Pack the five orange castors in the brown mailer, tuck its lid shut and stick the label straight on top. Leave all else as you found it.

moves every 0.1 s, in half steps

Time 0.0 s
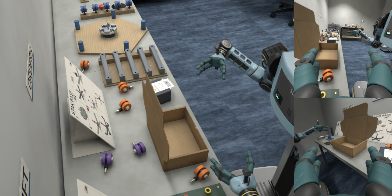C542 R573733552456507411411511545112t519434631i519566631m481566631r481434631e655756560 L568726412483507598598494517112t519566631i519434631m481434631r481566631e651743365

R502500500 L502498500
R502496500 L502496500
R502488500e500488500 L502488500e500490500
R502476500e500476500 L502476500e500476500
R502462500e500462500 L502462500e500462500
R502450500e500452500 L502450500e500452500
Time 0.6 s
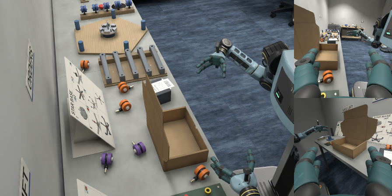C542 R573730552456507411411511545112t519434631i519566631m481566631r481434631e655753560 L568722412483507598598494517112t519566631i519434631m481434631r481566631e650740365

R502438502e498446502 L502438500e498446498
R502434502e498444504 L502434502e498442498
R502436500e498444502 L502436502e498444498
R502442500e500446500 L502442500e500444500
R502444500e500446500 L502444500e500444500
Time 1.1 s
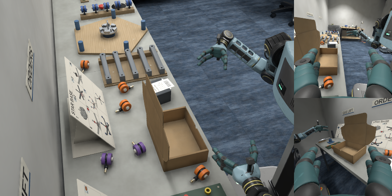C542 R573717552456507411411511545112t519434631i519566631m481566631r481434631e655742561 L568710412483507598598494517112t519566631i519434631m481434631r481566631e650729364

R502444500e500446500 L502444500e500444500
R502446500e500446500 L502446500e500446500
R502448500e500446500 L502448500e500448500
R502446500e500446500 L502446500e500448500
R502448500e500446500 L502448500e500448500
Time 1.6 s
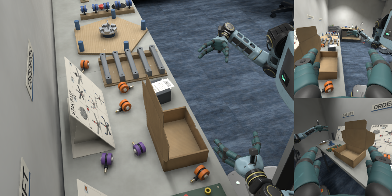C542 R573706552456507411411511545112t519434631i519566631m481566631r481434631e655731561 L568699412483507598598494517112t519566631i519434631m481434631r481566631e650718364

R502446500e500446500 L502446500e500446500
R502446500e500446500 L502446500e500446500
R502446502e500446500 L502444502e500446500
R502446502e500446498 L502446502e500446500
R502444500e500446500 L502444500e500446500
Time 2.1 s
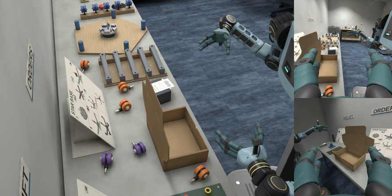C542 R572695552456507411411511545112t519434631i519566631m481566631r481434631e655720561 L568688412483507598598494517112t519566631i519434631m481434631r481566631e650707364

R502446500e500446500 L502446500e500446500
R502446500e500446500 L502446500e500446500
R502448500e500446498 L502448500e500446502
R502454500e502446496 L502454500e502448502
R502462500e502452496 L502462500e502454504
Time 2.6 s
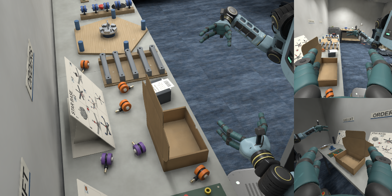C542 R572684552456507411411511545112t519434631i519566631m481566631r481434631e655709561 L568677412483507598598494517112t519566631i519434631m481434631r481566631e650696364

R502476500e502468496 L504476502e502470502
hold
hold
L502496500
hold
hold
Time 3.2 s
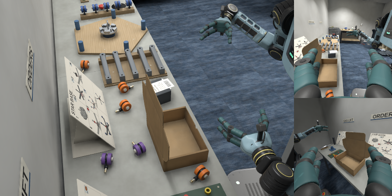C542 R572682552456507411411511545112t519434631i519566631m481566631r481434631e655705560 L568674412483507598598494517112t519566631i519434631m481434631r481566631e651692365

R489504493508502503500t500512500i500488500m500488500r500512500 L496504504494496504500t500488500i500512500m500512500r500488500
R475514484519506507500 L489512511487492509500
R447530466539510513500t500511499i500489499m500489499r500511499 L473526522471482518500t500489500i500511500m500511500r500489500
R424544449555516518500t500510499i500490499m500490499r500510499 L460538531458474525500t500489500i500511500m500511500r500489500
R405554437570520523500t500512500i500489500m500489500r500511500 L453546537448468532500t500489500i500511500m500511500r500489500
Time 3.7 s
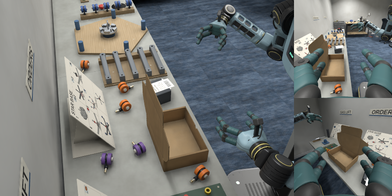C542 R563687546450523417414494550083t519451631i519550631m481550631r481450631e653706560 L563679415472521594596507527083t519549632i519450632m481450632r481551632e651691364

R397558431578522525500t500507500i500494500m500494500r500506500 L449552540442464536500t500489500i500511500m500511500r500489500
R395558429580522528500t500510500i500485500m500485500r500515500 L449554540439462538500t500497500i500505500m500505500r500495500
R397558431582522530500t500503500i500496500m500496500r500504500 L449554540439462540500t500485499i500523498m500523498r500477498
R401558433583520536500t500505500i500494500m500494500r500506500 L451554538437466547500t500497500i500505500m500505500r500495500
R405558435583516542500t500499500i500501500m500501500r500499500 L454554533438470553500t500484497i500524495m500524495r500476495
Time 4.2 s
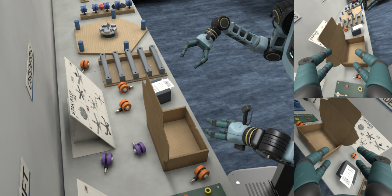C542 R540701533432550447427449546062t519461631i519540631m481540631r481460631e647707561 L551692423442545568580546538053t519535631i519467631m481467631r481533631e653690363

R413556438584508550500 L460552527436478561500t500506500i500493500m500493500r500508500
R424554445584498558500 L467550518437484569500
R441548454581486564500 L477548510437494575500
R455544465577474569500 L484546499437504577500i500493500m500493500r500506500
R472538478573464571500 L493542490437514579500
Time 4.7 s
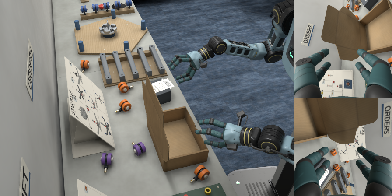C542 R526711523414540468458409501065t519459631i519540631m481540631r481460631e645708559 L544702424418534546543589512064t519541631i519460631m481460631r481540631e657694367

R485532489567456569500 L501540482439522578500
R498526498563450568500 L506534475441528578500
R504522506559446566500 L510530469441534576500
R509518511555444564500 L511526463439540572500
R513514517554442560500 L515520457437544567500
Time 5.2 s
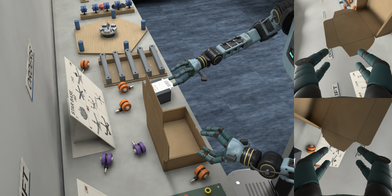C542 R525716522415515449511411455065t519459631i519541631m481541631r481460631e639693582 L545708419417509555488594467065t519541631i519460631m481459631r481540631e656682357

R516510523556440556500 L517514453432546559500
R520506525558438554500 L517510453429548551500
R522500527562438550500 L517504453425548541500
R522498525565438545500 L517500455422548534500
R522494525571440541500 L517496457422546526500
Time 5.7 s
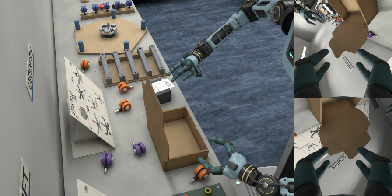C542 R528716525438515423561448440065t519459631i519541631m481541631r481459631e624671594 L548710410436519574445557438065t519541631i519460631m481459631r481540631e648666349

R522492523573444537500 L517494459421542520500
R522486523576448531500 L515490461419540514500
R522482521578452527500 L515488463418536510500
R522478521580458522500 L516486465418534508500
R520476521581462518500 L514486467420532504500
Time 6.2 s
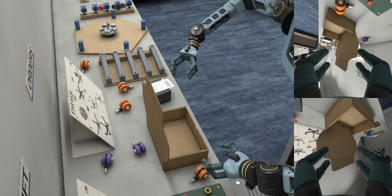C542 R533714529460548422588494452065t519459631i519541631m481541631r481459631e620657598 L551709403453555569424515437065t519541631i519460631m481459631r481540631e647654347

R520474521581468514500 L514486467418530504500
R517474519583472512500 L512486469418528502500
R517474519583474512500 L512486469418526502500
R515472519583476512500 L512486469418526502500
R517472519583478512500 L512484469420528502500
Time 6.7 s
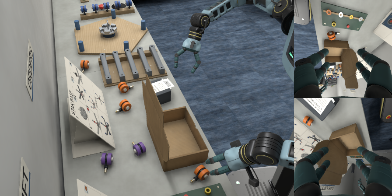C542 R537710533468582453595523477065t519459631i519541631m481541631r481459631e619651598 L554707396463586536413482455065t519541631i519460631m481459631r481540631e645652347

R517472517583478512500 L514484469420528502500
R517472517581480512500 L514484471422526502500
R517472515577480511500 L514486473426524501500
R515476513563484508500 L513488479440520500500
R513482507544488505500 L511492485458516499500
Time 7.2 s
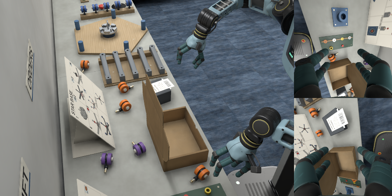C542 R540705537465594495593535505065t519459631i519541631m481541631r481459631e613654596 L556705389466594496408465484065t519541631i519460631m481459631r481540631e639655348

R508490503526494502500 L508496493476510500500
hold
hold
hold
hold
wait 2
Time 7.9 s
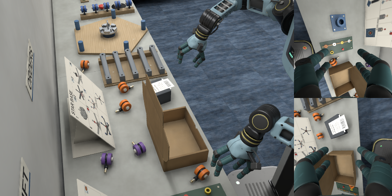C542 R541704538465593502593535510065t519459631i519541631m481541631r481459631e610656595 L557704389466593491407465489065t519541631i519460631m481459631r481540631e637656348

R504500500 L504498500
R506500500
hold
hold
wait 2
B500498501
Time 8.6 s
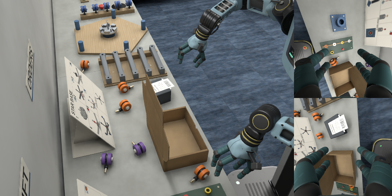C542 R541704538465594502593535510065t519459631i519541631m481541631r481459631e611656595 L557704389466593491407465489065t519541631i519460631m481459631r481540631e638656348

B502493506
B504485512
B506477519
B507470525
L501498508 B509463531
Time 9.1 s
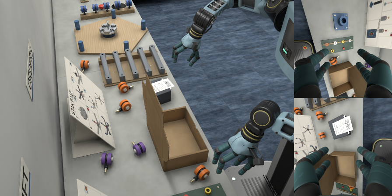C542 R533704540465594500592535516065t519459631i519541631m481541631r481459631e601656601 L559704393466593489408465483065t519541631i519460631m481459631r481540631e641656356

B512456536
B514451541
B515446545
B516442548
B517438551
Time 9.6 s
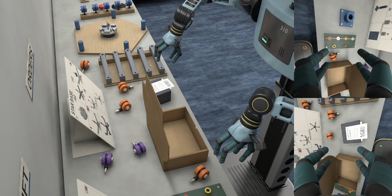C542 R512704546465594494588535531065t519459631i519541631m481541631r481459631e570656615 L562705404469593483412465468065t519541631i519460631m481459631r481540631e649656380

B518436554
B518434555
B519433555
B519434555
B519435555
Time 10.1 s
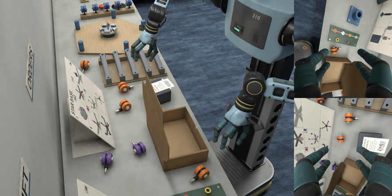C542 R485704547467594487580535549065t519459631i519541631m481541631r481459631e528656627 L563704419473593477420465451065t519541631i519460631m481459631r481540631e653656413

B517437553
B516440550
B516444547
B515448543
B512454538
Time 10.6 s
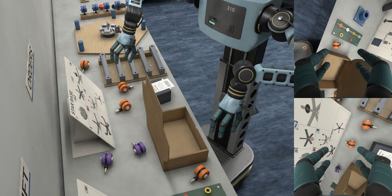C542 R461704544470594481570535562065t519459631i519541631m481541631r481459631e488656630 L561704432477593472430465437065t519541631i519460631m481459631r481540631e651656443

B510460533
L506500500500500500500 B509466528
B507473522
B504481516
B502489509
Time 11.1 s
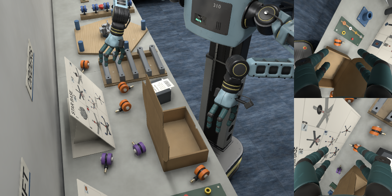C542 R450705541472594479565535568065t519459631i519541631m481541631r481459631e468656629 L559704438480593470436465432065t519541631i519460631m481459631r481540631e648656458

hold
hold
hold
hold
hold
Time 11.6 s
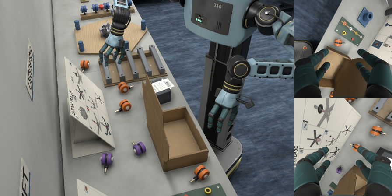C542 R451704540472594479564535568065t519459631i519541631m481541631r481459631e467656629 L560705438480593471436465432065t519541631i519460631m481459631r481540631e647656459

hold
hold
hold
hold
R495504512500502500500 L498512496502502500500t500503500i500496500m500496500r500504500
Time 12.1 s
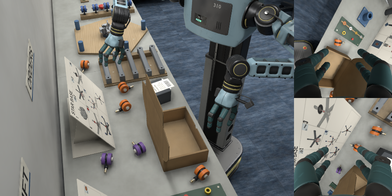C542 R451704541472594479564535568065t519459631i519541631m481541631r481459631e467656629 L560705438480593470436465432066t519541631i519459631m481459631r481540631e647656459

R486512529502504500500 L491530491506506500500
R472524558502510502500 L480562479514512499500i500497500m500497500
R458534583504514502500 L474590470522520498500
R447542604506516502500 L469616462532526496500
R440546617506518502500 L467632460536530495500
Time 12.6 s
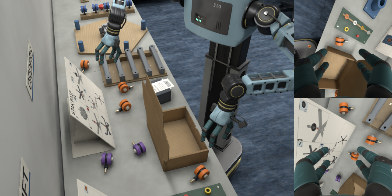C542 R443711555470594483569534564065t519459631i519541631m481541631r481459631e471650638 L555720433480597487428476435071t519543631i519456631m481456631r481544631e642661458

R439548623506520504500 L470636468532526496500
R437550625506522504500 L476632480524520498500
R437550625506522504500 L485606491514512499500
R437552627506520504500 L492576497
R439552627508520503500 L498544500
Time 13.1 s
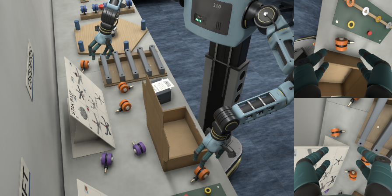C542 R430722580466594492577533554065t519459631i519541631m481541631r481459631e478637646 L551743429481598503420486441071t519544631i519456631m481456631r481544631e631672457

R439550627508520503500
R437550625508522505500
R437550623506522506500
R438548619506520506500
R444546610506518506500
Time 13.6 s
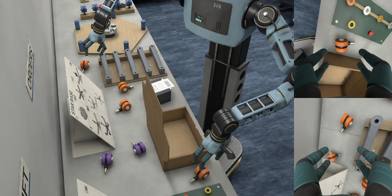C542 R416732605463593501584532544065t519459631i519541631m481541631r481459631e480634648 L551745429481598503420486441071t519544631i519456631m481456631r481544631e630673458

R456536587504514504500
R470526562504512504500
R484512535
hold
hold
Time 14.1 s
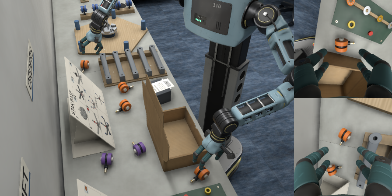C542 R411736616462592505586533539065t519459631i519541631m481541631r481459631e479636647 L551745429481598503420486441071t519544631i519456631m481456631r481544631e630673458

hold
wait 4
R504498498
hold
hold
R502498500
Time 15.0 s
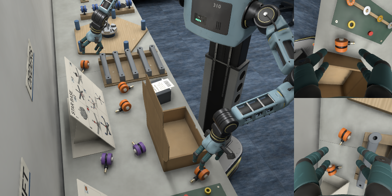C542 R411736615462592506586533539065t519459631i519541631m481541631r481459631e479636647 L551745429481598503420486441071t519544631i519456631m481456631r481544631e630673458

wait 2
L502514504492502503500t500498500i500504500m500504500r500496500
L501532508486504503500t500490499i500515499m500515499r500485499
L499566508484504503500t500497500i500506500m500506500r500495500
L494592506486504501500t500489499i500516498m500516498r500484498
L492596503t500499500i500498500m500498500r500502500
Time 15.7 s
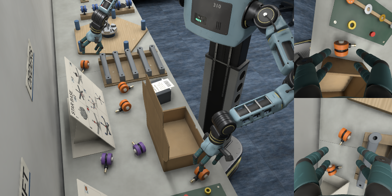C542 R411736615462592506586533539065t519459631i519541631m481541631r481459631e479636647 L550753430479598496419481444054t519536631i519467631m481467631r481534631e629676459

L494586500i500497500m500497500r500502500
L496564498
L500546500
L500526500
hold
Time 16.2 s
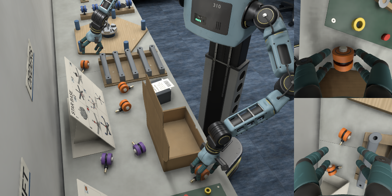C542 R411736615462592506586533539065t519459631i519541631m481541631r481459631e479636647 L549767430480598494419480445056t519536631i519464631m481464631r481535631e624682461

hold
Lt500495500i500505500m500505500r500495500
hold
Lt500495500r500495500
Lt500495500i500505500m500505500r500495500
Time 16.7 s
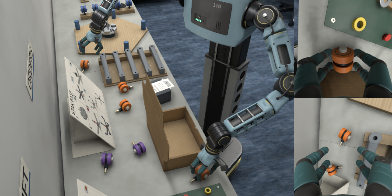C542 R411736615462592506586533539065t519459631i519541631m481541631r481459631e479636647 L549767430480598494419480445047t519531631i519468631m481468631r481532631e624682461

Lt500500501i500500501r500501500
Lt500496499i500507499m500507499r500493499
Lt500487497i500520495m500519496r500480495
Lt500479493i500531489m500530490r500468489
Lt500479493i500533488m500532488r500467488
Lm500532488
Lt500480494
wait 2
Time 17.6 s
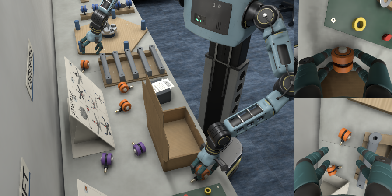C542 R411736615462592506586533539065t519459631i519541631m481541631r481459631e479636647 L549767430480598494419480445043t519529630i519469631m481470631r481529630e624682461

L506482500
L508462499
L514426497500498502500
L514396499500494502500
L501376516500478500500
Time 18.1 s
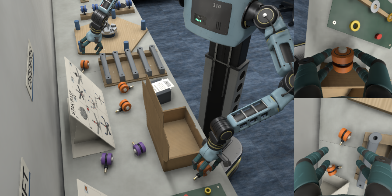C542 R411736615462592506586533539065t519459631i519541631m481541631r481459631e479636647 L550758429479598494420479444043t519529630i519469631m481470631r481529630e629678460

L481370537500460500500
L453384566502440500500
L430402587504426502500
L413434602506416504500
L399460607507412508500e402538505
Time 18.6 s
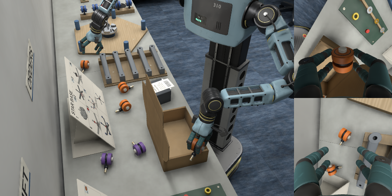C542 R411736615462592506586533539065t519459631i519541631m481541631r481459631e479636647 L540736442482598487448480417043t519529630i519469631m481470631r481529630e626676458

L391488606503410508500
L389514598501410508500
L399554579499422508500
L418588556498438506500
L446620528498462504500
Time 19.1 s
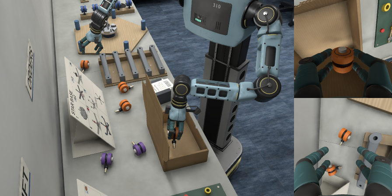C542 R411737615462592506586533539065t519459631i519541631m481541631r481459631e479636647 L519741460488597479504479402043t519529630i519469631m481470631r481529630e602687464

L472636508
L490620495
L499592492
L501560492500500502500
L504538496t500485496i500526492m500525492r500476492
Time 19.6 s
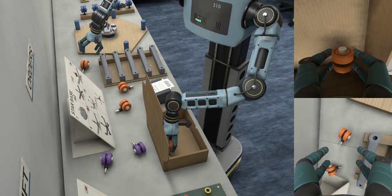C542 R411736615462592506586533539065t519459631i519541631m481541631r481459631e479636647 L514763460489597478512479403043t519529630i519469631m481470631r481529630e595692472

L504520498t500495499i500509498m500509498r500492498
Lt500501500i500499500m500499500r500501500
Lt500503500i500497500m500497500r500503500
Lt500505500i500495500m500495500r500504500
Lt500508500i500493500m500493500r500507500
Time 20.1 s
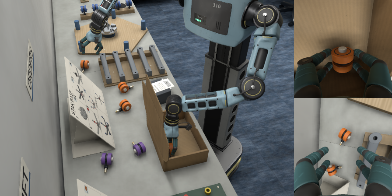C542 R411736615462592506586533539065t519459631i519541631m481541631r481459631e479636647 L515766460489597478512479403050t519532630i519466631m481467631r481533630e595693473

Lt500506500i500496500m500495500
Lt500503500
Lt500501501
Lt500500501
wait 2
R498494506494506500500 L502484502
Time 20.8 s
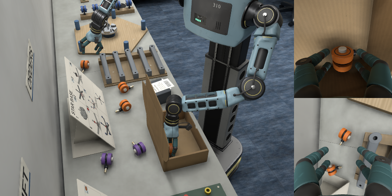C542 R411736615462592506586533539065t519459631i519541631m481541631r481459631e479636647 L515766460489597478512479403060t519538631i519462631m481462631r481538630e595693472

R493490513488514501500 L504464504
R482482523490528499500 L507430508
R474478532494542496500 L511400509500502500500i500501500m500501500r500499500
R466480536493556492500 L523376508500512498500t500494500i500510500m500510500r500490500
R463492539487560489500 L542368501498528496500t500497500i500503500m500503500r500497500
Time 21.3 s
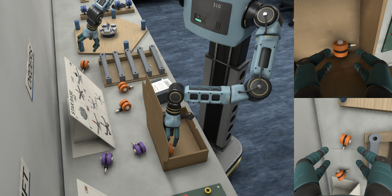C542 R406734621466594509593533514065t519459631i519541631m481541631r481459631e479636647 L517748461488597478509479403053t519535631i519466631m481466631r481534631e599690468

R464520535479554487500 L571384487496554494500t500491499i500513499m500513499r500487499
R470546528475542492500 L596408473495580490500t500501500i500498500m500498500r500502500
R479556518480526495500 L609434458493596486500
R489548509 L611454448491606483500r500506501
R496532504 L604468438486608479500
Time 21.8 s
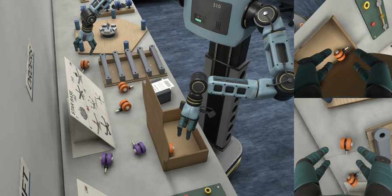C542 R400742625473596503595527487065t519459631i519541631m481541631r481459631e475645644 L535732454483597481452476416053t519535631i519466631m481466631r481534631e619679458

L591476429482608475500
L581482422478606473500
L570486415476604474500
R502498500 L566492411476604474500
L564494407476604472500
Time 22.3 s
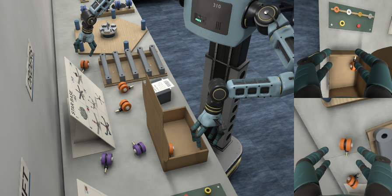C542 R400744625473596503595527487065t519459631i519541631m481541631r481459631e475646643 L550729438486597478405481476054t519535631i519465631m481465631r481535631e633667456

L561498403474604472500
L559500404474602474500
L557502406474600474500
L554502410476592476500
L543502427480574479500
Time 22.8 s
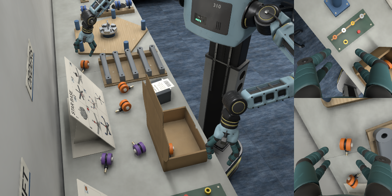C542 R400744625473596504595527487065t519459631i519541631m481541631r481459631e475646643 L562730418486595471411500545054t519535631i519465631m481465631r481535631e640661457

L530502448487554485500
L518500471491532491500
hold
hold
hold
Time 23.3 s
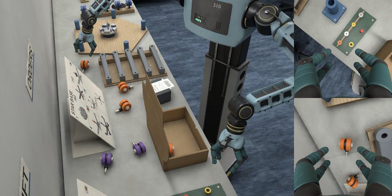C542 R400744625473596504595527487065t519459631i519541631m481541631r481459631e475646643 L564730413486594469421508561054t519535631i519465631m481465631r481535631e642660457

hold
R500514500t500501500i500499500m500499500r500501500
R498534500
R492566501
R490590501
R490594503t500506499i500491499m500491499r500509499
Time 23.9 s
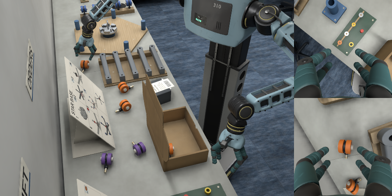C542 R399752625473596503595527487064t519460631i519540631m481540631r481460631e473653640 L565730413486594469421508561054t519535631i519465631m481465631r481535631e642660457

R492584503t500505500i500496500m500496500r500504500
R494562502t500505500i500495500m500495500r500505500
R496544502t500507500i500490499m500490499r500510499
Rt500501500i500499500m500499500r500501500
Ri500501500m500501500r500499500
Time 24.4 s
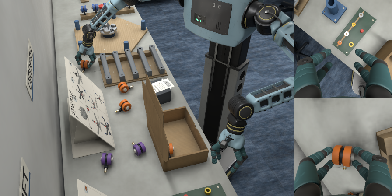C542 R397765625473596503595527487045t519469631i519530631m481530631r481470631e471664633 L564730413486594469421508560054t519535631i519465631m481465631r481535631e642660457

R502502500t500498500
Rt500505500i500495500m500495500r500505500
Rt500505500i500495500m500495500r500505500
Rt500505500i500495500m500495500r500505500
Rt500504500i500495500m500495500r500505500
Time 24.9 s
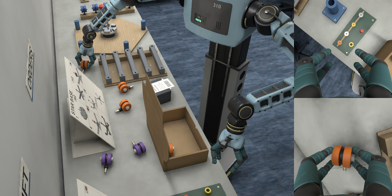C542 R397766625473596504595527487040t519472631i519528631m481528631r481472631e471665633 L564730413486594469421508560054t519535631i519465631m481465631r481535631e642660457

Rt500499500i500500501m500499500r500500501
Rt500507498i500488497m500488497r500512497
Rt500516496i500476492m500476492r500524492
Rt500522493i500467486m500468487r500533486
hold
Rm500468487r500530488
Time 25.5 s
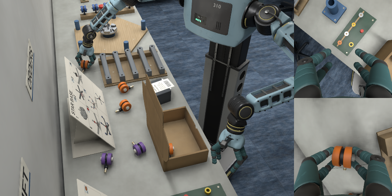C542 R397766625473596504595527487036t519474630i519527631m481526631r481475630e471665633 L564730413486594469421508560054t519535631i519465631m481465631r481535631e642660457

Rt500519494
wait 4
R500498502
hold
hold
hold
R504482500
R508460499
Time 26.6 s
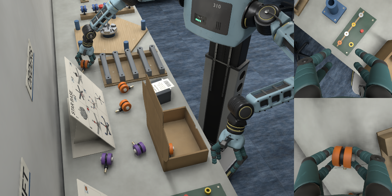C542 R397765625473596504595527487036t519475630i519526631m481526631r481474630e471664633 L564730413486594469421508560054t519535631i519465631m481465631r481535631e642660457

R516422495500498500500
R527390486498494496500
R548376465491484489500
R568380439485474481500
R584396418478462473500
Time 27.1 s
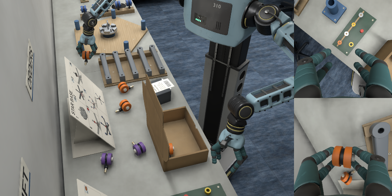C542 R405744619478598497598521495036t519475630i519526631m481526631r481474630e474647643 L564730413486594469421508560054t519535631i519465631m481465631r481535631e642660457

R593412403474456468500e524446526
R599424395472452466500e519466519 L502500500
R601430393471452464500e513484513
R605436392474454468500
R609438392478458471500
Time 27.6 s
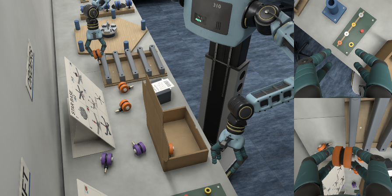C542 R425729597505597477597501524036t519475630i519526631m481526631r481474630e479639647 L564730413486594469421508560054t519535631i519465631m481465631r481535631e642660457

R613444392482464475500
R617450391484468479500
R619454391489472483500
R621458393491476485500
R623462393495478488500
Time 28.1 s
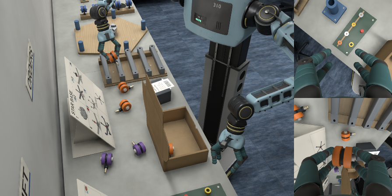C542 R449720575522593472590492544036t519475630i519526631m481526631r481474630e479637647 L565730413486594469421508560054t519535631i519465631m481465631r481535631e642660457

R625464395497482490500
R627468395497484492500
R627470395500486494500
R627472395500486496500
R627474395502486498500
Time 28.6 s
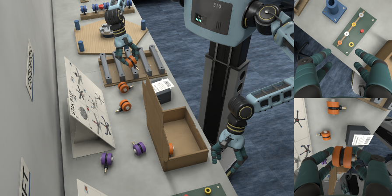C542 R475714554529593475584488553036t519475630i519526631m481526631r481474630e474645642 L565730413486594469421508560054t519535631i519465631m481465631r481535631e642660457

R625478395502488500500
R625482393500488502500e452594393
R622486389498488502500
R620492387498488504500
R616498384496488504500
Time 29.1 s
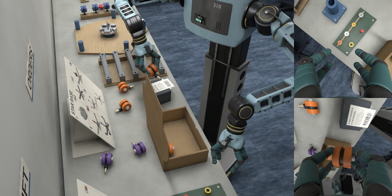C542 R499711531529593479579489560036t519475630i519526631m481526631r481474630e465664620 L565730413486594469421508560054t519535631i519465631m481465631r481535631e642660457

R610506380494486506500
R604516376493484509500
R597526373489484511500
R587540370485482513500
R577552368483482513500
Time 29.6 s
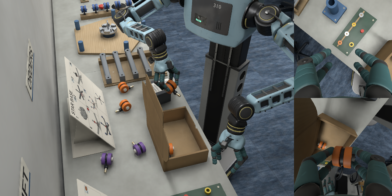C542 R519716505525594477572498569036t519475630i519526631m481526631r481474630e468677586 L565730413486594469421508560054t519535631i519465631m481465631r481535631e642660457

R563564369479480516500
R553572370477480518500
R545580370475480520500
R541586375475482520500
R534602387477484516500
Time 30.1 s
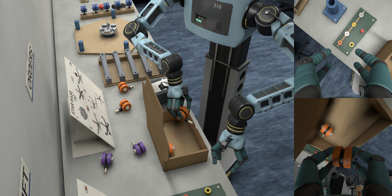C542 R530732477518593467561516578036t519475630i519526631m481526631r481474630e481682564 L565730413486594469421508560054t519535631i519465631m481465631r481535631e642660457

R529618406483488513500
R521638430487492509500
R515646453
R508630471
R503602484
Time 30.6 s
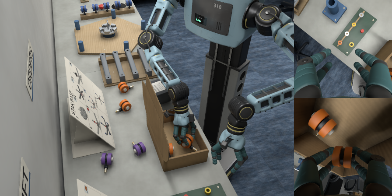C542 R535758463515591462556524579036t519475630i519526631m481526631r481474630e498688554 L565730413486594469421508560054t519535631i519465631m481465631r481535631e642660457

R500568494498500500500
R498544498t500514496i500475491m500475491r500523492
Rt500505499i500491498m500491498r500508498
R498512502t500499500i500501500m500501500r500499500
Rt500497500i500503500m500503500r500497500
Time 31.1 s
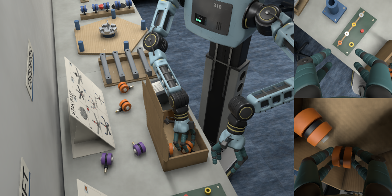C542 R535766462515591461556524579039t519473630i519528631m481528631r481472631e504690552 L565730413486594469421508560054t519535631i519465631m481465631r481535631e642660457

Rt500496500i500505500m500505500r500496500
Rt500493500i500507500m500507500r500493500
Rt500494501
hold
Ri500501500
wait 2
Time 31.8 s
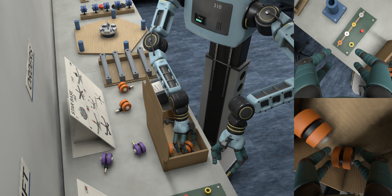C542 R535766462515591461556524579054t519465631i519535631m481535631r481465631e504690552 L565730413486594469421508560054t519535631i519465631m481465631r481535631e642660457

hold
hold
R498498504
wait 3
R499482508
R497462512
R495424518
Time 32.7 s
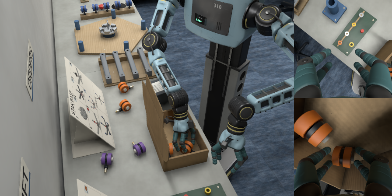C542 R534764463515591461556524579054t519465631i519535631m481535631r481465631e502690553 L565730413486594469421508561054t519535631i519465631m481465631r481535631e642660457

R492394527t500494500i500506500m500506500r500494500
R489372541504500498500t500491500i500509500m500509500r500491500
R488364559506500494500e420462532
R488372583511498489500
R488386607517498483500
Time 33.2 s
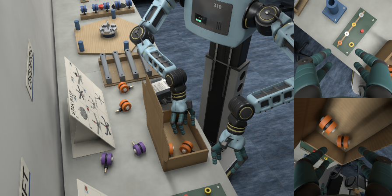C542 R532740472517591463557522579070t519456631i519543631m481543631r481457631e487684560 L565730413486594469421508561054t519535631i519465631m481465631r481535631e642660457

R489402623523498478500
R487410633524498476500
R484418637526498476500
R476424638526500476500
R460434639525504478500
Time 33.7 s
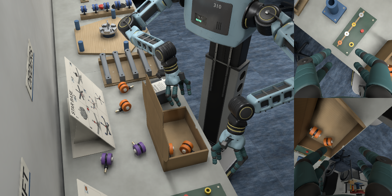C542 R529722498531592477559501581071t519456631i519544631m481544631r481456631e473680576 L565730413486594469421508561054t519535631i519465631m481465631r481535631e642660457

R442444636521508482500
R423458634517514487500
R409470629515518491500
R398480621514522493500
R390488616512526495500
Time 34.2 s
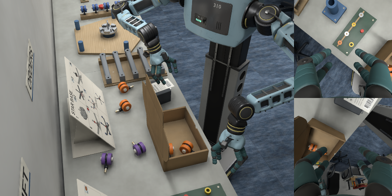C542 R514713524538591483566486574071t519456631i519544631m481544631r481456631e464672604 L565730413486594469421508561054t519535631i519465631m481465631r481535631e642660457

R383494609510528499500
R377500605508530501500
R375504599506530504500
R370508595504532506500
R370512591505532508500
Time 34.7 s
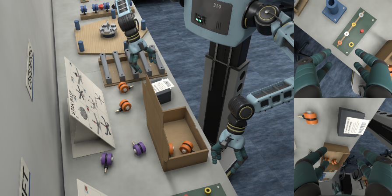C542 R489713545534592480580483558071t519456631i519544631m481544631r481456631e468656632 L565730413486594469421508561054t519535631i519465631m481465631r481535631e642660457

R368514590503534508500
R368516586503534508500
R366518584503534510500
R365520582503534512500
R365522582503534512500
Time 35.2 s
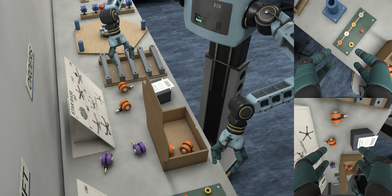C542 R461717561523594474592487536071t519456631i519544631m481544631r481456631e475642644 L565730413486594469421508561054t519535631i519465631m481465631r481535631e642660457

R365522580503532514500
R365524578503532514500
R365524576503528516500
R365526574501526518500
R365528570503522520500
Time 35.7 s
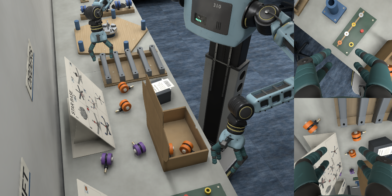C542 R432722577509596472599496516071t519456631i519544631m481544631r481456631e476641645 L565730413486594469421508561054t519535631i519465631m481465631r481535631e642660457

R364530564504516522500
R365536552506502532500
R374542533511482539500
R412544498515456547500
R453546463520434551500
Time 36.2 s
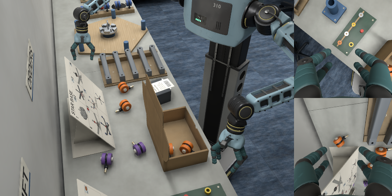C542 R405729587489596476597516520071t519456631i519544631m481544631r481456631e472650639 L564730413486594469421508560054t519535631i519465631m481465631r481535631e642660457

R484558439519424549500
R497572432517428543500
R500572446512450529500e485542465
R500562466507472518500
R501540482503488508500
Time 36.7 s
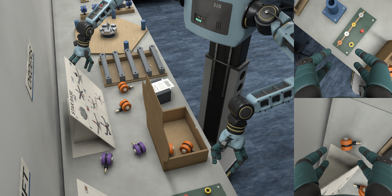C542 R402742576474594478574534559071t519456631i519544631m481544631r481456631e469657634 L565730413486594469421508560054t519535631i519465631m481465631r481535631e642660457

hold
hold
hold
hold
hold
hold
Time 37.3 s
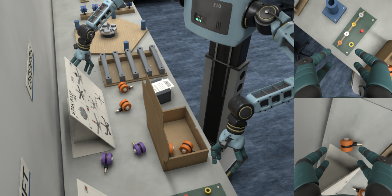C542 R402745575473594478572534560071t519456631i519544631m481544631r481456631e469659632 L565730413486594469421508560054t519535631i519465631m481465631r481535631e642660457

hold
R504498500
hold
hold
R502498500
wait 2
R500516498500496500500t500502500i500496500m500496500r500504500
R496534496500492500500t500510500i500485500m500485500r500516500
R491566493500490500500t500503500i500496500m500495500r500505500
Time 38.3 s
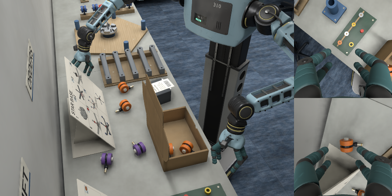C542 R402748575474594477571534562059t519461631i519536631m481536631r481464631e469660631 L565730413486594469421508560054t519535631i519465631m481465631r481535631e642660457

R489590491500492500500t500510499i500485499m500485499r500515499
R489596491t500502500i500501500m500501500r500498500
R491586493t500501500i500501500m500501500r500499500
R496564494i500505500m500505500r500495500
R498544496r500497500
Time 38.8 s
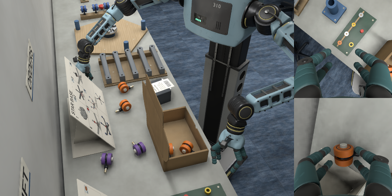C542 R400765573475594476569534564055t519464631i519535631m481535631r481465631e468672621 L564730413486594469421508560054t519535631i519465631m481465631r481535631e642660457

R500524498
hold
hold
Rt500505500i500495500m500495500r500505500
hold
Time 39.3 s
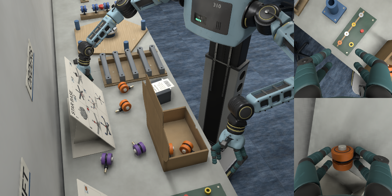C542 R399767573475594477569534564051t519466631i519534631m481534631r481466631e468674619 L565730413486594469421508560054t519535631i519465631m481465631r481535631e642660457

Rt500505500i500495500
Rt500505500i500495500m500495500r500505500
Rt500501500i500499500m500499500r500501500
Rt500508499i500487498m500487498r500513498
Rt500517496i500474493m500475493r500525493
Rt500522493i500466488m500467488r500533488
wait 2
Rm500467488
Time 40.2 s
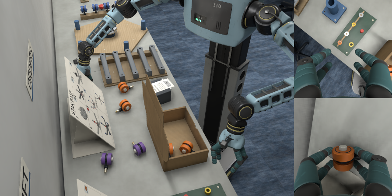C542 R399767573475594477569534564043t519471630i519530631m481530631r481471631e468674619 L565730413486594469421508560054t519535631i519465631m481465631r481535631e642660457

R502490504r500531489
R501474508
R501442518
R504406528500498498500
R517378539498492494500
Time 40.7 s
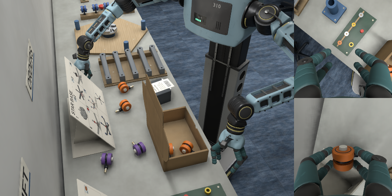C542 R399758576475594477569534564043t519471630i519530631m481530631r481471631e468669624 L564730413486594469421508560054t519535631i519465631m481465631r481535631e642660457

R535364548497482486500
R563366544496472478500
R590378530498464472500
R613396504500462470500
R629416477502464474500
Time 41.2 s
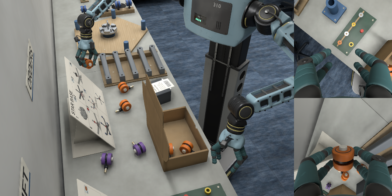C542 R415733581494596473559525577043t519471630i519530631m481530631r481471631e472650639 L565730413486594469421508560054t519535631i519465631m481465631r481535631e642660457

R639432454502468478500
R642444440505472484500
R644452432505476486500
R643456428505478488500
R643460424505480490500
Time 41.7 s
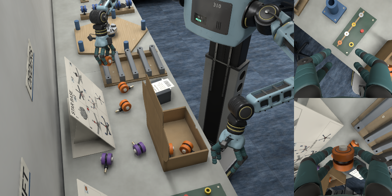C542 R443723569509597477547517587043t519471630i519530631m481530631r481471631e475642643 L565730413486594469421508560054t519535631i519465631m481465631r481535631e642660457

R641464422505482490500
R641466418505482492500
R640466416505482492500
R640468416506482494500
R638472414506482494500e461576427
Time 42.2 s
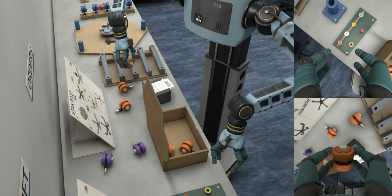C542 R472716552516597483536510593043t519471630i519530631m481530631r481471631e471650638 L565730413486594469421508560054t519535631i519465631m481465631r481535631e642660457

R636476412506482496500
R634478410504480496500
R634482406504480498500
R632488404502480500500
R629494401500478502500
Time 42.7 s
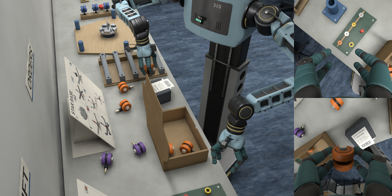C542 R499713533519597489523507597043t519471630i519530631m481530631r481471631e464667614 L565730413486594469421508560054t519535631i519465631m481465631r481535631e642660457

R627502397498476502500
R621514393496474504500
R614528390495472508500
R600544387491468513500
R586562384485466517500
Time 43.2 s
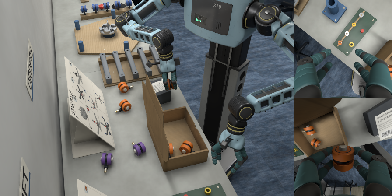C542 R522718510516598490503509600043t519471630i519530631m481530631r481471631e470678580 L565730413486594469421508560054t519535631i519465631m481465631r481535631e642660457

R570578383481464519500
R558592384479464520500
R547604394481468519500
R538620411483472515500
R527636432487480511500
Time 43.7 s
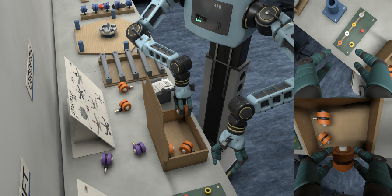C542 R533739487507598483479518596043t519471630i519530631m481530631r481471631e484682561 L565730413486594469421508560054t519535631i519465631m481465631r481535631e642660457

R515650457
R506642475
R501618490
R498584496496500500500
R498554500
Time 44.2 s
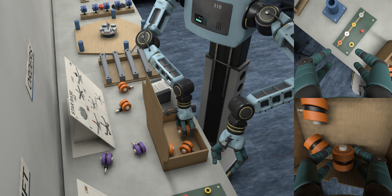C542 R535763482505598480475520595043t519471630i519530631m481530631r481471631e495689557 L565730413486594469421508560054t519535631i519465631m481465631r481535631e642660457

R496534502t500510498i500482496m500483496r500516496
Rt500501500i500501500m500501500r500501500
Rt500498500i500502500m500502500r500498500
Rt500496500i500504500m500504500r500496500
Rt500493500i500506500m500506500r500493500
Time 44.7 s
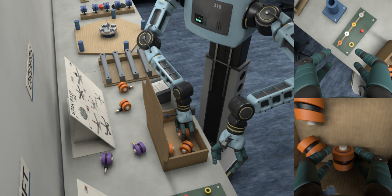C542 R535766482505598480475521595050t519467631i519534631m481534631r481467631e496690558 L565730413486594469421508561054t519535631i519465631m481465631r481535631e642660457

Rt500493500m500506500r500493500
Rt500496500m500503500r500495500
Ri500501500m500501500r500498500
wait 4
R500498504
hold
R498500504
R498500504
hold
hold
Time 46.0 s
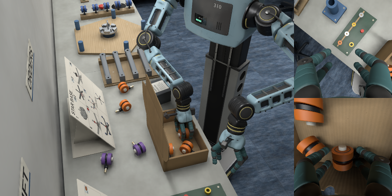C542 R534766482505598480475521595060t519462631i519538631m481538631r481462631e496690558 L565730413486594469421508560054t519535631i519465631m481465631r481535631e642660457

R500482504
R500462506
R499426510
R495396516500500502500t500497500i500503499m500503500r500497500
R488374527500498504500
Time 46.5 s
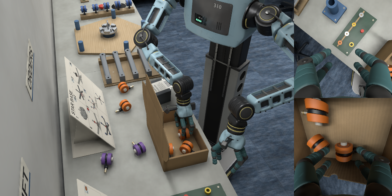C542 R534756483505598479475521594061t519462631i519538631m481538631r481462631e492688559 L565730413486594469421508561054t519535631i519465631m481465631r481535631e642660457

R479366544503498508500i500503500
R463380569505496516500
R446398590508494524500
R431420607510492529500
R424434618512492529500
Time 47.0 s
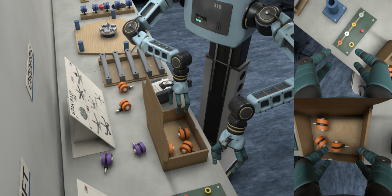C542 R526733496495598481470516594066t519459631i519541631m481540631r481460631e479679565 L565730413486594469421508561054t519535631i519465631m481465631r481535631e642660457

R418448622516492527500
R412456622520490523500
R408468623525490518500
R402476621531490512500
R400486619532490506500
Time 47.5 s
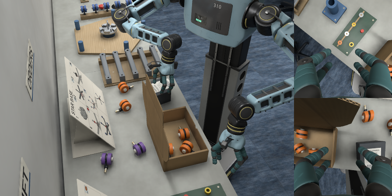C542 R508725521481598493463499593066t519459631i519541631m481541631r481459631e466671581 L565730413486594469421508561054t519535631i519465631m481465631r481535631e642660457

R396494618534492504500
R394504618530494502500
R394512616526494500500
R394520614518496501500
R394526612512498501500
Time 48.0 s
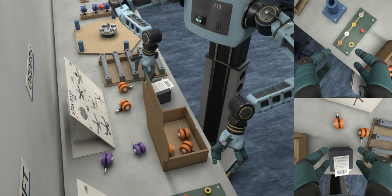C542 R486726544480597510458482589066t519459631i519541631m481541631r481459631e461663605 L565730413486594469421508561054t519535631i519465631m481465631r481535631e642660457

R393534610
R395544608502500504500
R404558595
R419570580
R446570552
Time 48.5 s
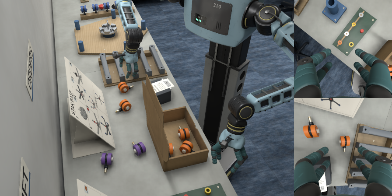C542 R466736564479597512458480588066t519459631i519541631m481541631r481459631e466656628 L565730413486594469421508561054t519535631i519465631m481465631r481535631e642660457

R470560528
R489538511
hold
hold
hold
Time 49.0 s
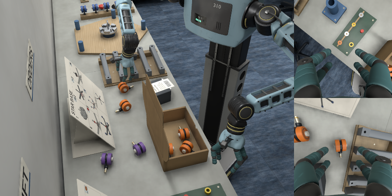C542 R462744568478597512458479588066t519459631i519541631m481541631r481459631e467657630 L565730413486594469421508560054t519535631i519465631m481465631r481535631e642660457

hold
hold
hold
R502498500
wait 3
R498516502t500501500i500499500r500501500
R496536502
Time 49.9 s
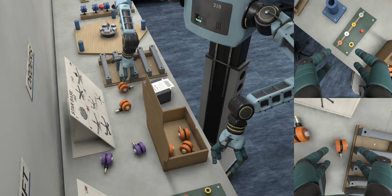C542 R462745567478597512458479588065t519460631i519541631m481541631r481460631e467658629 L565730413486594469421508560054t519535631i519465631m481465631r481535631e642660457

R492568505498498500500
R490590505m500499500
R490596507t500506500i500491500m500491500r500509500
R492586507t500505500i500495500m500495500r500505500
R494564506t500505500i500495500m500495500r500505500
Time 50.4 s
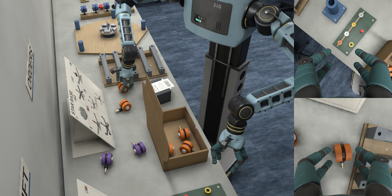C542 R460762568478597512457480588055t519465631i519536631m481535631r481465631e467664625 L565730413486594469421508560054t519535631i519465631m481465631r481535631e642660457

R496544504t500504500i500494500m500494500r500506500
Rt500511498i500483497m500483497r500517497
R500510502t500504500i500494499m500494499r500506499
Rt500497501i500503501m500504501r500496501
Rt500502501i500496500m500496500r500503500
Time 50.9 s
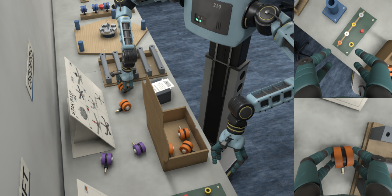C542 R459766568478597511457480588044t519469631i519529631m481530631r481471631e467667623 L565730413486594469421508560054t519535631i519465631m481465631r481535631e642660457

Rt500512498i500482496m500482496r500518496
Rt500521494i500470489m500470489r500530490
Rt500521493i500469487m500468487r500532487
hold
hold
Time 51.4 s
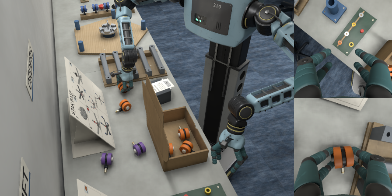C542 R459766568478597511457480588035t519474630i519525630m481525630r481474631e467667623 L565730413486594469421508560054t519535631i519465631m481465631r481535631e642660457

R504482500
R506462498
R512424493e497468516
R521394486502498500500e495458520
R544380469502494500500e492464505
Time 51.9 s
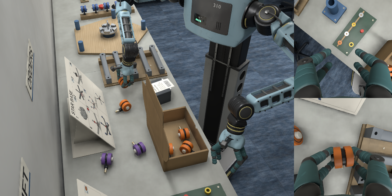C542 R461754567478597511457480588035t519474630i519525630m481525630r481474631e466662626 L565730413486594469421508560054t519535631i519465631m481465631r481535631e642660457

R567384449504490498500
R587400428506486498500
R600414415506484498500
R607428404506478500500
R611438400504472502500
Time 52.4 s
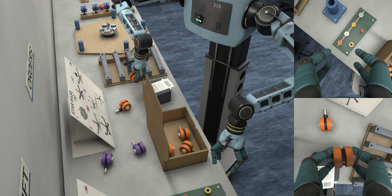C542 R480735551478597512447478582035t519473630i519525630m481525630r481474631e463663615 L565730413486594469421508560054t519535631i519465631m481465631r481535631e642660457

R611448394500464504500
R611458392498456506500
R606468386495448508500
R604480384491440511500
R600490379487432511500
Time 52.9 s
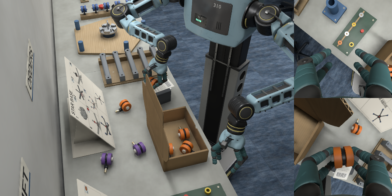C542 R501728527470595501424475560035t519473630i519525630m481525630r481474631e465670585 L565730413486594469421508560054t519535631i519465631m481465631r481535631e642660457

R591500375485426511500
R579510368484420507500
R562520363484416501500
R542532359484414495500
R522546360483416491500
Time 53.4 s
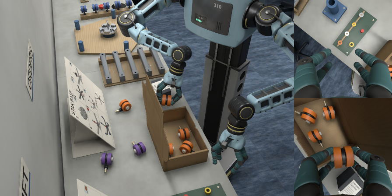C542 R516732499474593475403477512035t519473630i519525630m481525630r481474631e473670564 L565730413486594469421508560054t519535631i519465631m481465631r481535631e642660457

R505574373483428489500
R496600394485442489500
R490626422489462493500
R488636449
R488622471
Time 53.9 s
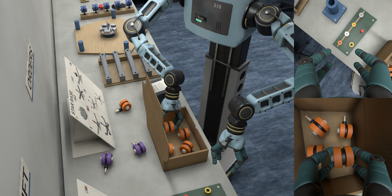C542 R516754479489593464403482482035t519473630i519525630m481525630r481474631e480675559 L565730413486594469421508560054t519535631i519465631m481465631r481535631e642660457

R491596485
R491564493
R494542498t500515496i500477492m500477492r500524491
Rt500505499i500492498m500492498r500509498
R496510502t500499500i500501500m500501500r500499500
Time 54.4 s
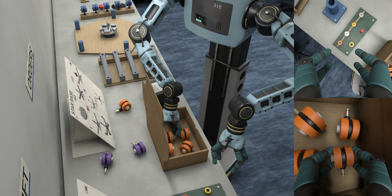C542 R515765477489592463404481481037t519473630i519526630m481526631r481473631e486681557 L565730413486594469421508560054t519535631i519465631m481465631r481535631e642660457

Rt500497500i500503500m500503500r500497500
Rt500495500i500505500m500505500r500495500
Rt500493500i500509500m500508500r500493500
Rt500495500i500507500
Rm500504500
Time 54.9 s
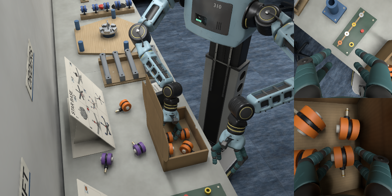C542 R515766477489592463403481481053t519465630i519534631m481534631r481466631e486681558 L565730413486594469421508560054t519535631i519465631m481465631r481535631e642660457

hold
hold
hold
Rt500500501
hold
R500498504
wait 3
R500482506
R501462512
R503424518
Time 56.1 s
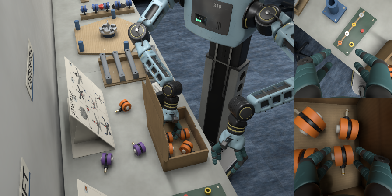C542 R515763478490592463403481481054t519465631i519535631m481535631r481465631e485680558 L565730413486594469421508561054t519535631i519465631m481465631r481535631e642660457

R506392528500502500500t500494500i500506501m500506501r500494501
R513370545500510498500
R521366567502522498500m500505500r500495500
R527384594502540494500
R526406618501554492500
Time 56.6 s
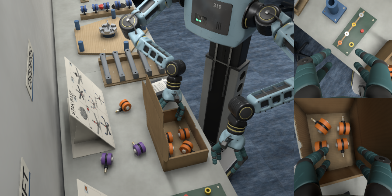C542 R518740488487592464402483491065t519459631i519540631m481540631r481460631e475672563 L565730413486594469421508561054t519535631i519465631m481465631r481535631e642660457

R508430636505562482500
R480444644510564471500
R446456642515558461500
R419464636517552455500
R399472625517548453500
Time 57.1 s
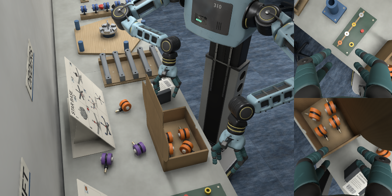C542 R513728515494596474405502531065t519459631i519541632m481541631r481459631e465669586 L565730413486594469421508561054t519535631i519465631m481465631r481535631e642660457

R386480616513546453500
R373492601510548465500
R364506584505552480500
R358526558500558504500
R358544534500560524500
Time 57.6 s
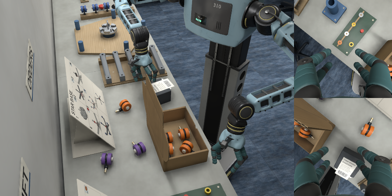C542 R487727534507597478424519562065t519459631i519541632m481541631r481459631e463660619 L565730413486594469421508561054t519535631i519465631m481465631r481535631e642660457

R371566513498556534500
R390580502498548534500e501524484
R428578497498532526500e498524474
R460566497e498522476
R486542497
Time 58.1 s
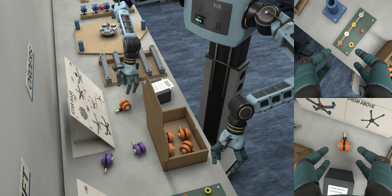C542 R466742535482596479444507582065t519459631i519541632m481541631r481459631e464663618 L565730413486594469421508561054t519535631i519465631m481465631r481535631e642660457

hold
hold
hold
hold
hold
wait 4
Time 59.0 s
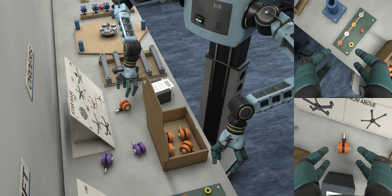C542 R466744535481596479444507583065t519459631i519541632m481541631r481459631e464664617 L565730413486594469421508560054t519535631i519465631m481465631r481535631e642660457

R500516500500502500500t500502500i500496500m500495500r500505500
R500534496500504500500t500506499i500491499m500490499r500510499
R496566494500506500500t500501500i500500499m500500501r500501500
R493588492500508500500t500501500i500499500m500499500r500501500
R493594492i500502500m500502500r500498500
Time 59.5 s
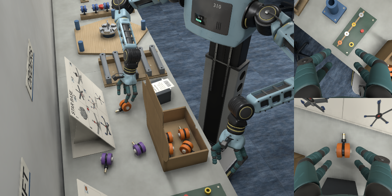C542 R465755534480596480447506584059t519462631i519537631m481537631r481464631e464668614 L565730413486594469421508560054t519535631i519465631m481465631r481535631e642660457

R493582492t500505500i500496500m500496500r500503500
R496562496t500506499i500491499m500491499r500509499
R498544498t500504500i500496500m500497500r500503500
Rt500508499i500489499m500489499r500511499
Rt500500501i500502500m500502500r500498500
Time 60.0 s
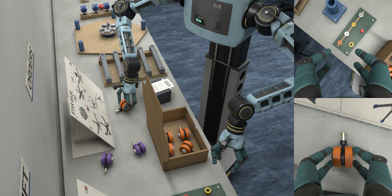C542 R464766533480596480448506585042t519470631i519528631m481528631r481472630e466674609 L565730413486594469421508560054t519535631i519465631m481465631r481535631e642660457

R500502502t500498500
Rt500505501i500496501m500496501r500504501
Rt500505500i500496501m500496501r500504501
Rt500505500i500495500m500495500
Rt500501500r500505500
Rt500509498i500488497m500488497r500512497
Rt500517495i500476492m500476492r500524492
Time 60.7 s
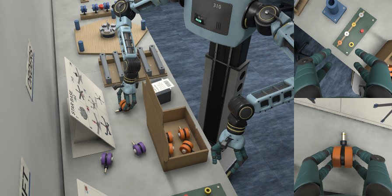C542 R464767533480596480448506585037t519474631i519527631m481527631r481474631e466674609 L565730413486594469421508560054t519535631i519465631m481465631r481535631e642660457

Rt500523491i500467486m500466485r500532486
Rt500521492m500467486
Ri500467486
hold
hold
R502482504
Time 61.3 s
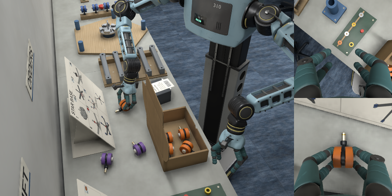C542 R464767533480596480448506585034t519476630i519526631m481526631r481475631e466674609 L565730413486594469421508560054t519535631i519465631m481465631r481535631e642660457

R506462506
R513424509500498500500
R523396514500494498500
R549380519501478490500
R578382521503460484500
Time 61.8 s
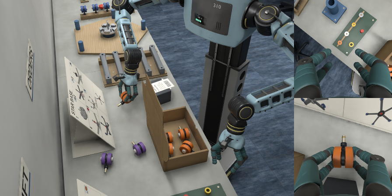C542 R468752534482596479445507583034t519476630i519526631m481526631r481475631e465668615 L565730413486594469421508560054t519535631i519465631m481465631r481535631e642660457

R608396520504440476500
R626412517504428474500
R636424500504422476500e491480487
R639434480505422482500e486498447
R633446448504428494500e483516401
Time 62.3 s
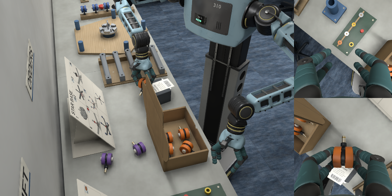C542 R492734536507598479415516549034t519476630i519526631m481526631r481475631e463662617 L565730413486594469421508560054t519535631i519465631m481465631r481535631e642660457

R623460419502432504500e488528358
R609480394499436512500
R594500377495436518500
R577520368491434519500
R563540367489434519500
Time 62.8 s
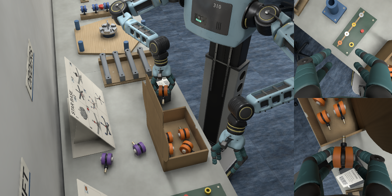C542 R514731515508598483400509505034t519476630i519526631m481526631r481476631e464668585 L565730413486594469421508560054t519535631i519465631m481465631r481535631e642660457

R548572382489444515500
R535602403491456513500
R521628434493472509500
R511640461
R505624482
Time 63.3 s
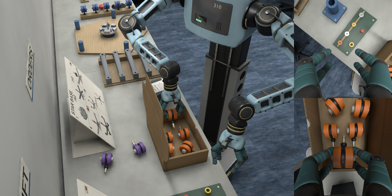C542 R521751495505598481403500476034t519476630i519526631m481526631r481476631e476677566 L565730413486594469421508560054t519535631i519465631m481465631r481535631e642660457

R502598494
R500564498
R500542500t500515496i500474491m500474491r500523492
Rt500505499i500491498m500491498r500508498
Rt500499500i500501500m500501500r500499500
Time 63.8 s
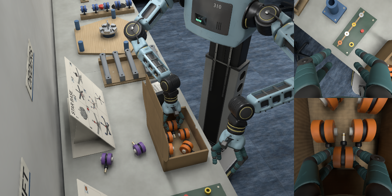C542 R521765494505598480403500475035t519475631i519526631m481526631r481475631e481682565 L565730413486594469421508560054t519535631i519465631m481465631r481535631e642660457

Rt500497500i500503500m500503500r500497500
Rt500496500i500505500m500505500r500495500
Rt500491500i500508500m500508500r500491500
Ri500506500m500506500r500493500
Rt500495500
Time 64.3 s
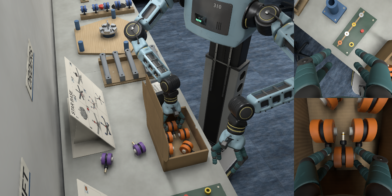C542 R521765494505598480403500475052t519466631i519534631m481534631r481467631e481682565 L565730413486594469421508561054t519535631i519465631m481465631r481535631e642660457

Ri500501500
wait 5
R498500504
hold
hold
hold
R500484504
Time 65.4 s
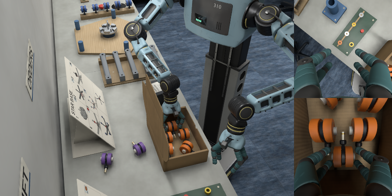C542 R521766494505598480403500475054t519465631i519535631m481535631r481465631e481683565 L565730413486594469421508560054t519535631i519465631m481465631r481535631e642660457

R498464506
R497428508
R499398512
R506376506500506496500
R518370493503516492500
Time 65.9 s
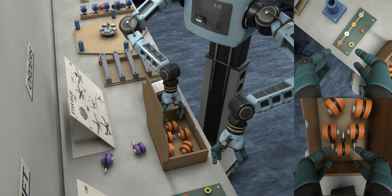C542 R521748495505598479403500477054t519465631i519535631m481535631r481465631e476677567 L565730413486594469421508561054t519535631i519465631m481465631r481535631e642660457

R536392469507536483500
R554418448512552477500
R558450446513554479500
R549470454511544485500
R530486474
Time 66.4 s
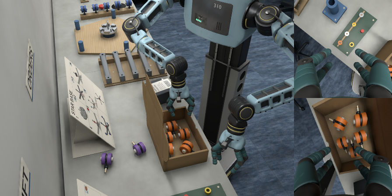C542 R531735486512598484401513508054t519465631i519535631m481535631r481465631e480674558 L565730413486594469421508560054t519535631i519465631m481465631r481535631e642660457

R513494491504512498500
hold
R500498502
hold
hold
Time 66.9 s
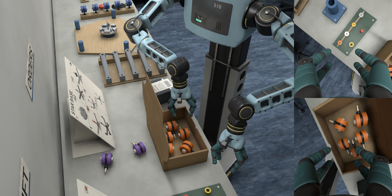C542 R532735485512598485402513512054t519465631i519535631m481535631r481465631e482674556 L565730413486594469421508561054t519535631i519465631m481465631r481535631e642660457

B500502498
B499508493
B498516485
B497525477
B497533470
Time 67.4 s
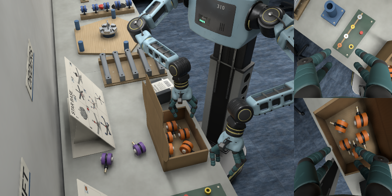C542 R533735483511598484402514517054t519465631i519535631m481535631r481465631e487674556 L563730410484594470424508565054t519535631i519465631m481465631r481535631e642660451

B496541464
B496547458
B496552453
B496555449
B495558447
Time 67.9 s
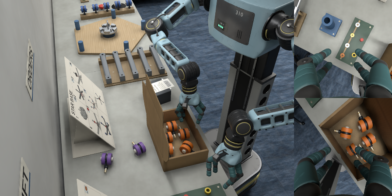C542 R540735474508598483407513533054t519465631i519535631m481535631r481465631e505674555 L556730397479594473436508577054t519535631i519465631m481465631r481535631e642660426

B495560446
B496560446
B496559446
B496556449
B496552452
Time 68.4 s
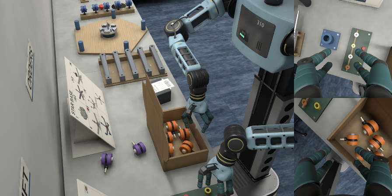C542 R545735463504598482415513551054t519465631i519535631m481535631r481465631e527674550 L546730384474594478453508588054t519535631i519465631m481465631r481535631e635660396

B496547457
B496542462
B496535469
B497527475
B498518483
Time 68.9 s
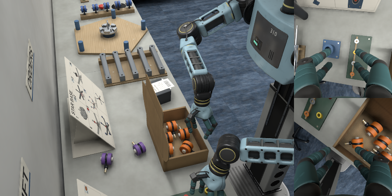C542 R547735456502598481422513561054t519465631i519535631m481535631r481465631e541674544 L538730378472594481464508593054t519535631i519465631m481465631r481535631e627660377

B499509491
hold
hold
hold
hold
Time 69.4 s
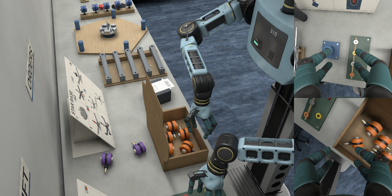C542 R547735457502598481422514562054t519465631i519535631m481535631r481465631e543674543 L537730378472594481465508593054t519535631i519465631m481465631r481535631e626660375

hold
R495490514498506500500t500512500i500488500m500488500r500512500 L495484508506490502500t500488500i500511500m500512500r500488500
R486476533498514498500t500503500i500495500m500495500r500505500 L485466519512476501500
R470454564496528494500t500510498i500484497m500484497r500516497 L469434538524452502500t500497499i500505499m500505499r500495499
R456436589493542490500t500505500i500495500m500494500r500505500 L456408551534432502500t500491497i500516496m500515496r500484496
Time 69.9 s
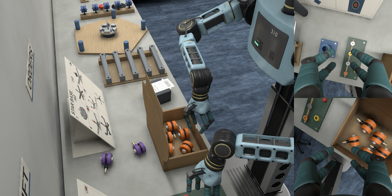C542 R544730462502598479429516569034t519474630i519524630m481524630r481476630e541673548 L534724381473595485450499586036t519526631i519474630m481475631r481526631e624660375

R444422608491552489500i500496500 L446388560546418499500t500496499i500504499m500505499r500494499
R436416619491558487500i500497500m500497500r500502500 L445382566552414492500t500489497i500514496m500515496r500485495
R430414621491562485500t500510497i500483495m500484495r500516495 L445386568557414488500t500503502i500497502m500497502r500503502
R426416622493566480500t500501500i500501500m500501500r500500501 L449394568561418484500t500504502i500495502m500494502r500506502
R420418622492570476500 L453412568563422480500
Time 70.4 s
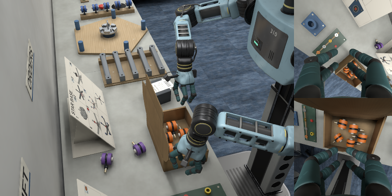C542 R530713485502596472466527590020t519480630i519517629m481517630r481483630e541667574 L523701394482598509410480538027t519523631i519479630m481480630r481520631e610659379

R414422620492574472500 L459432567562426476500
R408426619492576469500i500504501r500496501 L467458567564430473500
R404428617494580466500 L473484566562434472500
R402432615493584462500 L477518572556442474500
R400434613491588459500 L479548574546454477500
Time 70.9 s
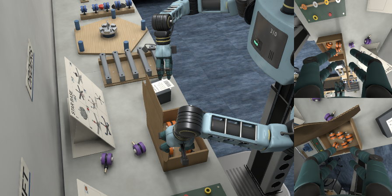C542 R511699509506593464525533591029t519477631i519523631m481523631r481477631e547660592 L516697409488589544401494486030t519523631i519477631m481477631r481523631e599661385

R397444608491594455500 L484558563531470486500
R401456597492598450500 L491554547
R411476574494600446500 L496534526
R423500550494598444500
R441534516494588448500 L502506504
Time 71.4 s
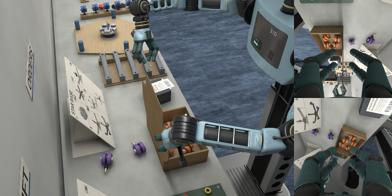C542 R492693525511587453586515549029t519477631i519523631m481523631r481477631e548657594 L514705417487585551403500476030t519523631i519477631m481477631r481523631e598666387

R459564489497572456500
R480572473498548470500
R496562470
R503538480
R505520490
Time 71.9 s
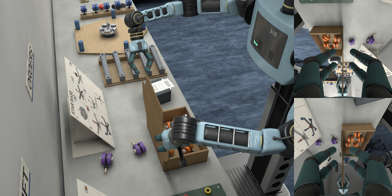C542 R488704521513585448597500524029t519477631i519523631m481523631r481477631e547662590 L514705417487585551403500476030t519523631i519477631m481477631r481523631e598667387

hold
hold
hold
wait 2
R503514490r500501500 L501514512500498500500t500499500
R502534478500498500500t500503499i500495499m500494499r500507498 L498534524t500496499i500505499m500505499r500494499
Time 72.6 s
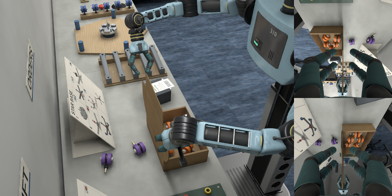C542 R488705520513585448597500524029t519477631i519523631m481523631r481477631e547662589 L514705417487585551403500476030t519523631i519477631m481477631r481523631e598667387

R503558462t500504500i500496500m500496500r500505500 L495558538500498500500t500495500i500504500m500504500r500496500
R505572454500496500500i500496500m500496500r500505500 L491570545500498500500t500495500m500504500r500496500
R505568458t500503501i500497501m500496501 L493566541t500496501i500503501m500503501r500497501
R508552467t500504500i500496500m500496500r500504500 L496550534500498500500t500499500i500502500m500502500r500498500
R507530481t500505500i500496500m500495500r500505500 L499530520t500494498i500510497m500510497r500490497
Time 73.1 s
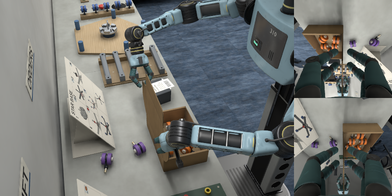C542 R488718512514585449596500526018t519483631i519517631m481517631r481484631e545667583 L512718425487585551403500474019t519517631i519482631m481482631r481517631e596672391

Rt500505500i500495500m500495500 Lt500494500i500505500m500505500r500495500
R504504498t500504500i500496500m500495500r500505500 Lt500496501
Rt500505500i500496500m500495500r500505500 Lt500497501i500502502m500502502r500498502
Rt500505500i500496500m500495500r500505500 Lt500495500i500503501m500503501r500496501
Rt500505500i500496500m500495500r500505500 Lt500494500i500504500m500505500r500495500
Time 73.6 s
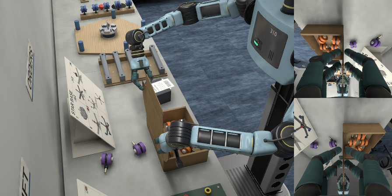C542 R489720511514585449596500526005t519490631i519511631m481510631r481491631e545668583 L512720426486585551403500474005t519510631i519488631m481488631r481511632e596673391

Rt500505500i500496500m500495500r500505500 Lt500495500i500505500m500506500r500494500
R504498502500502500500t500504500i500496500m500500499r500500499 L504498502500498500500t500499500i500505500m500505500r500495500
R506498502500510500500t500503498i500495498m500494497r500505497 L506498502500492500500t500496498i500505498m500505498r500495498
R510498501500520500500t500508496i500487494m500485493r500514493 L510498503500482500500t500490495i500512493m500512493r500487493
R518498503500536500500t500513493i500480489m500477488r500521489 L519500507500464500500t500485492i500519489m500520488r500480488
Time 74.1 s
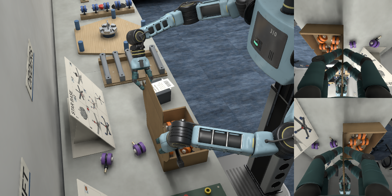C542 R489720511512585448598500522000t519493631i519508631m481508631r481494630e546668584 L512720426485585551405500470000t519507631i519492631m481492631r481507631e597673390

R526498504500550500500t500514492i500480488m500477487r500521488 L525498510500448500500t500485492i500521488m500522487r500479487
R534498502500564500500i500481489r500520489 L531496516500436502500r500480488
R540496499500572500500 L533496520500428502500m500521488
R542496495500576500500m500478488 L532496526502424500500
R541498491498578500500t500514493i500482490 L530498528502422500500
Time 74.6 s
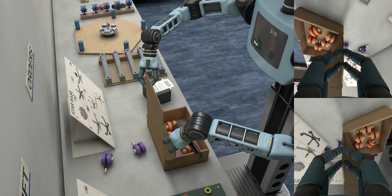C542 R495720511488585449598501479000t519493630i519507630m481508631r481495630e553667596 L517720429464585538426499433000t519506631i519493630m481492631r481506631e610673384

R537498485498580500500 L526498532502420500500
R535498479498580500500 L522498534502420502500
R532498476498580500500 L517496537502420502500
R530498472498580500500e486520471 L513496539502420502500
R526498470498582500500 L507496540502420500500
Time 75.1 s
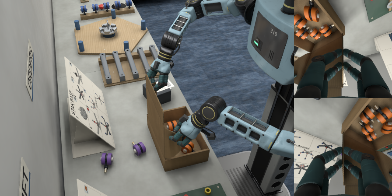C542 R501720508463585463572501430000t519494630i519507630m481508631r481494630e555669598 L521720435449585514473500404000t519506631i519493630m481493630r481506631e612676384

R522498466498582500500 L503496540502420500500
R518498465500582500500 L499498540500420502500
R516498465500580500500 L497498540500420502500e433540569
R512498465500576502500 L493498539500424502500
R510498467500570502500 L490498535500430500500
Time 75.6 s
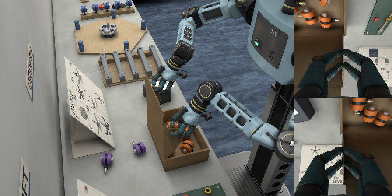C542 R504720502449585488524500403000t519494630i519507630m481507631r481494630e549676583 L521720441449585485529501404000t519506631i519493630m481493630r481507631e601684396

R506498472500556502500 L492498529498444500500
R505498480500540500500e494524438 L495498520498460500500
R504498494500514500500e502516476 L501498508498486500500
R504498506500488500500t500510495i500486493m500483492r500516492 L506496498500512500500t500489495i500515492m500515492r500483491
R501498518502462500500t500504499i500495498m500494498r500506498 L511498485500540500500t500496499i500505498m500505498r500494498
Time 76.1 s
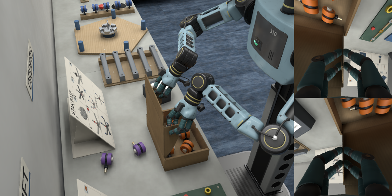C542 R504720499447585499500500400000t519494630i519507630m481507631r481494631e548681574 L519720444454585474550500414000t519506631i519492630m481493630r481507631e595687403

R500498526502442500500t500499500i500501500m500501500r500499500 L512498477500558500500t500501500i500499500m500499500r500501500
R496500532502432500500t500497500i500503500m500503500r500497500 L512498471498568500500t500503500i500497500m500497500r500503500
R492500533500428500500t500500499i500499499m500500499r500501499 L510498467500572500500t500500499i500501499m500500499r500500499
R488500533500426500500t500499499i500501499m500501499r500499499 L506500466500574500500t500501499i500499499m500499499r500501499
R484500531500428500500t500495500i500506500m500506500r500494500 L502500466500572500500t500506500i500494500m500494500r500505500
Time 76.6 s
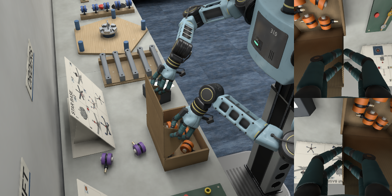C542 R503720504452585477544501410002t519491630i519509630m481509631r481491631e553675590 L521720439448585496507500400002t519508631i519490630m481491630r481510631e606681390

R484498527500434500500t500487500i500514500m500512500r500486499 L500498468500566502500t500514500i500488501m500488501r500512500
R486496523500444500500t500493501i500507501m500507501r500492500 L500496474500556502500t500510500i500494501m500494501r500506500
R493488519500462500500t500491501i500509501m500510500r500490500 L505488480500538502500t500510500i500491500m500490500r500510500
R505476518 L513478487t500505500i500494500m500493500
R518456523r500496500 L525458488
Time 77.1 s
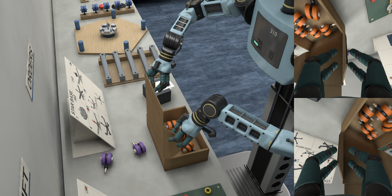C542 R501718509464585462573501431027t519478631i519521631m481522631r481478631e556669598 L521718434449585515472500404029t519523631i519479631m481479631r481522631e613675383

R526432528500498498500t500499500i500502500m500501500r500499500 L537438487500504500500t500505500i500494500m500493500r500506500e522462474
R522402531503500488500e500452522 L536424475500516496500t500508500i500491500m500491500r500508500
R512380527504498474500 L527424462500536494500r500507500
R485368513505488460500 L501444452501560490500
R462368497500476450500 L476470446501576488500
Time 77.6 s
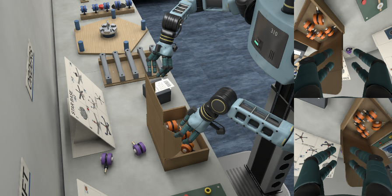C542 R504700514474589463574494433030t519477631i519523631m481523631r481476631e555661601 L527705429455586523456500410046t519531631i519469631m481469631r481530631e617667378

R451380487487456457500 L458492445501586486500
R451396487472440470500 L452506449499592486500
R457418491459430489500 L455514457495596490500
R463438491450426506500 L460522467494598494500
R471464486448424524500 L464532476494596500500
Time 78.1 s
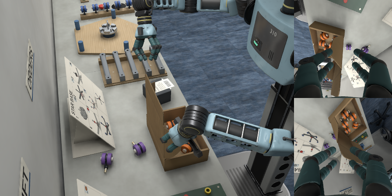C542 R495679511509583445591470470030t519477631i519523631m481523631r481477631e545658589 L518707419485589542411506455047t519532631i519469631m481468631r481531631e602667384

R475488480449424538500 L469540484497592508500
R482512469451430548500 L477538492499576510500
R489528459455438549500 L486530495499556510500
R501534456468458536500 L494516496499532508500
R507532459483478521500 L498508498
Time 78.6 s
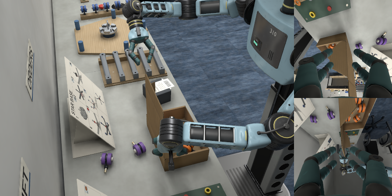C542 R491681505520566427597495522030t519477631i519523631m481523631r481477631e544664583 L513713417502589545400501503047t519532631i519469631m481468631r481531631e589666394

R510522471
R507512485498498504500
L502498500498500500500
hold
hold
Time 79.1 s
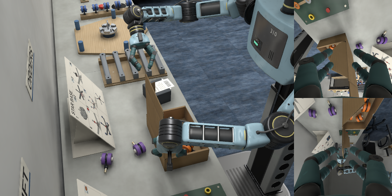C542 R492684501520564426597500526030t519477631i519523631m481523631r481477631e544666582 L513714417502590544400500505047t519532631i519469631m481468631r481531631e589666394

L504500502
hold
hold
hold
R507512485t500503500i500497500m500497500r500503500
R510528467500498500500t500505498i500493498m500493498r500507498
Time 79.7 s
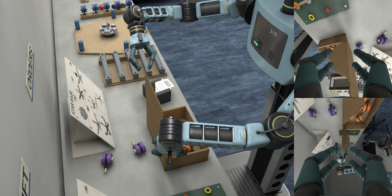C542 R492684501520564426597500526029t519477631i519523631m481522631r481477631e544666582 L513714417502590544400500505047t519532631i519469631m481468631r481531631e589666394

R516548445t500505500i500496500m500496500r500504500
R519558432500498500500t500505500i500496500m500496500r500504500 L502498500
R520554438i500497501m500498501r500503501
R517542453t500504498i500493498m500493498r500506498
R510524473t500510496i500483494m500483494r500516494
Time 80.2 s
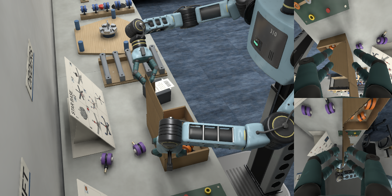C542 R495694489521564427596500527015t519485630i519516631m481516631r481484630e543670576 L513714416502590544400500505047t519532631i519469631m481468631r481531631e589666394

Rt500503501i500496501m500496501r500503501
Ri500500502m500500502r500500502
Rt500500502i500507503m500507503r500494503
Rt500504500
Rt500505500
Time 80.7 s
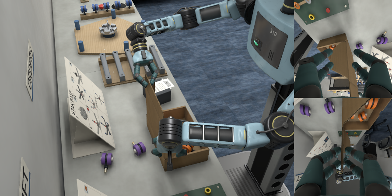C542 R495696487521564426596500527007t519490631i519513631m481513631r481486631e543671575 L513714417502590544400500505047t519532631i519469631m481468631r481531631e589666394

Rt500505500r500498500
Ri500498500m500499500r500501500
Rt500507496i500485494m500485494r500515494
Rt500514491i500474487m500474487r500526487
Rt500518489i500471483m500470483r500530483
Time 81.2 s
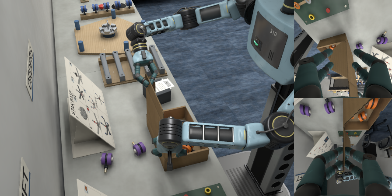C542 R495696487521564426596500527000t519495630i519509630m481508629r481494628e543671575 L513714417502590544400500505047t519532631i519469631m481468631r481531631e589666394

Rm500475485r500522486
R504498504499500508500i500474485r500522487
R508498503495500516500
R514498505490500531500
R521500507487500541500
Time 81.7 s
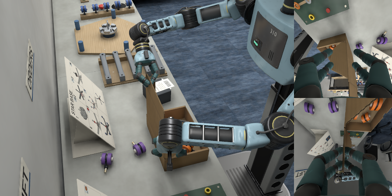C542 R496696488514564424596511527000t519496629i519509630m481507629r481494628e545672578 L513714416502590544400500505047t519532631i519469631m481468631r481531631e589666394

R527504508484500553500
R529506510482500563500
R531510510481500570500i500473484m500477487r500524485
R531516510481498572500
R529520508481498572500
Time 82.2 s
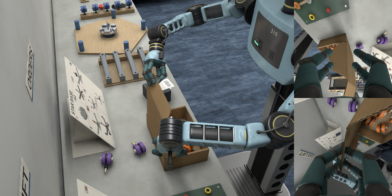C542 R501697489487554417581554522000t519496629i519509630m481505629r481492629e555676592 L513713417502590544400500505047t519532631i519469631m481468631r481531631e589666394

R527524508481498572500i500473483m500480487r500526483
R525528508481498574500
R523530506481498574500
R520532505481498572500
R516532505481500568500
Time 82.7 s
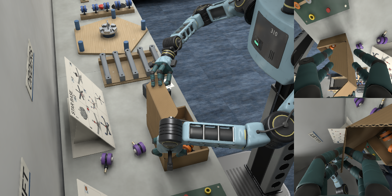C542 R505701490467529410544589513000t519496629i519509630m481505629r481492629e567680601 L513714417502590544400500505047t519532631i519469631m481468631r481531631e588666394

R514532503484500557500
R510534503487502545500t500513493i500480489m500484491r500521488
R508534503494502527500t500504498i500493497m500494497r500507497
R510534503498502506500t500499500i500502500m500501500r500499500
R510534503505502488500t500498499i500504500m500503500r500496500
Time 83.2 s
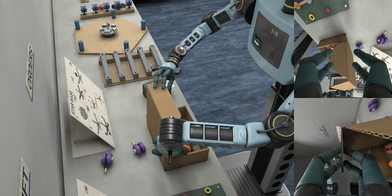C542 R507706491461515409522597506002t519490631i519508629m481508630r481491629e577690600 L513713417502590544400500505047t519532631i519469631m481468631r481531631e588666394

R510532501508500473500t500502499i500503501m500500499r500499500
R512532501511500463500t500503499i500504501m500502500r500498500
R516532503513498455500t500498498i500508500m500507500r500493500
R518534503514500449500t500494498i500511501m500514501r500488502
R518534503516500447500t500500497i500507501r500493501
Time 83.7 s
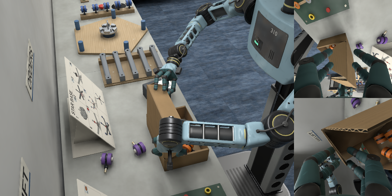C542 R510711492467530411546588513029t518473632i519518630m481519631r481482630e570681604 L513713417502590544400500505047t519532631i519469631m481468631r481531631e588666394

R514534501516500447500t500498498i500509501m500515500r500491501
R510532501515500451500t501500498i500509501m500509500r500491501
R508530501513500455500m500504500
R506526502511500461500t501508499i500506500m500502500r500493500
R510506503512498465500t501509499r500496500
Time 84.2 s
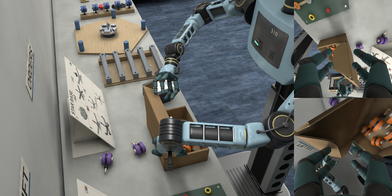C542 R512716492478546414569569519046t518466630i519528631m481529631r481472631e567678603 L513714416502590544400500505047t519532631i519469631m481468631r481531631e588666394

R518482505510498467500t501508500
R527442508511500461500t501507500
R527412512515500453500t501503500i500502500m500502500r500498500
R504398532521494452500
R474402556527488456500t500499500
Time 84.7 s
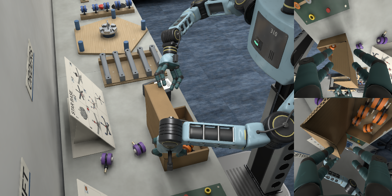C542 R515703496494559419585545526042t519472630i519531631m481531631r481469631e563672604 L513714417502590544400500505047t519532631i519469631m481468631r481531631e589666394

R442430580534482466500t500498501
R420462594540478471500t500497501
R406504593546478473500t499497501
R401536581554480472500
R406564561555482480500
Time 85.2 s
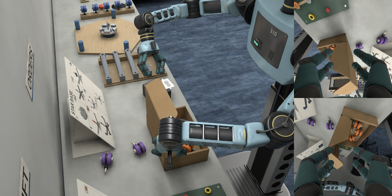C542 R498701514518579441587516547046t518469631i519531631m481531631r481469631e551667594 L513714417502590544400500505047t519532631i519469631m481468631r481531631e589666394

R415576544553484488500
R436568529542488495500
R455550519532492498500
R477528512
R490512507510498501500
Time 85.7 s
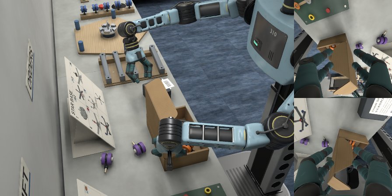C542 R487713519525589462583500555046t518469631i519531631m481531631r481469631e541664577 L513714417502590544400500505047t519532631i519469631m481468631r481531631e589666394

hold
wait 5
R504498500
hold
hold
hold
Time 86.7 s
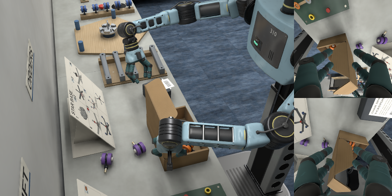C542 R487713519524590464583500556046t518469631i519531631m481531631r481469631e541664576 L513714417502590544400500505047t519532631i519469631m481468631r481531631e589666394

R505506488 L501504514
R506514475 L498512528
R507522461 L495520546
R509526453 L494524557500498502500
R515520455 L498520556
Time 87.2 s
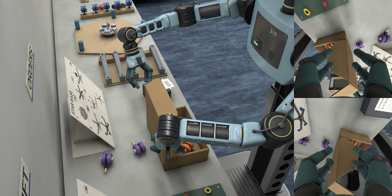C542 R487717513525590464583500556046t518469631i519531631m481531631r481469631e540665572 L512717424502590544400500504047t519532631i519469631m481468631r481531631e588667396

R521512462 L504510550
R526504472 L509502539
R527498478 L510498533
R523498480 L510498529
R519498481m500501501 L508498528
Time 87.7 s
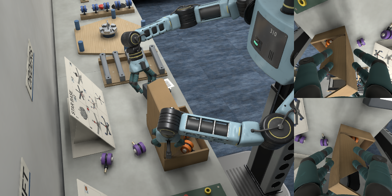C542 R491718507524590464583500556046t518469631i519531631m481531631r481469631e541667572 L513718431501590544400499504047t519532631i519469631m481468631r481531631e588669396

R517498481 L506498528
R517498479 L504498528
R517498479 L500498528
R515498479 L500498526
R519502487500500502500 L510500521m500501500
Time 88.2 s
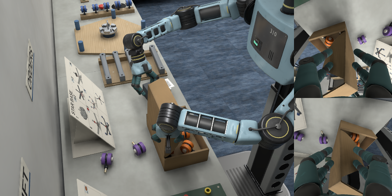C542 R494718503524590464583500556046t518469631i519531631m481533632r481469631e541668571 L513718437501590544400499504047t519532631i519469631m481468631r481531631e588670397

R528506496498500504500m500499500 L521504517500500504500
R541510507497500510500 L539510515499500508500
R551514512495500514500t500499500i500501500m500499499r500499500 L551516516497500514500r500501500
R559522516495500518500 L559522518495498518500
R563528518494500523500t500499500i500502500r500498500 L563528518494498523500t500501500i500499500m500500501r500502500
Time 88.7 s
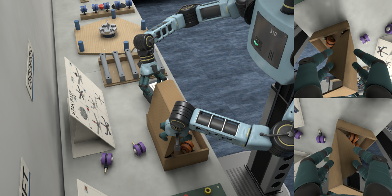C542 R502721504516591462583509556047t518468631i519532631m481531631r481468631e545670580 L521721440494591542400491504047t519532631i519469631m481469631r481532631e595673392

R561534516494500523500m500501500 L561534518494500523500m500499501
R559538516492500523500t500498500i500502500m500503500r500498500 L559538518494500523500t500502500i500498500m500498500r500502500
R557542514492500523500 L555544518494500523500m500498500
R553546514492500523500t500498500i500502500m500504501r500498500 L551548516496500524500t500502500i500497500m500496500r500502500
R547550515494500523500m500504501r500498500 L547550513496500524500
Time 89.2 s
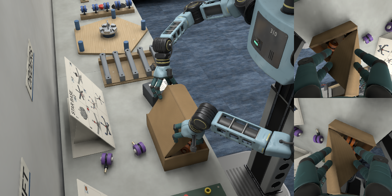C542 R513729507501590457580525555052t518466631i519534631m481534631r481465631e554672594 L531729443478590537403475505052t519534631i519466631m481466631r481535631e609675385

R541554515494500523500t500497500i500503500m500505501r500497500 L545552509494500525500t500502500i500497500m500496500r500503500
R535554516494500523500 L538552503494500523500m500496500
R527552516494500523500i500503500m500504500r500497500 L532552502493500521500t500502500i500498500m500496500r500503500
R521544513495500518500 L524544500495500518500i500498500
R515536509495500514500i500501500m500503500 L518536501497500514500
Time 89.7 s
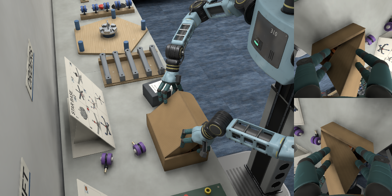C542 R519740510488588453575539554057t518463631i519537631m481538631r481461631e561674601 L537740443465587533408460506057t519536631i519463631m481462631r481539631e619677383

R510522503 L510522501m500498500
R506510502498500504500m500501500r500501500 L506510502498500504500m500499500r500499500
Rr500502501 Lr500498500
hold
Rm500499499r500503500 L502500500500500500500r500497500
R502500500 Lm500501500
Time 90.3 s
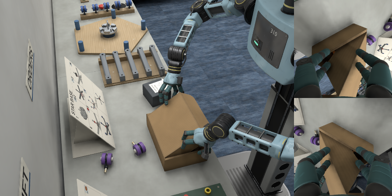C542 R519742511485587452574542553057t518463631i519537631m481539631r481461631e563674602 L538742443462587533410458507058t519537631i519463631m481461631r481539631e621678383

Rr500504500 Lr500497500
Rm500498500 L502492500t500505500i500496500m500497500r500501500
Rr500504500 L504480496m500496500
L506454494500502496500t500512500i500489500m500487499r500510500
Rm500498500r500505500 L509424489501504490500t500510500i500489500m500486499r500511500
Rm500497500 L516406499504506476500m500487499
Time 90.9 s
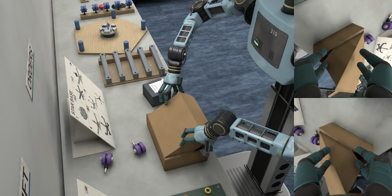C542 R519742511485587452574542553057t518463631i519537631m481539631r481461631e563674602 L539735442464587533409460507078t519547631i519454631m481451631r481546631e621675381

Rr500506500 L521406513507504457500t500503500m500497500
Rm500497501 L521416541510492443500m500502500
L517430569511472435500
Rr500507500 L507448596510458439500
Rm500496500 L494468619504456450500
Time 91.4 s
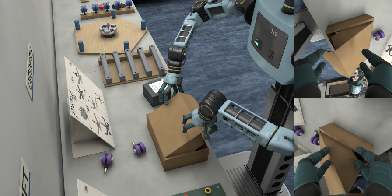C542 R519742511485587452574542553057t518463631i519537631m481539631r481461631e563674602 L542720451492592538400494495085t519550631i519450631m481448630r481550631e608674385

L485490633500462466500
Rr500507499 L478508638497470480500
L478528620495478490500
L484546583
Rm500496500r500507500 L491554547
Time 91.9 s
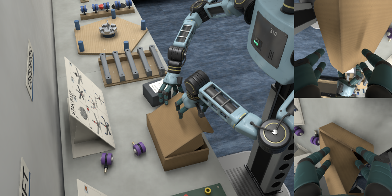C542 R519742511485587452574542553057t518463631i519537631m481538631r481462631e563674602 L538722476501593535404510474085t519550631i519450631m481449630r481550631e591680401

Rr500508500 L497548520
Rm500496499 L502540506499498508500t500497500i500504500m500506501r500496500
L506534502495498518500t500493501i500510501m500512502r500490501
L508530499492500529500t500497500i500504500m500504500r500497500
L508528499491500537500t500494500i500509500m500509500r500491500
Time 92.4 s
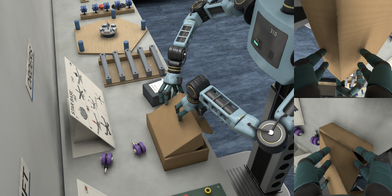C542 R519742511485587452574542553057t518463631i519537631m481536631r481463631e563674602 L538731479493594533404502473075t519546631i519454631m481456632r481544632e592683403

Rm500498500r500507499 L506528500489500541500r500494500
Rm500499500 L506526500489500543500t500493500i500510500m500508500r500492500
L504524500489500541500t500493500i500510500m500508500r500492500
Rm500499500r500501500 L502522500491500539500t500493499i500510499m500508499r500492499
Rr500496500 L500520498492500535500t500493499i500511499m500508499r500492499
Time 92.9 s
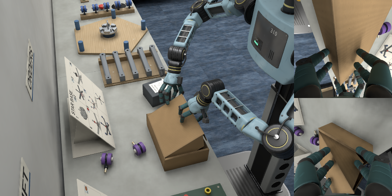C542 R519742511485587452574542553057t518463631i519537631m481536631r481469630e563675602 L538736479467591526407474474058t519537631i519463631m481466631r481534631e598686400

Rm500499500r500494501 L500516498494500528500t500493499i500511499m500508499r500492499
L500510498495500518500t500493500i500510500m500506499r500494499
Rm500499500 L500506498497500510500
Rm500499500 Lt500497500i500505500m500501500r500499500
Rm500499500 Lt500498500i500502500m500499500r500502500
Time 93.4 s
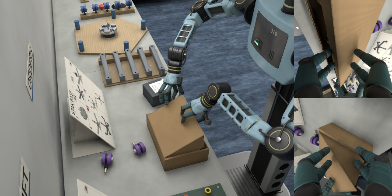C542 R519742511485587452574542553057t518463631i519537631m481537631r481463631e563675602 L538738479455587523411461475047t519532631i519469631m481473630r481527630e600688400

Lt500499500i500501500m500497500r500504500
Lt499500500i500499500m500497500
Lm500497500r500504500
hold
R502496500t500495500i500504500m500503501r500495500 L502502498t500501501m500498501r500502501
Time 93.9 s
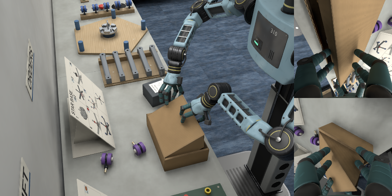C542 R519742511485587452574542553057t518463631i519537631m481537631r481463631e563675602 L538738479455586523412461475051t518533631i519466630m481470630r481531630e600688400

R502482502m500504501 L504510498500502504500m500498501r500502501
R503466508t500507500i500494500m500494500r500506500 L506518498498502506500t501500500
R504442532498500504500t500512500i500488500m500489500r500511500 L510524497498502506500i500501500m500499500
R510426559499496508500t500512500i500488500m500489500r500512500 L510526499
R521434597497490514500t500507500m500492500r500508500 L510526499500500500500m500499500
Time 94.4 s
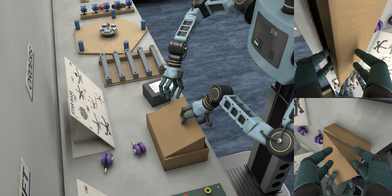C542 R520734515484586452573543553043t518471631i519530631m481531632r481469632e565669607 L539741479453585523413458476054t519534631i519464631m481468631r481533631e602689400

R531452624493486521500t500507499i500491499m500490498r500510498 L510524499502500494500t500501500i500502500
R538476642492488525500t500504500i500496500m500494500r500505500 L510520499505500480500t500499500i500502500
R538492646490492529500t500507498i500490497m500489497r500511497 L510516499510500465500t500501500i500501500m500499500r500502500e478488504
R533508626490502529500t500514496i500480493m500479493r500521493 L508514499511500461500t500502500i500499500m500496500r500504500
R525520604488512527500t500499500i500501500m500501500r500499500 L508512499510498465500t500505500i500495500m500492500r500507500
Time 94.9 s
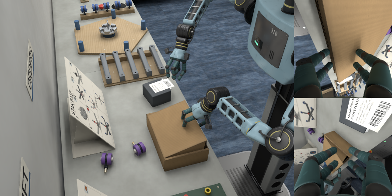C542 R526729542473579446561558554018t518482629i519517628m481516629r481484629e583645621 L541745479465590526408471475058t518537631i519463631m481466631r481535631e600688400

R522528587488520525500i500507503 L508510499508500473500t500505500i500497500m500493500
R523534577486524523500 L506510500506500477500t500504500i500498500m500495500r500505500
R523542565484528523500 L506512500507500479500
R522550557484532523500r500498501 L504514500505500482500
R520556555486538525500 L504516500505500482500
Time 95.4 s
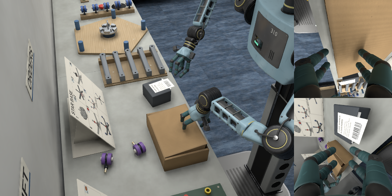C542 R530736557451567444557573537030t518477631i519523631m481522631r481477631e589639622 L542747480480593530404488474067t518543631i519460631m481459631r481541631e598688401

R524564552494542530500 L502516500505500484500t501499501
R527568548500544534500 L502514498505500484500
R527558536508538530500 L502512498
R522542523512528521500 L502510498t500498500
R515524509511516511500 Lt500497500
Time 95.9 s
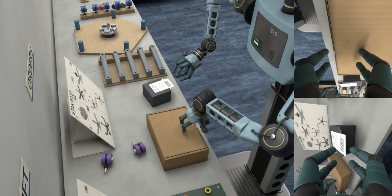C542 R533748566426553459549584522030t518477631i519523631m481522631r481477631e585650621 L543750480489594532404498474068t519543631i519459631m481459631r481541631e597688403

Lt500497500
hold
L504498500t500496500
L504486500
L502470496500504500500t500493500i500508500m500507500r500493500
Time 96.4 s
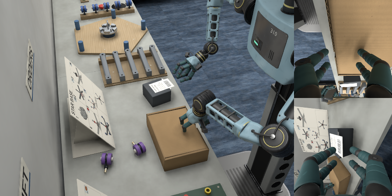C542 R534749567424553463548585523030t518477631i519523631m481522631r481477631e584652621 L543749480489594532404498474065t519540631i519459631m481459631r481541631e597688403

L491446483494518506500t500488500i500512500m500512500r500488500
L480434467487536513500t500488500i500512500m500512500r500488500
R502498498 L468442448477556522500t500488500i500512500m500512500r500488500
L459460437470574528500t500499500i500502500m500502500r500498500
L455476427464584531500t500494498i500508498m500509498r500491498
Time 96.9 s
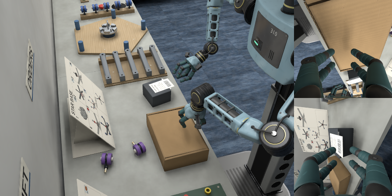C542 R534749567424553463548585523030t518477631i519523631m481522631r481477631e584652621 L538739473487596526401487501036t519525631i519474631m481473631r481527631e594681399

L452482423462588531500t500496500i500505500m500505500r500495500
L452482423460590527500m500505500r500495500
L452482423458590525500t500499500i500503500m500503500r500497500
L452482423455590521500t500492497i500512496m500513496r500487496
L452482423455590517500t500496499i500505499m500505499r500495499
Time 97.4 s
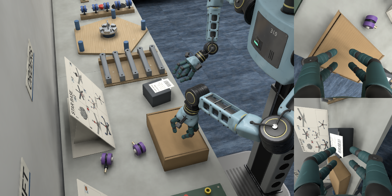C542 R534749567424553463548585523030t518477631i519523631m481522631r481477631e584652621 L528736457480598508426479564023t519520630i519481630m481481630r481519630e590672396

L455482427457586513500t500501501i500498501m500498501r500502501
L459484433459578509500t500504502
L468488446466562506500
L477492464476544504500
L488494479486524501500
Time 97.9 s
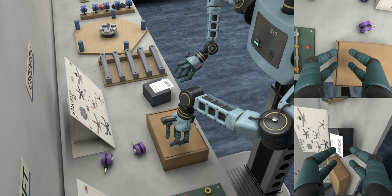C542 R534749567424553463548585523030t518477631i519523631m481522631r481477631e584652621 L519733444474596495469497595025t519521631i519480631m481480631r481520631e588666395

hold
hold
hold
hold
R487508493i500498499m500499500r500502499
R471518488t500503499i500492498m500494499r500507498
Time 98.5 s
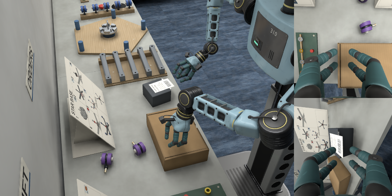C542 R534749567424553463548585523030t518477631i519523631m481522631r481477631e584652621 L519733443474596493473500596025t519521631i519480631m481480631r481521631e588665395

R453524481500498500500t500504500i500495500m500496500r500505500
R444526478
R450518479t500503501m500499501
R463510483t500503500i500494499m500494499r500505499
R479504487t500499500i500499500m500500501r500501500
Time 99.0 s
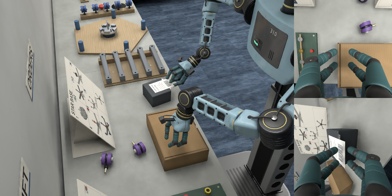C542 R524754563424553462548585523019t518482631i519517631m481517631r481483631e581659619 L518733443474596493473500596025t519521631i519480631m481480631r481521631e588665395

Rt501500500i500501500m500501500r500499500
hold
R502498498t500504500i500496500m500495500r500504500
Rt500504500m500495500r500504500
Rt500504500
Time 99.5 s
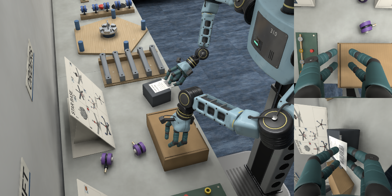C542 R522754562424553463548585523014t519484631i519514631m481514631r481485631e581660619 L519733443474596493473500596025t519521631i519480631m481480631r481521631e588665395

Rt500504500i500495500m500495500r500504500
Rt500504500i500496500r500504500
Rt500504500i500496500m500495500r500504500
Rt500504500i500495500m500495500r500504500
Rt500504500m500495500r500504500
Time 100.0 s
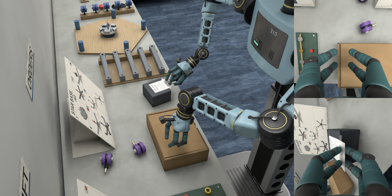C542 R522754562424553463548585523002t519490631i519508631m481508631r481491631e581660619 L519733443474596493473500596025t519521631i519480631m481480631r481521631e588665395

Rt500504500i500496500m500496500r500504500
Rt500502499i500497499m500497499r500503499
Rt500506497i500490495m500490495r500510495
Rt500510494i500483490m500483490r500516491
Rt500511494i500482490m500482490r500518490
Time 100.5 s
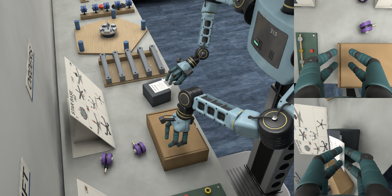C542 R522754562424553463548585523000t519493630i519505630m481505630r481493630e581659619 L518733443474596493473500596025t519521631i519480631m481480631r481521631e588665395

hold
Ri500484491
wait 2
R506490502502500498500
R510478503504500494500
R515448507509500485500
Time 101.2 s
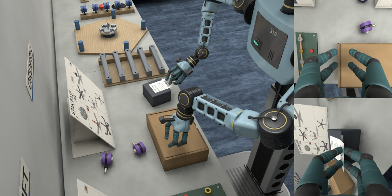C542 R522753562424554463548584524000t519493630i519505630m481505630r481493630e581658619 L518733443474596493473500596025t519521631i519480631m481480631r481521631e588665395

R517418507513500479500
R505388488514500473500
R495376458514502471500
R492392414510502473500
R497422376507504479500
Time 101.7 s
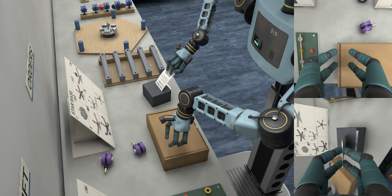C542 R523733558434569470562572530000t519493630i519504630m481504630r481493630e586642622 L519733443474596493473500596025t519521631i519480631m481480631r481521631e588665395

R503456351505506484500
R507478341505508486500
R506488337503508488500
R506490335503508490500
R506490335503508492500
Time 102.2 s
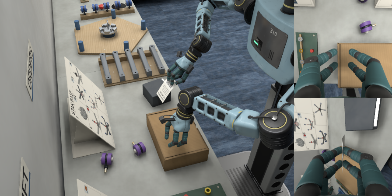C542 R522728527440576476571565528000t519493630i519504630m481504630r481493630e572667612 L518733443474596493473500596025t519521631i519480631m481480631r481521631e588665395

R504490333504508494500
R504490333504510494500
R504488333504510494500
R506488337503510492500
R507488345501508492500
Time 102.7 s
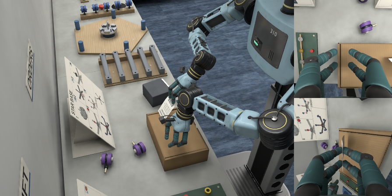C542 R522726493443580482576560525000t519493630i519504630m481504630r481493630e557689579 L518733443474596493473500596025t519521631i519480631m481480631r481521631e588665395

R507490373502506494500
R505492407500504496500
R504494448
R502496476
Ri500486493m500485492r500518490
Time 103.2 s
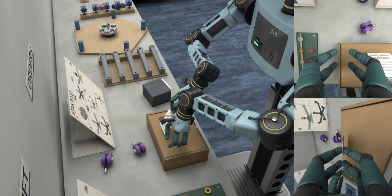C542 R523725475445582485579557523000t519493630i519504630m481504630r481493630e553692559 L519733443474596493473500596025t519521631i519480631m481480631r481521631e588665395

hold
hold
hold
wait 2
R500500504
hold
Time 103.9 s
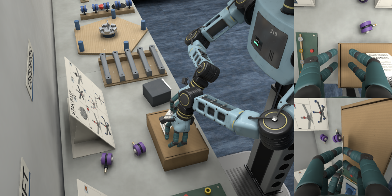C542 R523725475445582484579557523000t519493630i519504630m481504630r481493630e554692559 L519733443474596493473500596025t519521631i519480631m481480631r481521631e588665395

hold
hold
R506512502 L501502508
R510526503 L497504516
R517550507500502500500 L492508531
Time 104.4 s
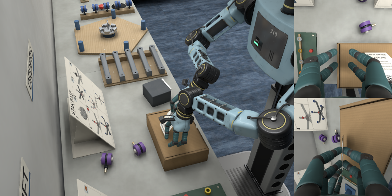C542 R524728475445582485579557523000t519493630i519504630m481504630r481493630e554692559 L518733444474596493473500596025t519521631i519480631m481480631r481521631e587666396

R525566508 L487512541
R533574510 L484516551
R539572511 L482518557
R539566511 L482518561
R537558511 L485522565500500502500
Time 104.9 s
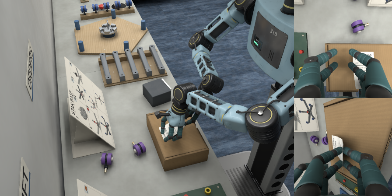C542 R530742477445582485579557522000t519494629i519505630m481505630r481494630e559697561 L514737455474596493473500596025t519521631i519480631m481480631r481521631e581668404

R529546510 L487526569
R517532507 L491530573
R508518503 L493534575
Rt500509496i500484491m500484491e510506501 L495538571
L498542554
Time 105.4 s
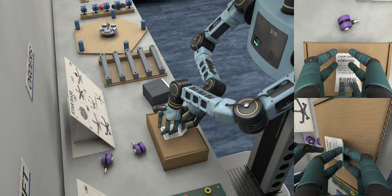C542 R533748478445582485579557522000t519493629i519505630m481505630r481494630e561699562 L512744469474596493473500596025t519521631i519480631m481480631r481521631e576672416

L498542534
L499534516
L502524506
L502512502
hold
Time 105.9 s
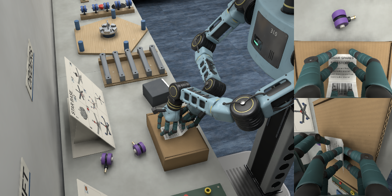C542 R533748478445582485579557522000t519493629i519505630m481505630r481494630e562699562 L512749472473596493473500596025t519521631i519480631m481479631r481520631e576675422

hold
hold
Rt500506497i500488494m500487493r500513493 Lt500495499i500504500m500504500r500496500
Rt500502499i500496498m500496498r500505498 Lt500495500
Rt500499500i500501500m500501500r500499500 Lt500495500i500504500
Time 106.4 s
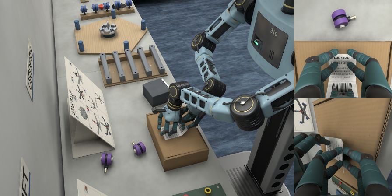C542 R533748478445582485579557522000t519493630i519506630m481505630r481493630e562699562 L512749472474596493473500596018t519516631i519482631m481480631r481518631e576675422

Rt500497500i500503500m500503500r500497500 Lt500496500i500504500m500505500r500496500
Rt500495500i500505500m500505500r500495500 Lt500495500i500504500r500496500
Rt500493501i500508500m500509500r500493501 Lt500495500i500504500m500505500r500496500
Rt500496501m500510500r500495501 Lt500497500i500504500m500500499r500496500
Rt500498501m500509501 Li500504500m500499500r500496500
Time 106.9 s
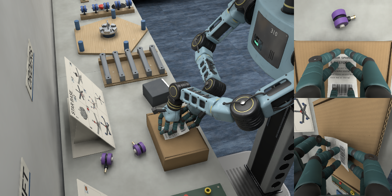C542 R533748478445582485579557522012t519486630i519514630m481514630r481486631e562699562 L512749472474596493473500596006t519510631i519488631m481481631r481514631e575675422

Lm500499500r500496500
Rr500499500 Lt500498499i500502499m500505499r500497499
Rt500499500 Lt500493497i500509496m500513496r500491496
Lt500488495i500516492m500520493r500483492
Lt500488494i500518490m500520491r500482491
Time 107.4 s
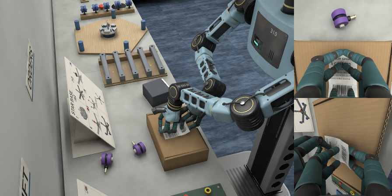C542 R533748478445582485579557522014t519485631i519515630m481518631r481485631e562699562 L512750472474596493473500596000t519505629i519494629m481492627r481504627e576675422

Rm500500501 Lt500492496i500512494m500510496r500491496
Rm500499500 Lt500499500i500502499m500499501r500501501
Ri500500501m500498500 Lt500506502i500495502m500496503r500507504
Li500495502m500497503
Rm500498499 Lt500502500i500499500m500497501r500503501
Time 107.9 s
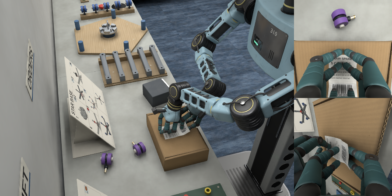C542 R533748478445582485579557522014t519485631i519515631m481517631r481485631e562699562 L512750472473596493473500596004t519510631i519490630m481490629r481508630e576675422

Rm500498499 Lt500494498i500508497m500505498r500494498
Rm500498499 Lt500489495i500515492m500512494r500487493
Rm500498500 Lt500488494i500517491m500516492r500483491
L502500500t500493497i500511495m500510496r500490495
L502502500t500501500i500501500m500499500r500501500
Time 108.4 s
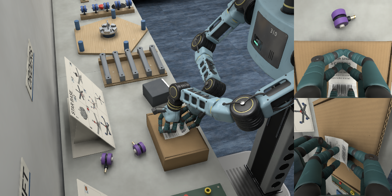C542 R533748478445582485579557522014t519485631i519515631m481515631r481485631e562699562 L512750472473596493473500596000t519506629i519495628m481493628r481504628e576675422

R504498500t500498500i500502499m500501500r500498500 Lt500503501i500498501m500496501r500504501
R508498501m500502500 Li500498501
R518498503t500497500i500504500m500505500r500496500
R531498508498500502500m500505500 Lt500495498i500506497m500505498r500495498
R547492513t500494500i500506500m500511500r500494500 Lt500489495i500515492m500512494r500487494
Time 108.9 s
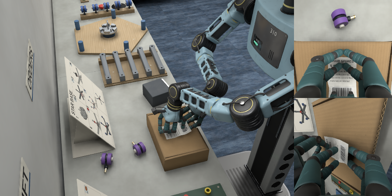C542 R535747479444582485579558522021t519481631i519519631m481518631r481482631e563699563 L512750472474596493473500596000t519507629i519494629m481492628r481505628e576675422

R556488522500500500500i500505500m500511500 Lt500488494i500517491m500515493r500485492
R551478538502500496500m500509500r500496500 Lt500496498i500507497m500505498r500494498
R536468560502500494500m500506500 L502502500t500502501i500497501m500496502r500504502
R508456578503500490500t500495500i500506500m500509500r500494500 Lt500503501
R480450588503500488500
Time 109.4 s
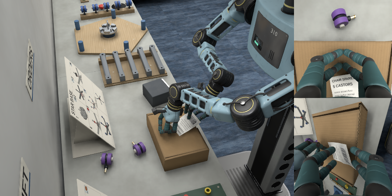C542 R543742489447584485581555522035t519474631i519525631m481531631r481475631e564699571 L512750472473596493473500596000t519508630i519493629m481491628r481506628e576675422

R450444588503500484500i500504500 L502496500t500498500i500503499m500501500r500499500
R424442582503500482500m500502500 L502488500t500492496i500511494m500509496r500491495
R407440577503498482500m500499500 L512480503t500488494i500517490m500515492r500485491
R399438573503498482500m500498500 L533476508t500492496i500512494m500511495r500490494
R399440571503498482500m500497500 L549482511t500499500i500502500m500501500r500500501
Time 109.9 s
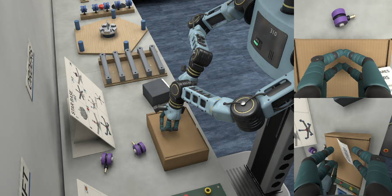C542 R526731505459590486587543524040t519472631i519528631m481533631r481472631e560687587 L514747473473596493473500596000t519506629i519495628m481493628r481504627e576674420

R401440567501500482500m500496500 L553494512t500503501i500497501m500495502r500505502
R414448558501500484500m500496500 L543506511
R435460545501500488500 L527516506m500497501
R458474529501500492500m500497500 L512520501t500501501i500498501
R479486514 L506518500t500506501i500494501m500495501r500506501
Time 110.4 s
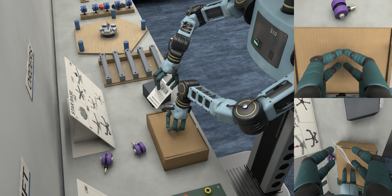C542 R511722516468594487591534525040t519472631i519528631m481528631r481472631e557677594 L520749475473596493473500596002t519509630i519492629m481488629r481509629e577676418

L504512498t500511502i500488502m500491502r500511502
R500498500500500500500 Lt500511501i500488502m500490502r500512502
Lr500511501
Lm500491501r500510501
Lm500492501r500508501
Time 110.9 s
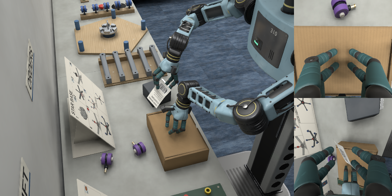C542 R511722516469594487591534525040t519472631i519528631m481528631r481472631e557677594 L521750475473596493473500596026t519521631i519479631m481482630r481520630e577676418

Lm500492502
L502498498m500493502r500506502
L502490498m500493502
L514482501
L535478508m500498501r500501501
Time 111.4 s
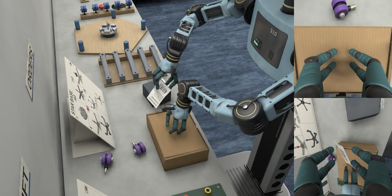C542 R511722516469594487591534525040t519472631i519528631m481528631r481472631e557677594 L521748475473596493473500596027t519521631i519479631m481475632r481525632e577676418

L549482513m500503500r500497500
L553494512m500504499r500496499
R504498500m500501500 L541506509
L525516506
L512520503t500495500i500506500m500506500r500494500
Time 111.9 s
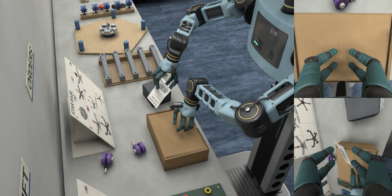C542 R511722516469594487591534525040t519472631i519528631m481528631r481472631e557677594 L529749477473596493473500596026t519521631i519479631m481478631r481522631e579676415

L504518500m500505500r500495500
Lt500495500i500506500m500505500r500495500
Lt500494500i500506500m500505500r500495500
Lt500495500i500506500m500505500r500495500
L502504500t500495500m500506500r500494500
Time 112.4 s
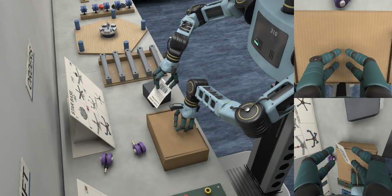C542 R511722516468594487591534525040t519472631i519528631m481528631r481472631e557677594 L530750477473596493473500596008t519512631i519488631m481483631r481514631e579677416

Lm500506500r500495500
Lm500506500
L502498502t500510500i500489500m500495499r500509500
L502488502t500511500m500494499
Rm500500501 L502466496t500510500i500490500m500492499r500510500
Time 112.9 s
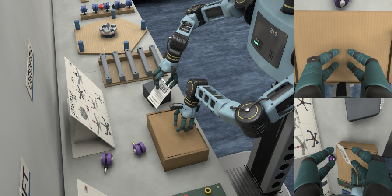C542 R511722516469594487591534525040t519472631i519528631m481528631r481472631e557677594 L530749477474596493473500596022t519519631i519481631m481480631r481519631e579677416

L503442484t500510500i500489500m500490500r500511500
L505430460502500504500
L509432429502500504500
Rm500499500 L511436401502500506500m500498500
Rm500499499 L512442387502500506500
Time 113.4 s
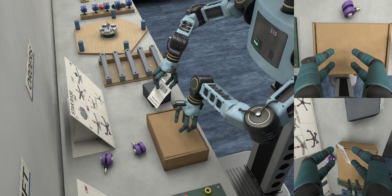C542 R511722516469594486591534525040t519472631i519528631m481528632r481472631e557677594 L530736466471595494473498596040t519528631i519472632m481472631r481528632e582671405

L514444381504500506500
L513446379
L512448381504500504500
L512450387502500504500
L511458403502500506500
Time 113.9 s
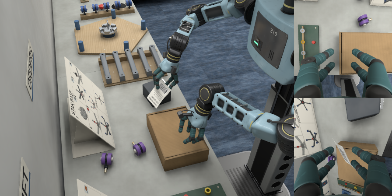C542 R511722516469594487591534525040t519472631i519528631m481527631r481472631e557677594 L533725442467594497474494596040t519528631i519472632m481472631r481528631e597663386

Rm500501500 L509468427
L507480455
L502488478
hold
hold
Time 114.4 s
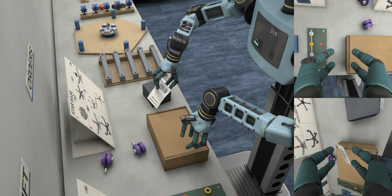C542 R511722516469594487591534525040t519472631i519528631m481528631r481472631e557677594 L533722434466594498474493596040t519528631i519472632m481472631r481528631e605659381

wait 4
L502500502
hold
hold
R505500492498502502500 L498502504t500494500i500506500m500505500r500494500
R511502481496504502500 L493506509500500498500
R522508464490510505500 L483512515500500494500t500494500i500506500m500505500r500494500e465498519
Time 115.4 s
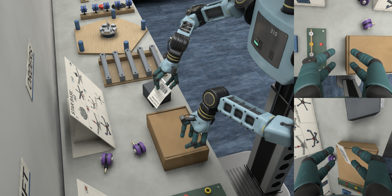C542 R511722515468594486591535524040t519472631i519528631m481528631r481472631e556677593 L533722435466594497474493596032t519523631i519476632m481475631r481524631e604660381

R530512448486514507500 L473518522499498490500t500495500i500506500m500505500r500494500e454504527
R537516431483518509500 L464522527499500488500m500505500
R541516423481520509500 L462526531499500486500t500497499i500505499m500504499r500496499
R544518419479520510500 L460528531499500486500t500492497i500511496m500510497r500489496
R544518417479522510500 L460528533499500486500t500499500i500501500m500502500r500499500
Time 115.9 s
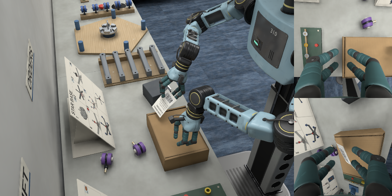C542 R518725501461590480591542508040t519472631i519528631m481528631r481472631e557684586 L526727440475597497473496596016t519516630i519484630m481482630r481516630e594661388

R546518417477522510500 L460526531497500488500t500502501
R544516417477522510500 L464524529497500488500
R544516421479520510500 L472520524
R539514425481518509500 L481514517500500494500
R532512442484514507500 Li500499500r500501500
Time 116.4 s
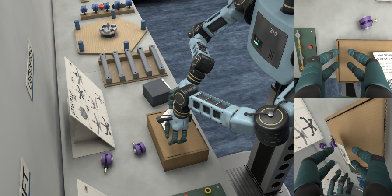C542 R526729484451583474587547488040t519472631i519528631m481528631r481472631e559694574 L519732445483598495473500596019t519518631i519483631m481483631r481517631e585664398

R523508458488510505500 L496502504m500499500
R514504477
hold
Rm500500501
hold
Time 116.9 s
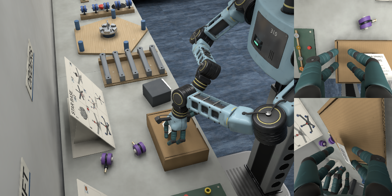C542 R529730479449581472586548482040t519472631i519528631m481528631r481472631e561696570 L518733445483599496473500596020t519518631i519482631m481482631r481518631e584664398

hold
hold
hold
R502508502502502502500m500500499 L500500506
R502518502 L499502512
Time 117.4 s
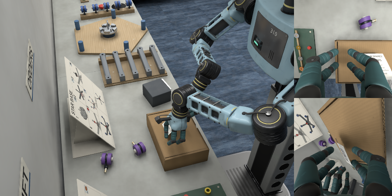C542 R529730479448581472586548482040t519472631i519528631m481528632r481472631e561696570 L518733446483598496473500596020t519518631i519482631m481482631r481518631e584664399

R502534502502502502500 L494508525
R504544502502500502500 L490512535
R512548503502500502500 L487516545
R519548507 L486516551
R521544507 L484518553
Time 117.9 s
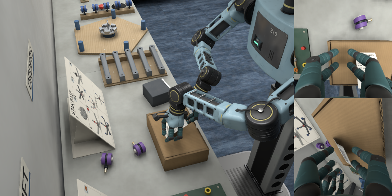C542 R530738479447581474585550482040t519472631i519528631m481528631r481472631e563698570 L516736452484599496473500596020t519518631i519482631m481482631r481518631e580666404

R519540507 L486518553
R514532505 L486520555
R510524503 L488522555
R506514502 L490524557
L492526557
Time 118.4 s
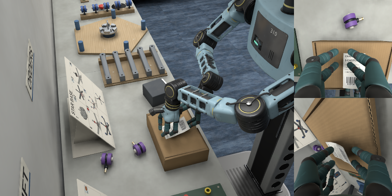C542 R532745480447581474585550482040t519472631i519528631m481528631r481472631e565700571 L512740464484599496473500596020t519518631i519482631m481482631r481518631e575668415

L494528551
L495530542
L498528528
L499520516
L500512506
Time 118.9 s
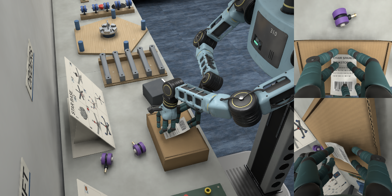C542 R532745480447581474585550482040t519472631i519528631m481528631r481472631e565700571 L511746472484599495473500596020t519518631i519482631m481482631r481518631e573671423

hold
hold
Rm500499500
hold
hold
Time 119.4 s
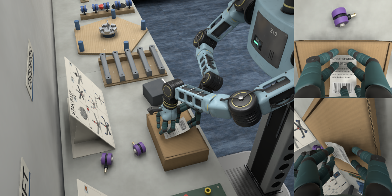C542 R532745480447581474585550482040t519472631i519528631m481528631r481472631e565700571 L511747472483598496473500596020t519518631i519482631m481482631r481518631e573672423

L504506500498500500500
L504514500
L504518500
L502518500
Rm500501500 L502516500
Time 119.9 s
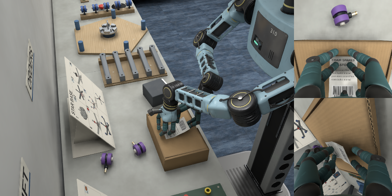C542 R532745480447581474585550482040t519472631i519528631m481527631r481472631e565700571 L511750472483598495473501596020t519518631i519482631m481482631r481518631e574673424

L502512500
hold
Rm500501501
L502508498
Lr500501501
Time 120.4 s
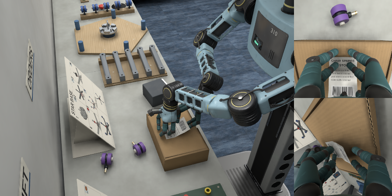C542 R533745480447581474585550482040t519472631i519528631m481528632r481472631e565700571 L511750472484599495473500596020t519518631i519482631m481482631r481517630e574673425

Lm500501501
hold
Rm500500499
Lr500501501
hold
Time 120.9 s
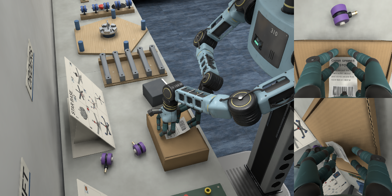C542 R532745480447581474585550482040t519472631i519528631m481528631r481472631e565700571 L511750472484599495473500596020t519518631i519482631m481482631r481518631e574673425

Lr500501501
R504498500
R510498501
R516496503 Lm500500501r500502501
R523496506
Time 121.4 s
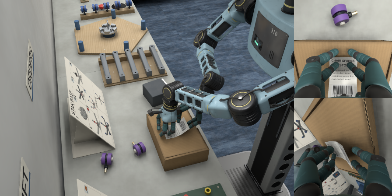C542 R534745480447581474585550482040t519472631i519528631m481528631r481472631e566700571 L511750472484599495473500596020t519518631i519482631m481482631r481518631e574673425

R527496508
R529494508
R531492510
R533490512
R533490514
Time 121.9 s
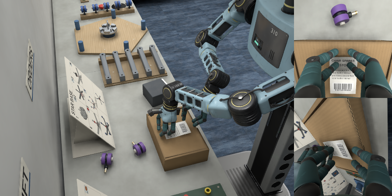C542 R540743482447581474585550482040t519472631i519528631m481528631r481472631e567700573 L511750472484599495473501596020t519518631i519482631m481482631r481518631e574673425

R529492512 Lr500502502
R521494509 Lm500499501
R512496503
R506498502
hold
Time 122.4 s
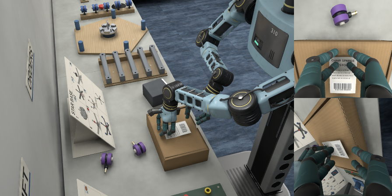C542 R543743484447581474585550482040t519472631i519528631m481528631r481472631e568701574 L511750472484599495473500596020t519518631i519482631m481482631r481517631e574673425

hold
Lm500499500r500503501
hold
hold
R500500498
hold
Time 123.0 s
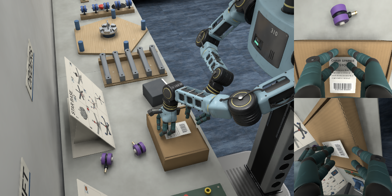C542 R543743484447581474585550482040t519472631i519528631m481528631r481472631e568701574 L511750472484599495473500596020t519518631i519482631m481482631r481517631e574673425

Lr500504501
hold
Lm500500501
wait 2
R500494506 Lm500499500
R499486516 L502506500
R494472532 L502496500
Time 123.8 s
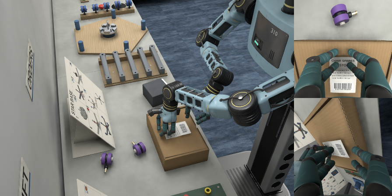C542 R543742485447581474585550482040t519472631i519528631m481528631r481472631e568700575 L511750472484599495473500596020t519518631i519482631m481482631r481518631e574673425

R489458549502500500500 L504482500
R474448560506494498500 L518476505
R457446569512488495500 L535476510r500501500
R435450573519482491500 L543488511r500498499
R417454572525476488500 L537500507
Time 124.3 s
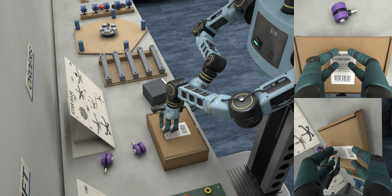C542 R537733497451584476587548489040t519472631i519528631m481528631r481472631e565692586 L515747473483598495473501596020t519518631i519482631m481482631r481520632e574672421

R405456571529472486500e463434541 L524510504
R401456571529470484500 L512518501t500506500i500494500m500494500r500505500
R405458569527470484500 L506520502
R412462562523472484500 L504520500
R431470549517476489500
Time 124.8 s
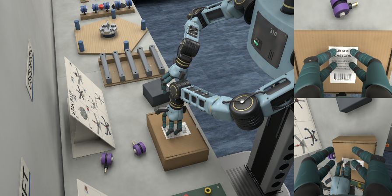C542 R517725511464592484591538516040t519472631i519528631m481528631r481472631e558679593 L518750474483598495473501596031t519524631i519477631m481477631r481523631e575673421

R452478533513484491500
R473486518508490495500 L504506498
L504504498
L504492498
L506482500r500502501
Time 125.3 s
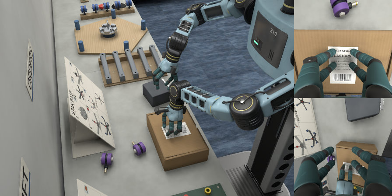C542 R511722516469594487591533525040t519472631i519528631m481528631r481472631e556676594 L518750474483599495473500596032t519524631i519476631m481476631r481523631e575674421

L518476503
L533476508r500501500
L539488507r500499500
L535500508
L522510504
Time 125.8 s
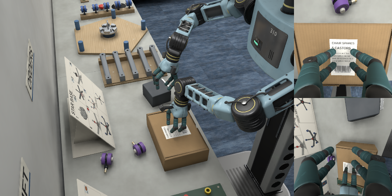C542 R511722516469594487591533525040t519472631i519528631m481528631r481472631e556676594 L523747475483598495473500596032t519524631i519476631m481476631r481524631e576673418

L512516501t500495500i500506500m500504500r500494500
L506520500
L502520500t500495500m500504500
L502514500t500498499i500503499r500497499
Lt500493498i500510497m500509498r500490497
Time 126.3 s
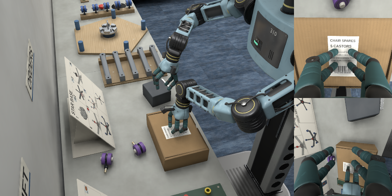C542 R511722516469594487591533525040t519472631i519528631m481528631r481472631e556676594 L524750476483598495473500596021t519519631i519482631m481480631r481518631e576674419

Lt500499500i500501500m500502500r500499500
L504502498t500501501i500498501r500501501
L502490498m500499501r500504502
L506478500r500505501
L518474505m500499501r500504501
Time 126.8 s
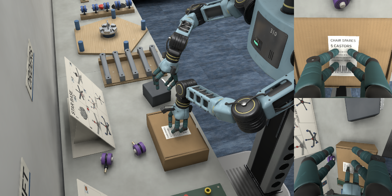C542 R511722516469594487591533525040t519472631i519528631m481528631r481472631e556676594 L524749476483598495473501596019t519518631i519483631m481482631r481517631e576674418

L535478508r500501500
L539488509
L535500508
L522510504
L514518501t500506500i500494500m500495500r500505500
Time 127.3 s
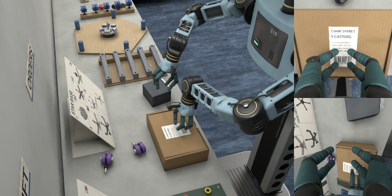C542 R511722516469594487591533525040t519472631i519528631m481528631r481472631e556676594 L530747477483598495473500596019t519518631i519482631m481482631r481519631e577674416

L506520500m500494500
L504520500r500505500
hold
hold
hold
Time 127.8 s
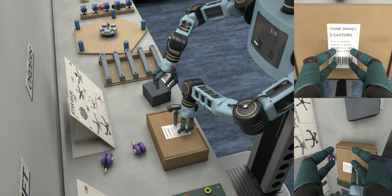C542 R511722516469594487591533525040t519472631i519528631m481528631r481472631e556676594 L530750477483598495473501596031t519524631i519477631m481476631r481523631e577675417

hold
L502492500m500499500
L502476498t500504500i500495500m500495500r500506501
L503452490500500502500
L504434474500500504500r500504500
L508428443500500506500m500499500
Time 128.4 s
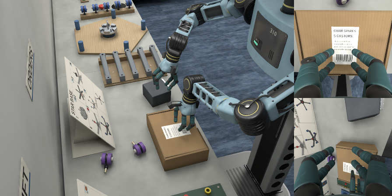C542 R511722516469594487591533525040t519472631i519528631m481528631r481472631e556676594 L531743475482598495473500596040t519527631i519472631m481472631r481528631e577672414

L510432415501500510500
L510438393503500512500
L512442383503500512500
L511444379501498514500
L514444381501498514500
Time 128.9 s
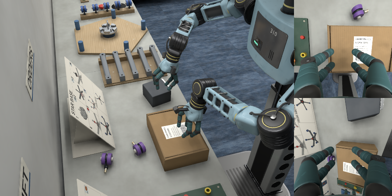C542 R511722516469594487591533525040t519472631i519528631m481528631r481472631e556676594 L532730453473596496473496596040t519528631i519472631m481472631r481529631e587664395

L512446385501498512500
L513452395501500512500
L510462415
L506472439500500506500
L504484466
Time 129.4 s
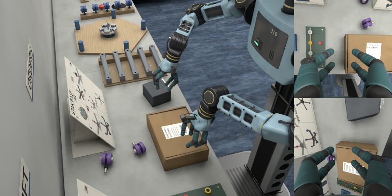C542 R511722516469594487591533525040t519472631i519528631m481528631r481472631e556676594 L534722435467594497473493596040t519528631i519472631m481472631r481529631e603658382

hold
hold
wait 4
R504498502
hold
hold
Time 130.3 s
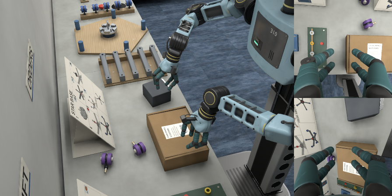C542 R511722516469594487591533525040t519472631i519528631m481528631r481472631e556676594 L534722434467594497473493596040t519528631i519472631m481472631r481529631e604658381

hold
hold
hold
hold
hold
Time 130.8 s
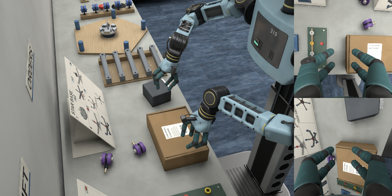C542 R511722516469594487591533525040t519472631i519528631m481528631r481472631e556676594 L534722434467594497473493596040t519528631i519472631m481472631r481529631e604658381

hold
hold
hold
hold
hold
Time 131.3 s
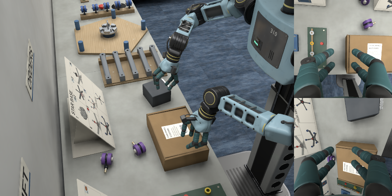C542 R511722516469594487591533525040t519472631i519528631m481528631r481472631e556676594 L534722434467594497473493596040t519528631i519472631m481472631r481529631e604658381

done
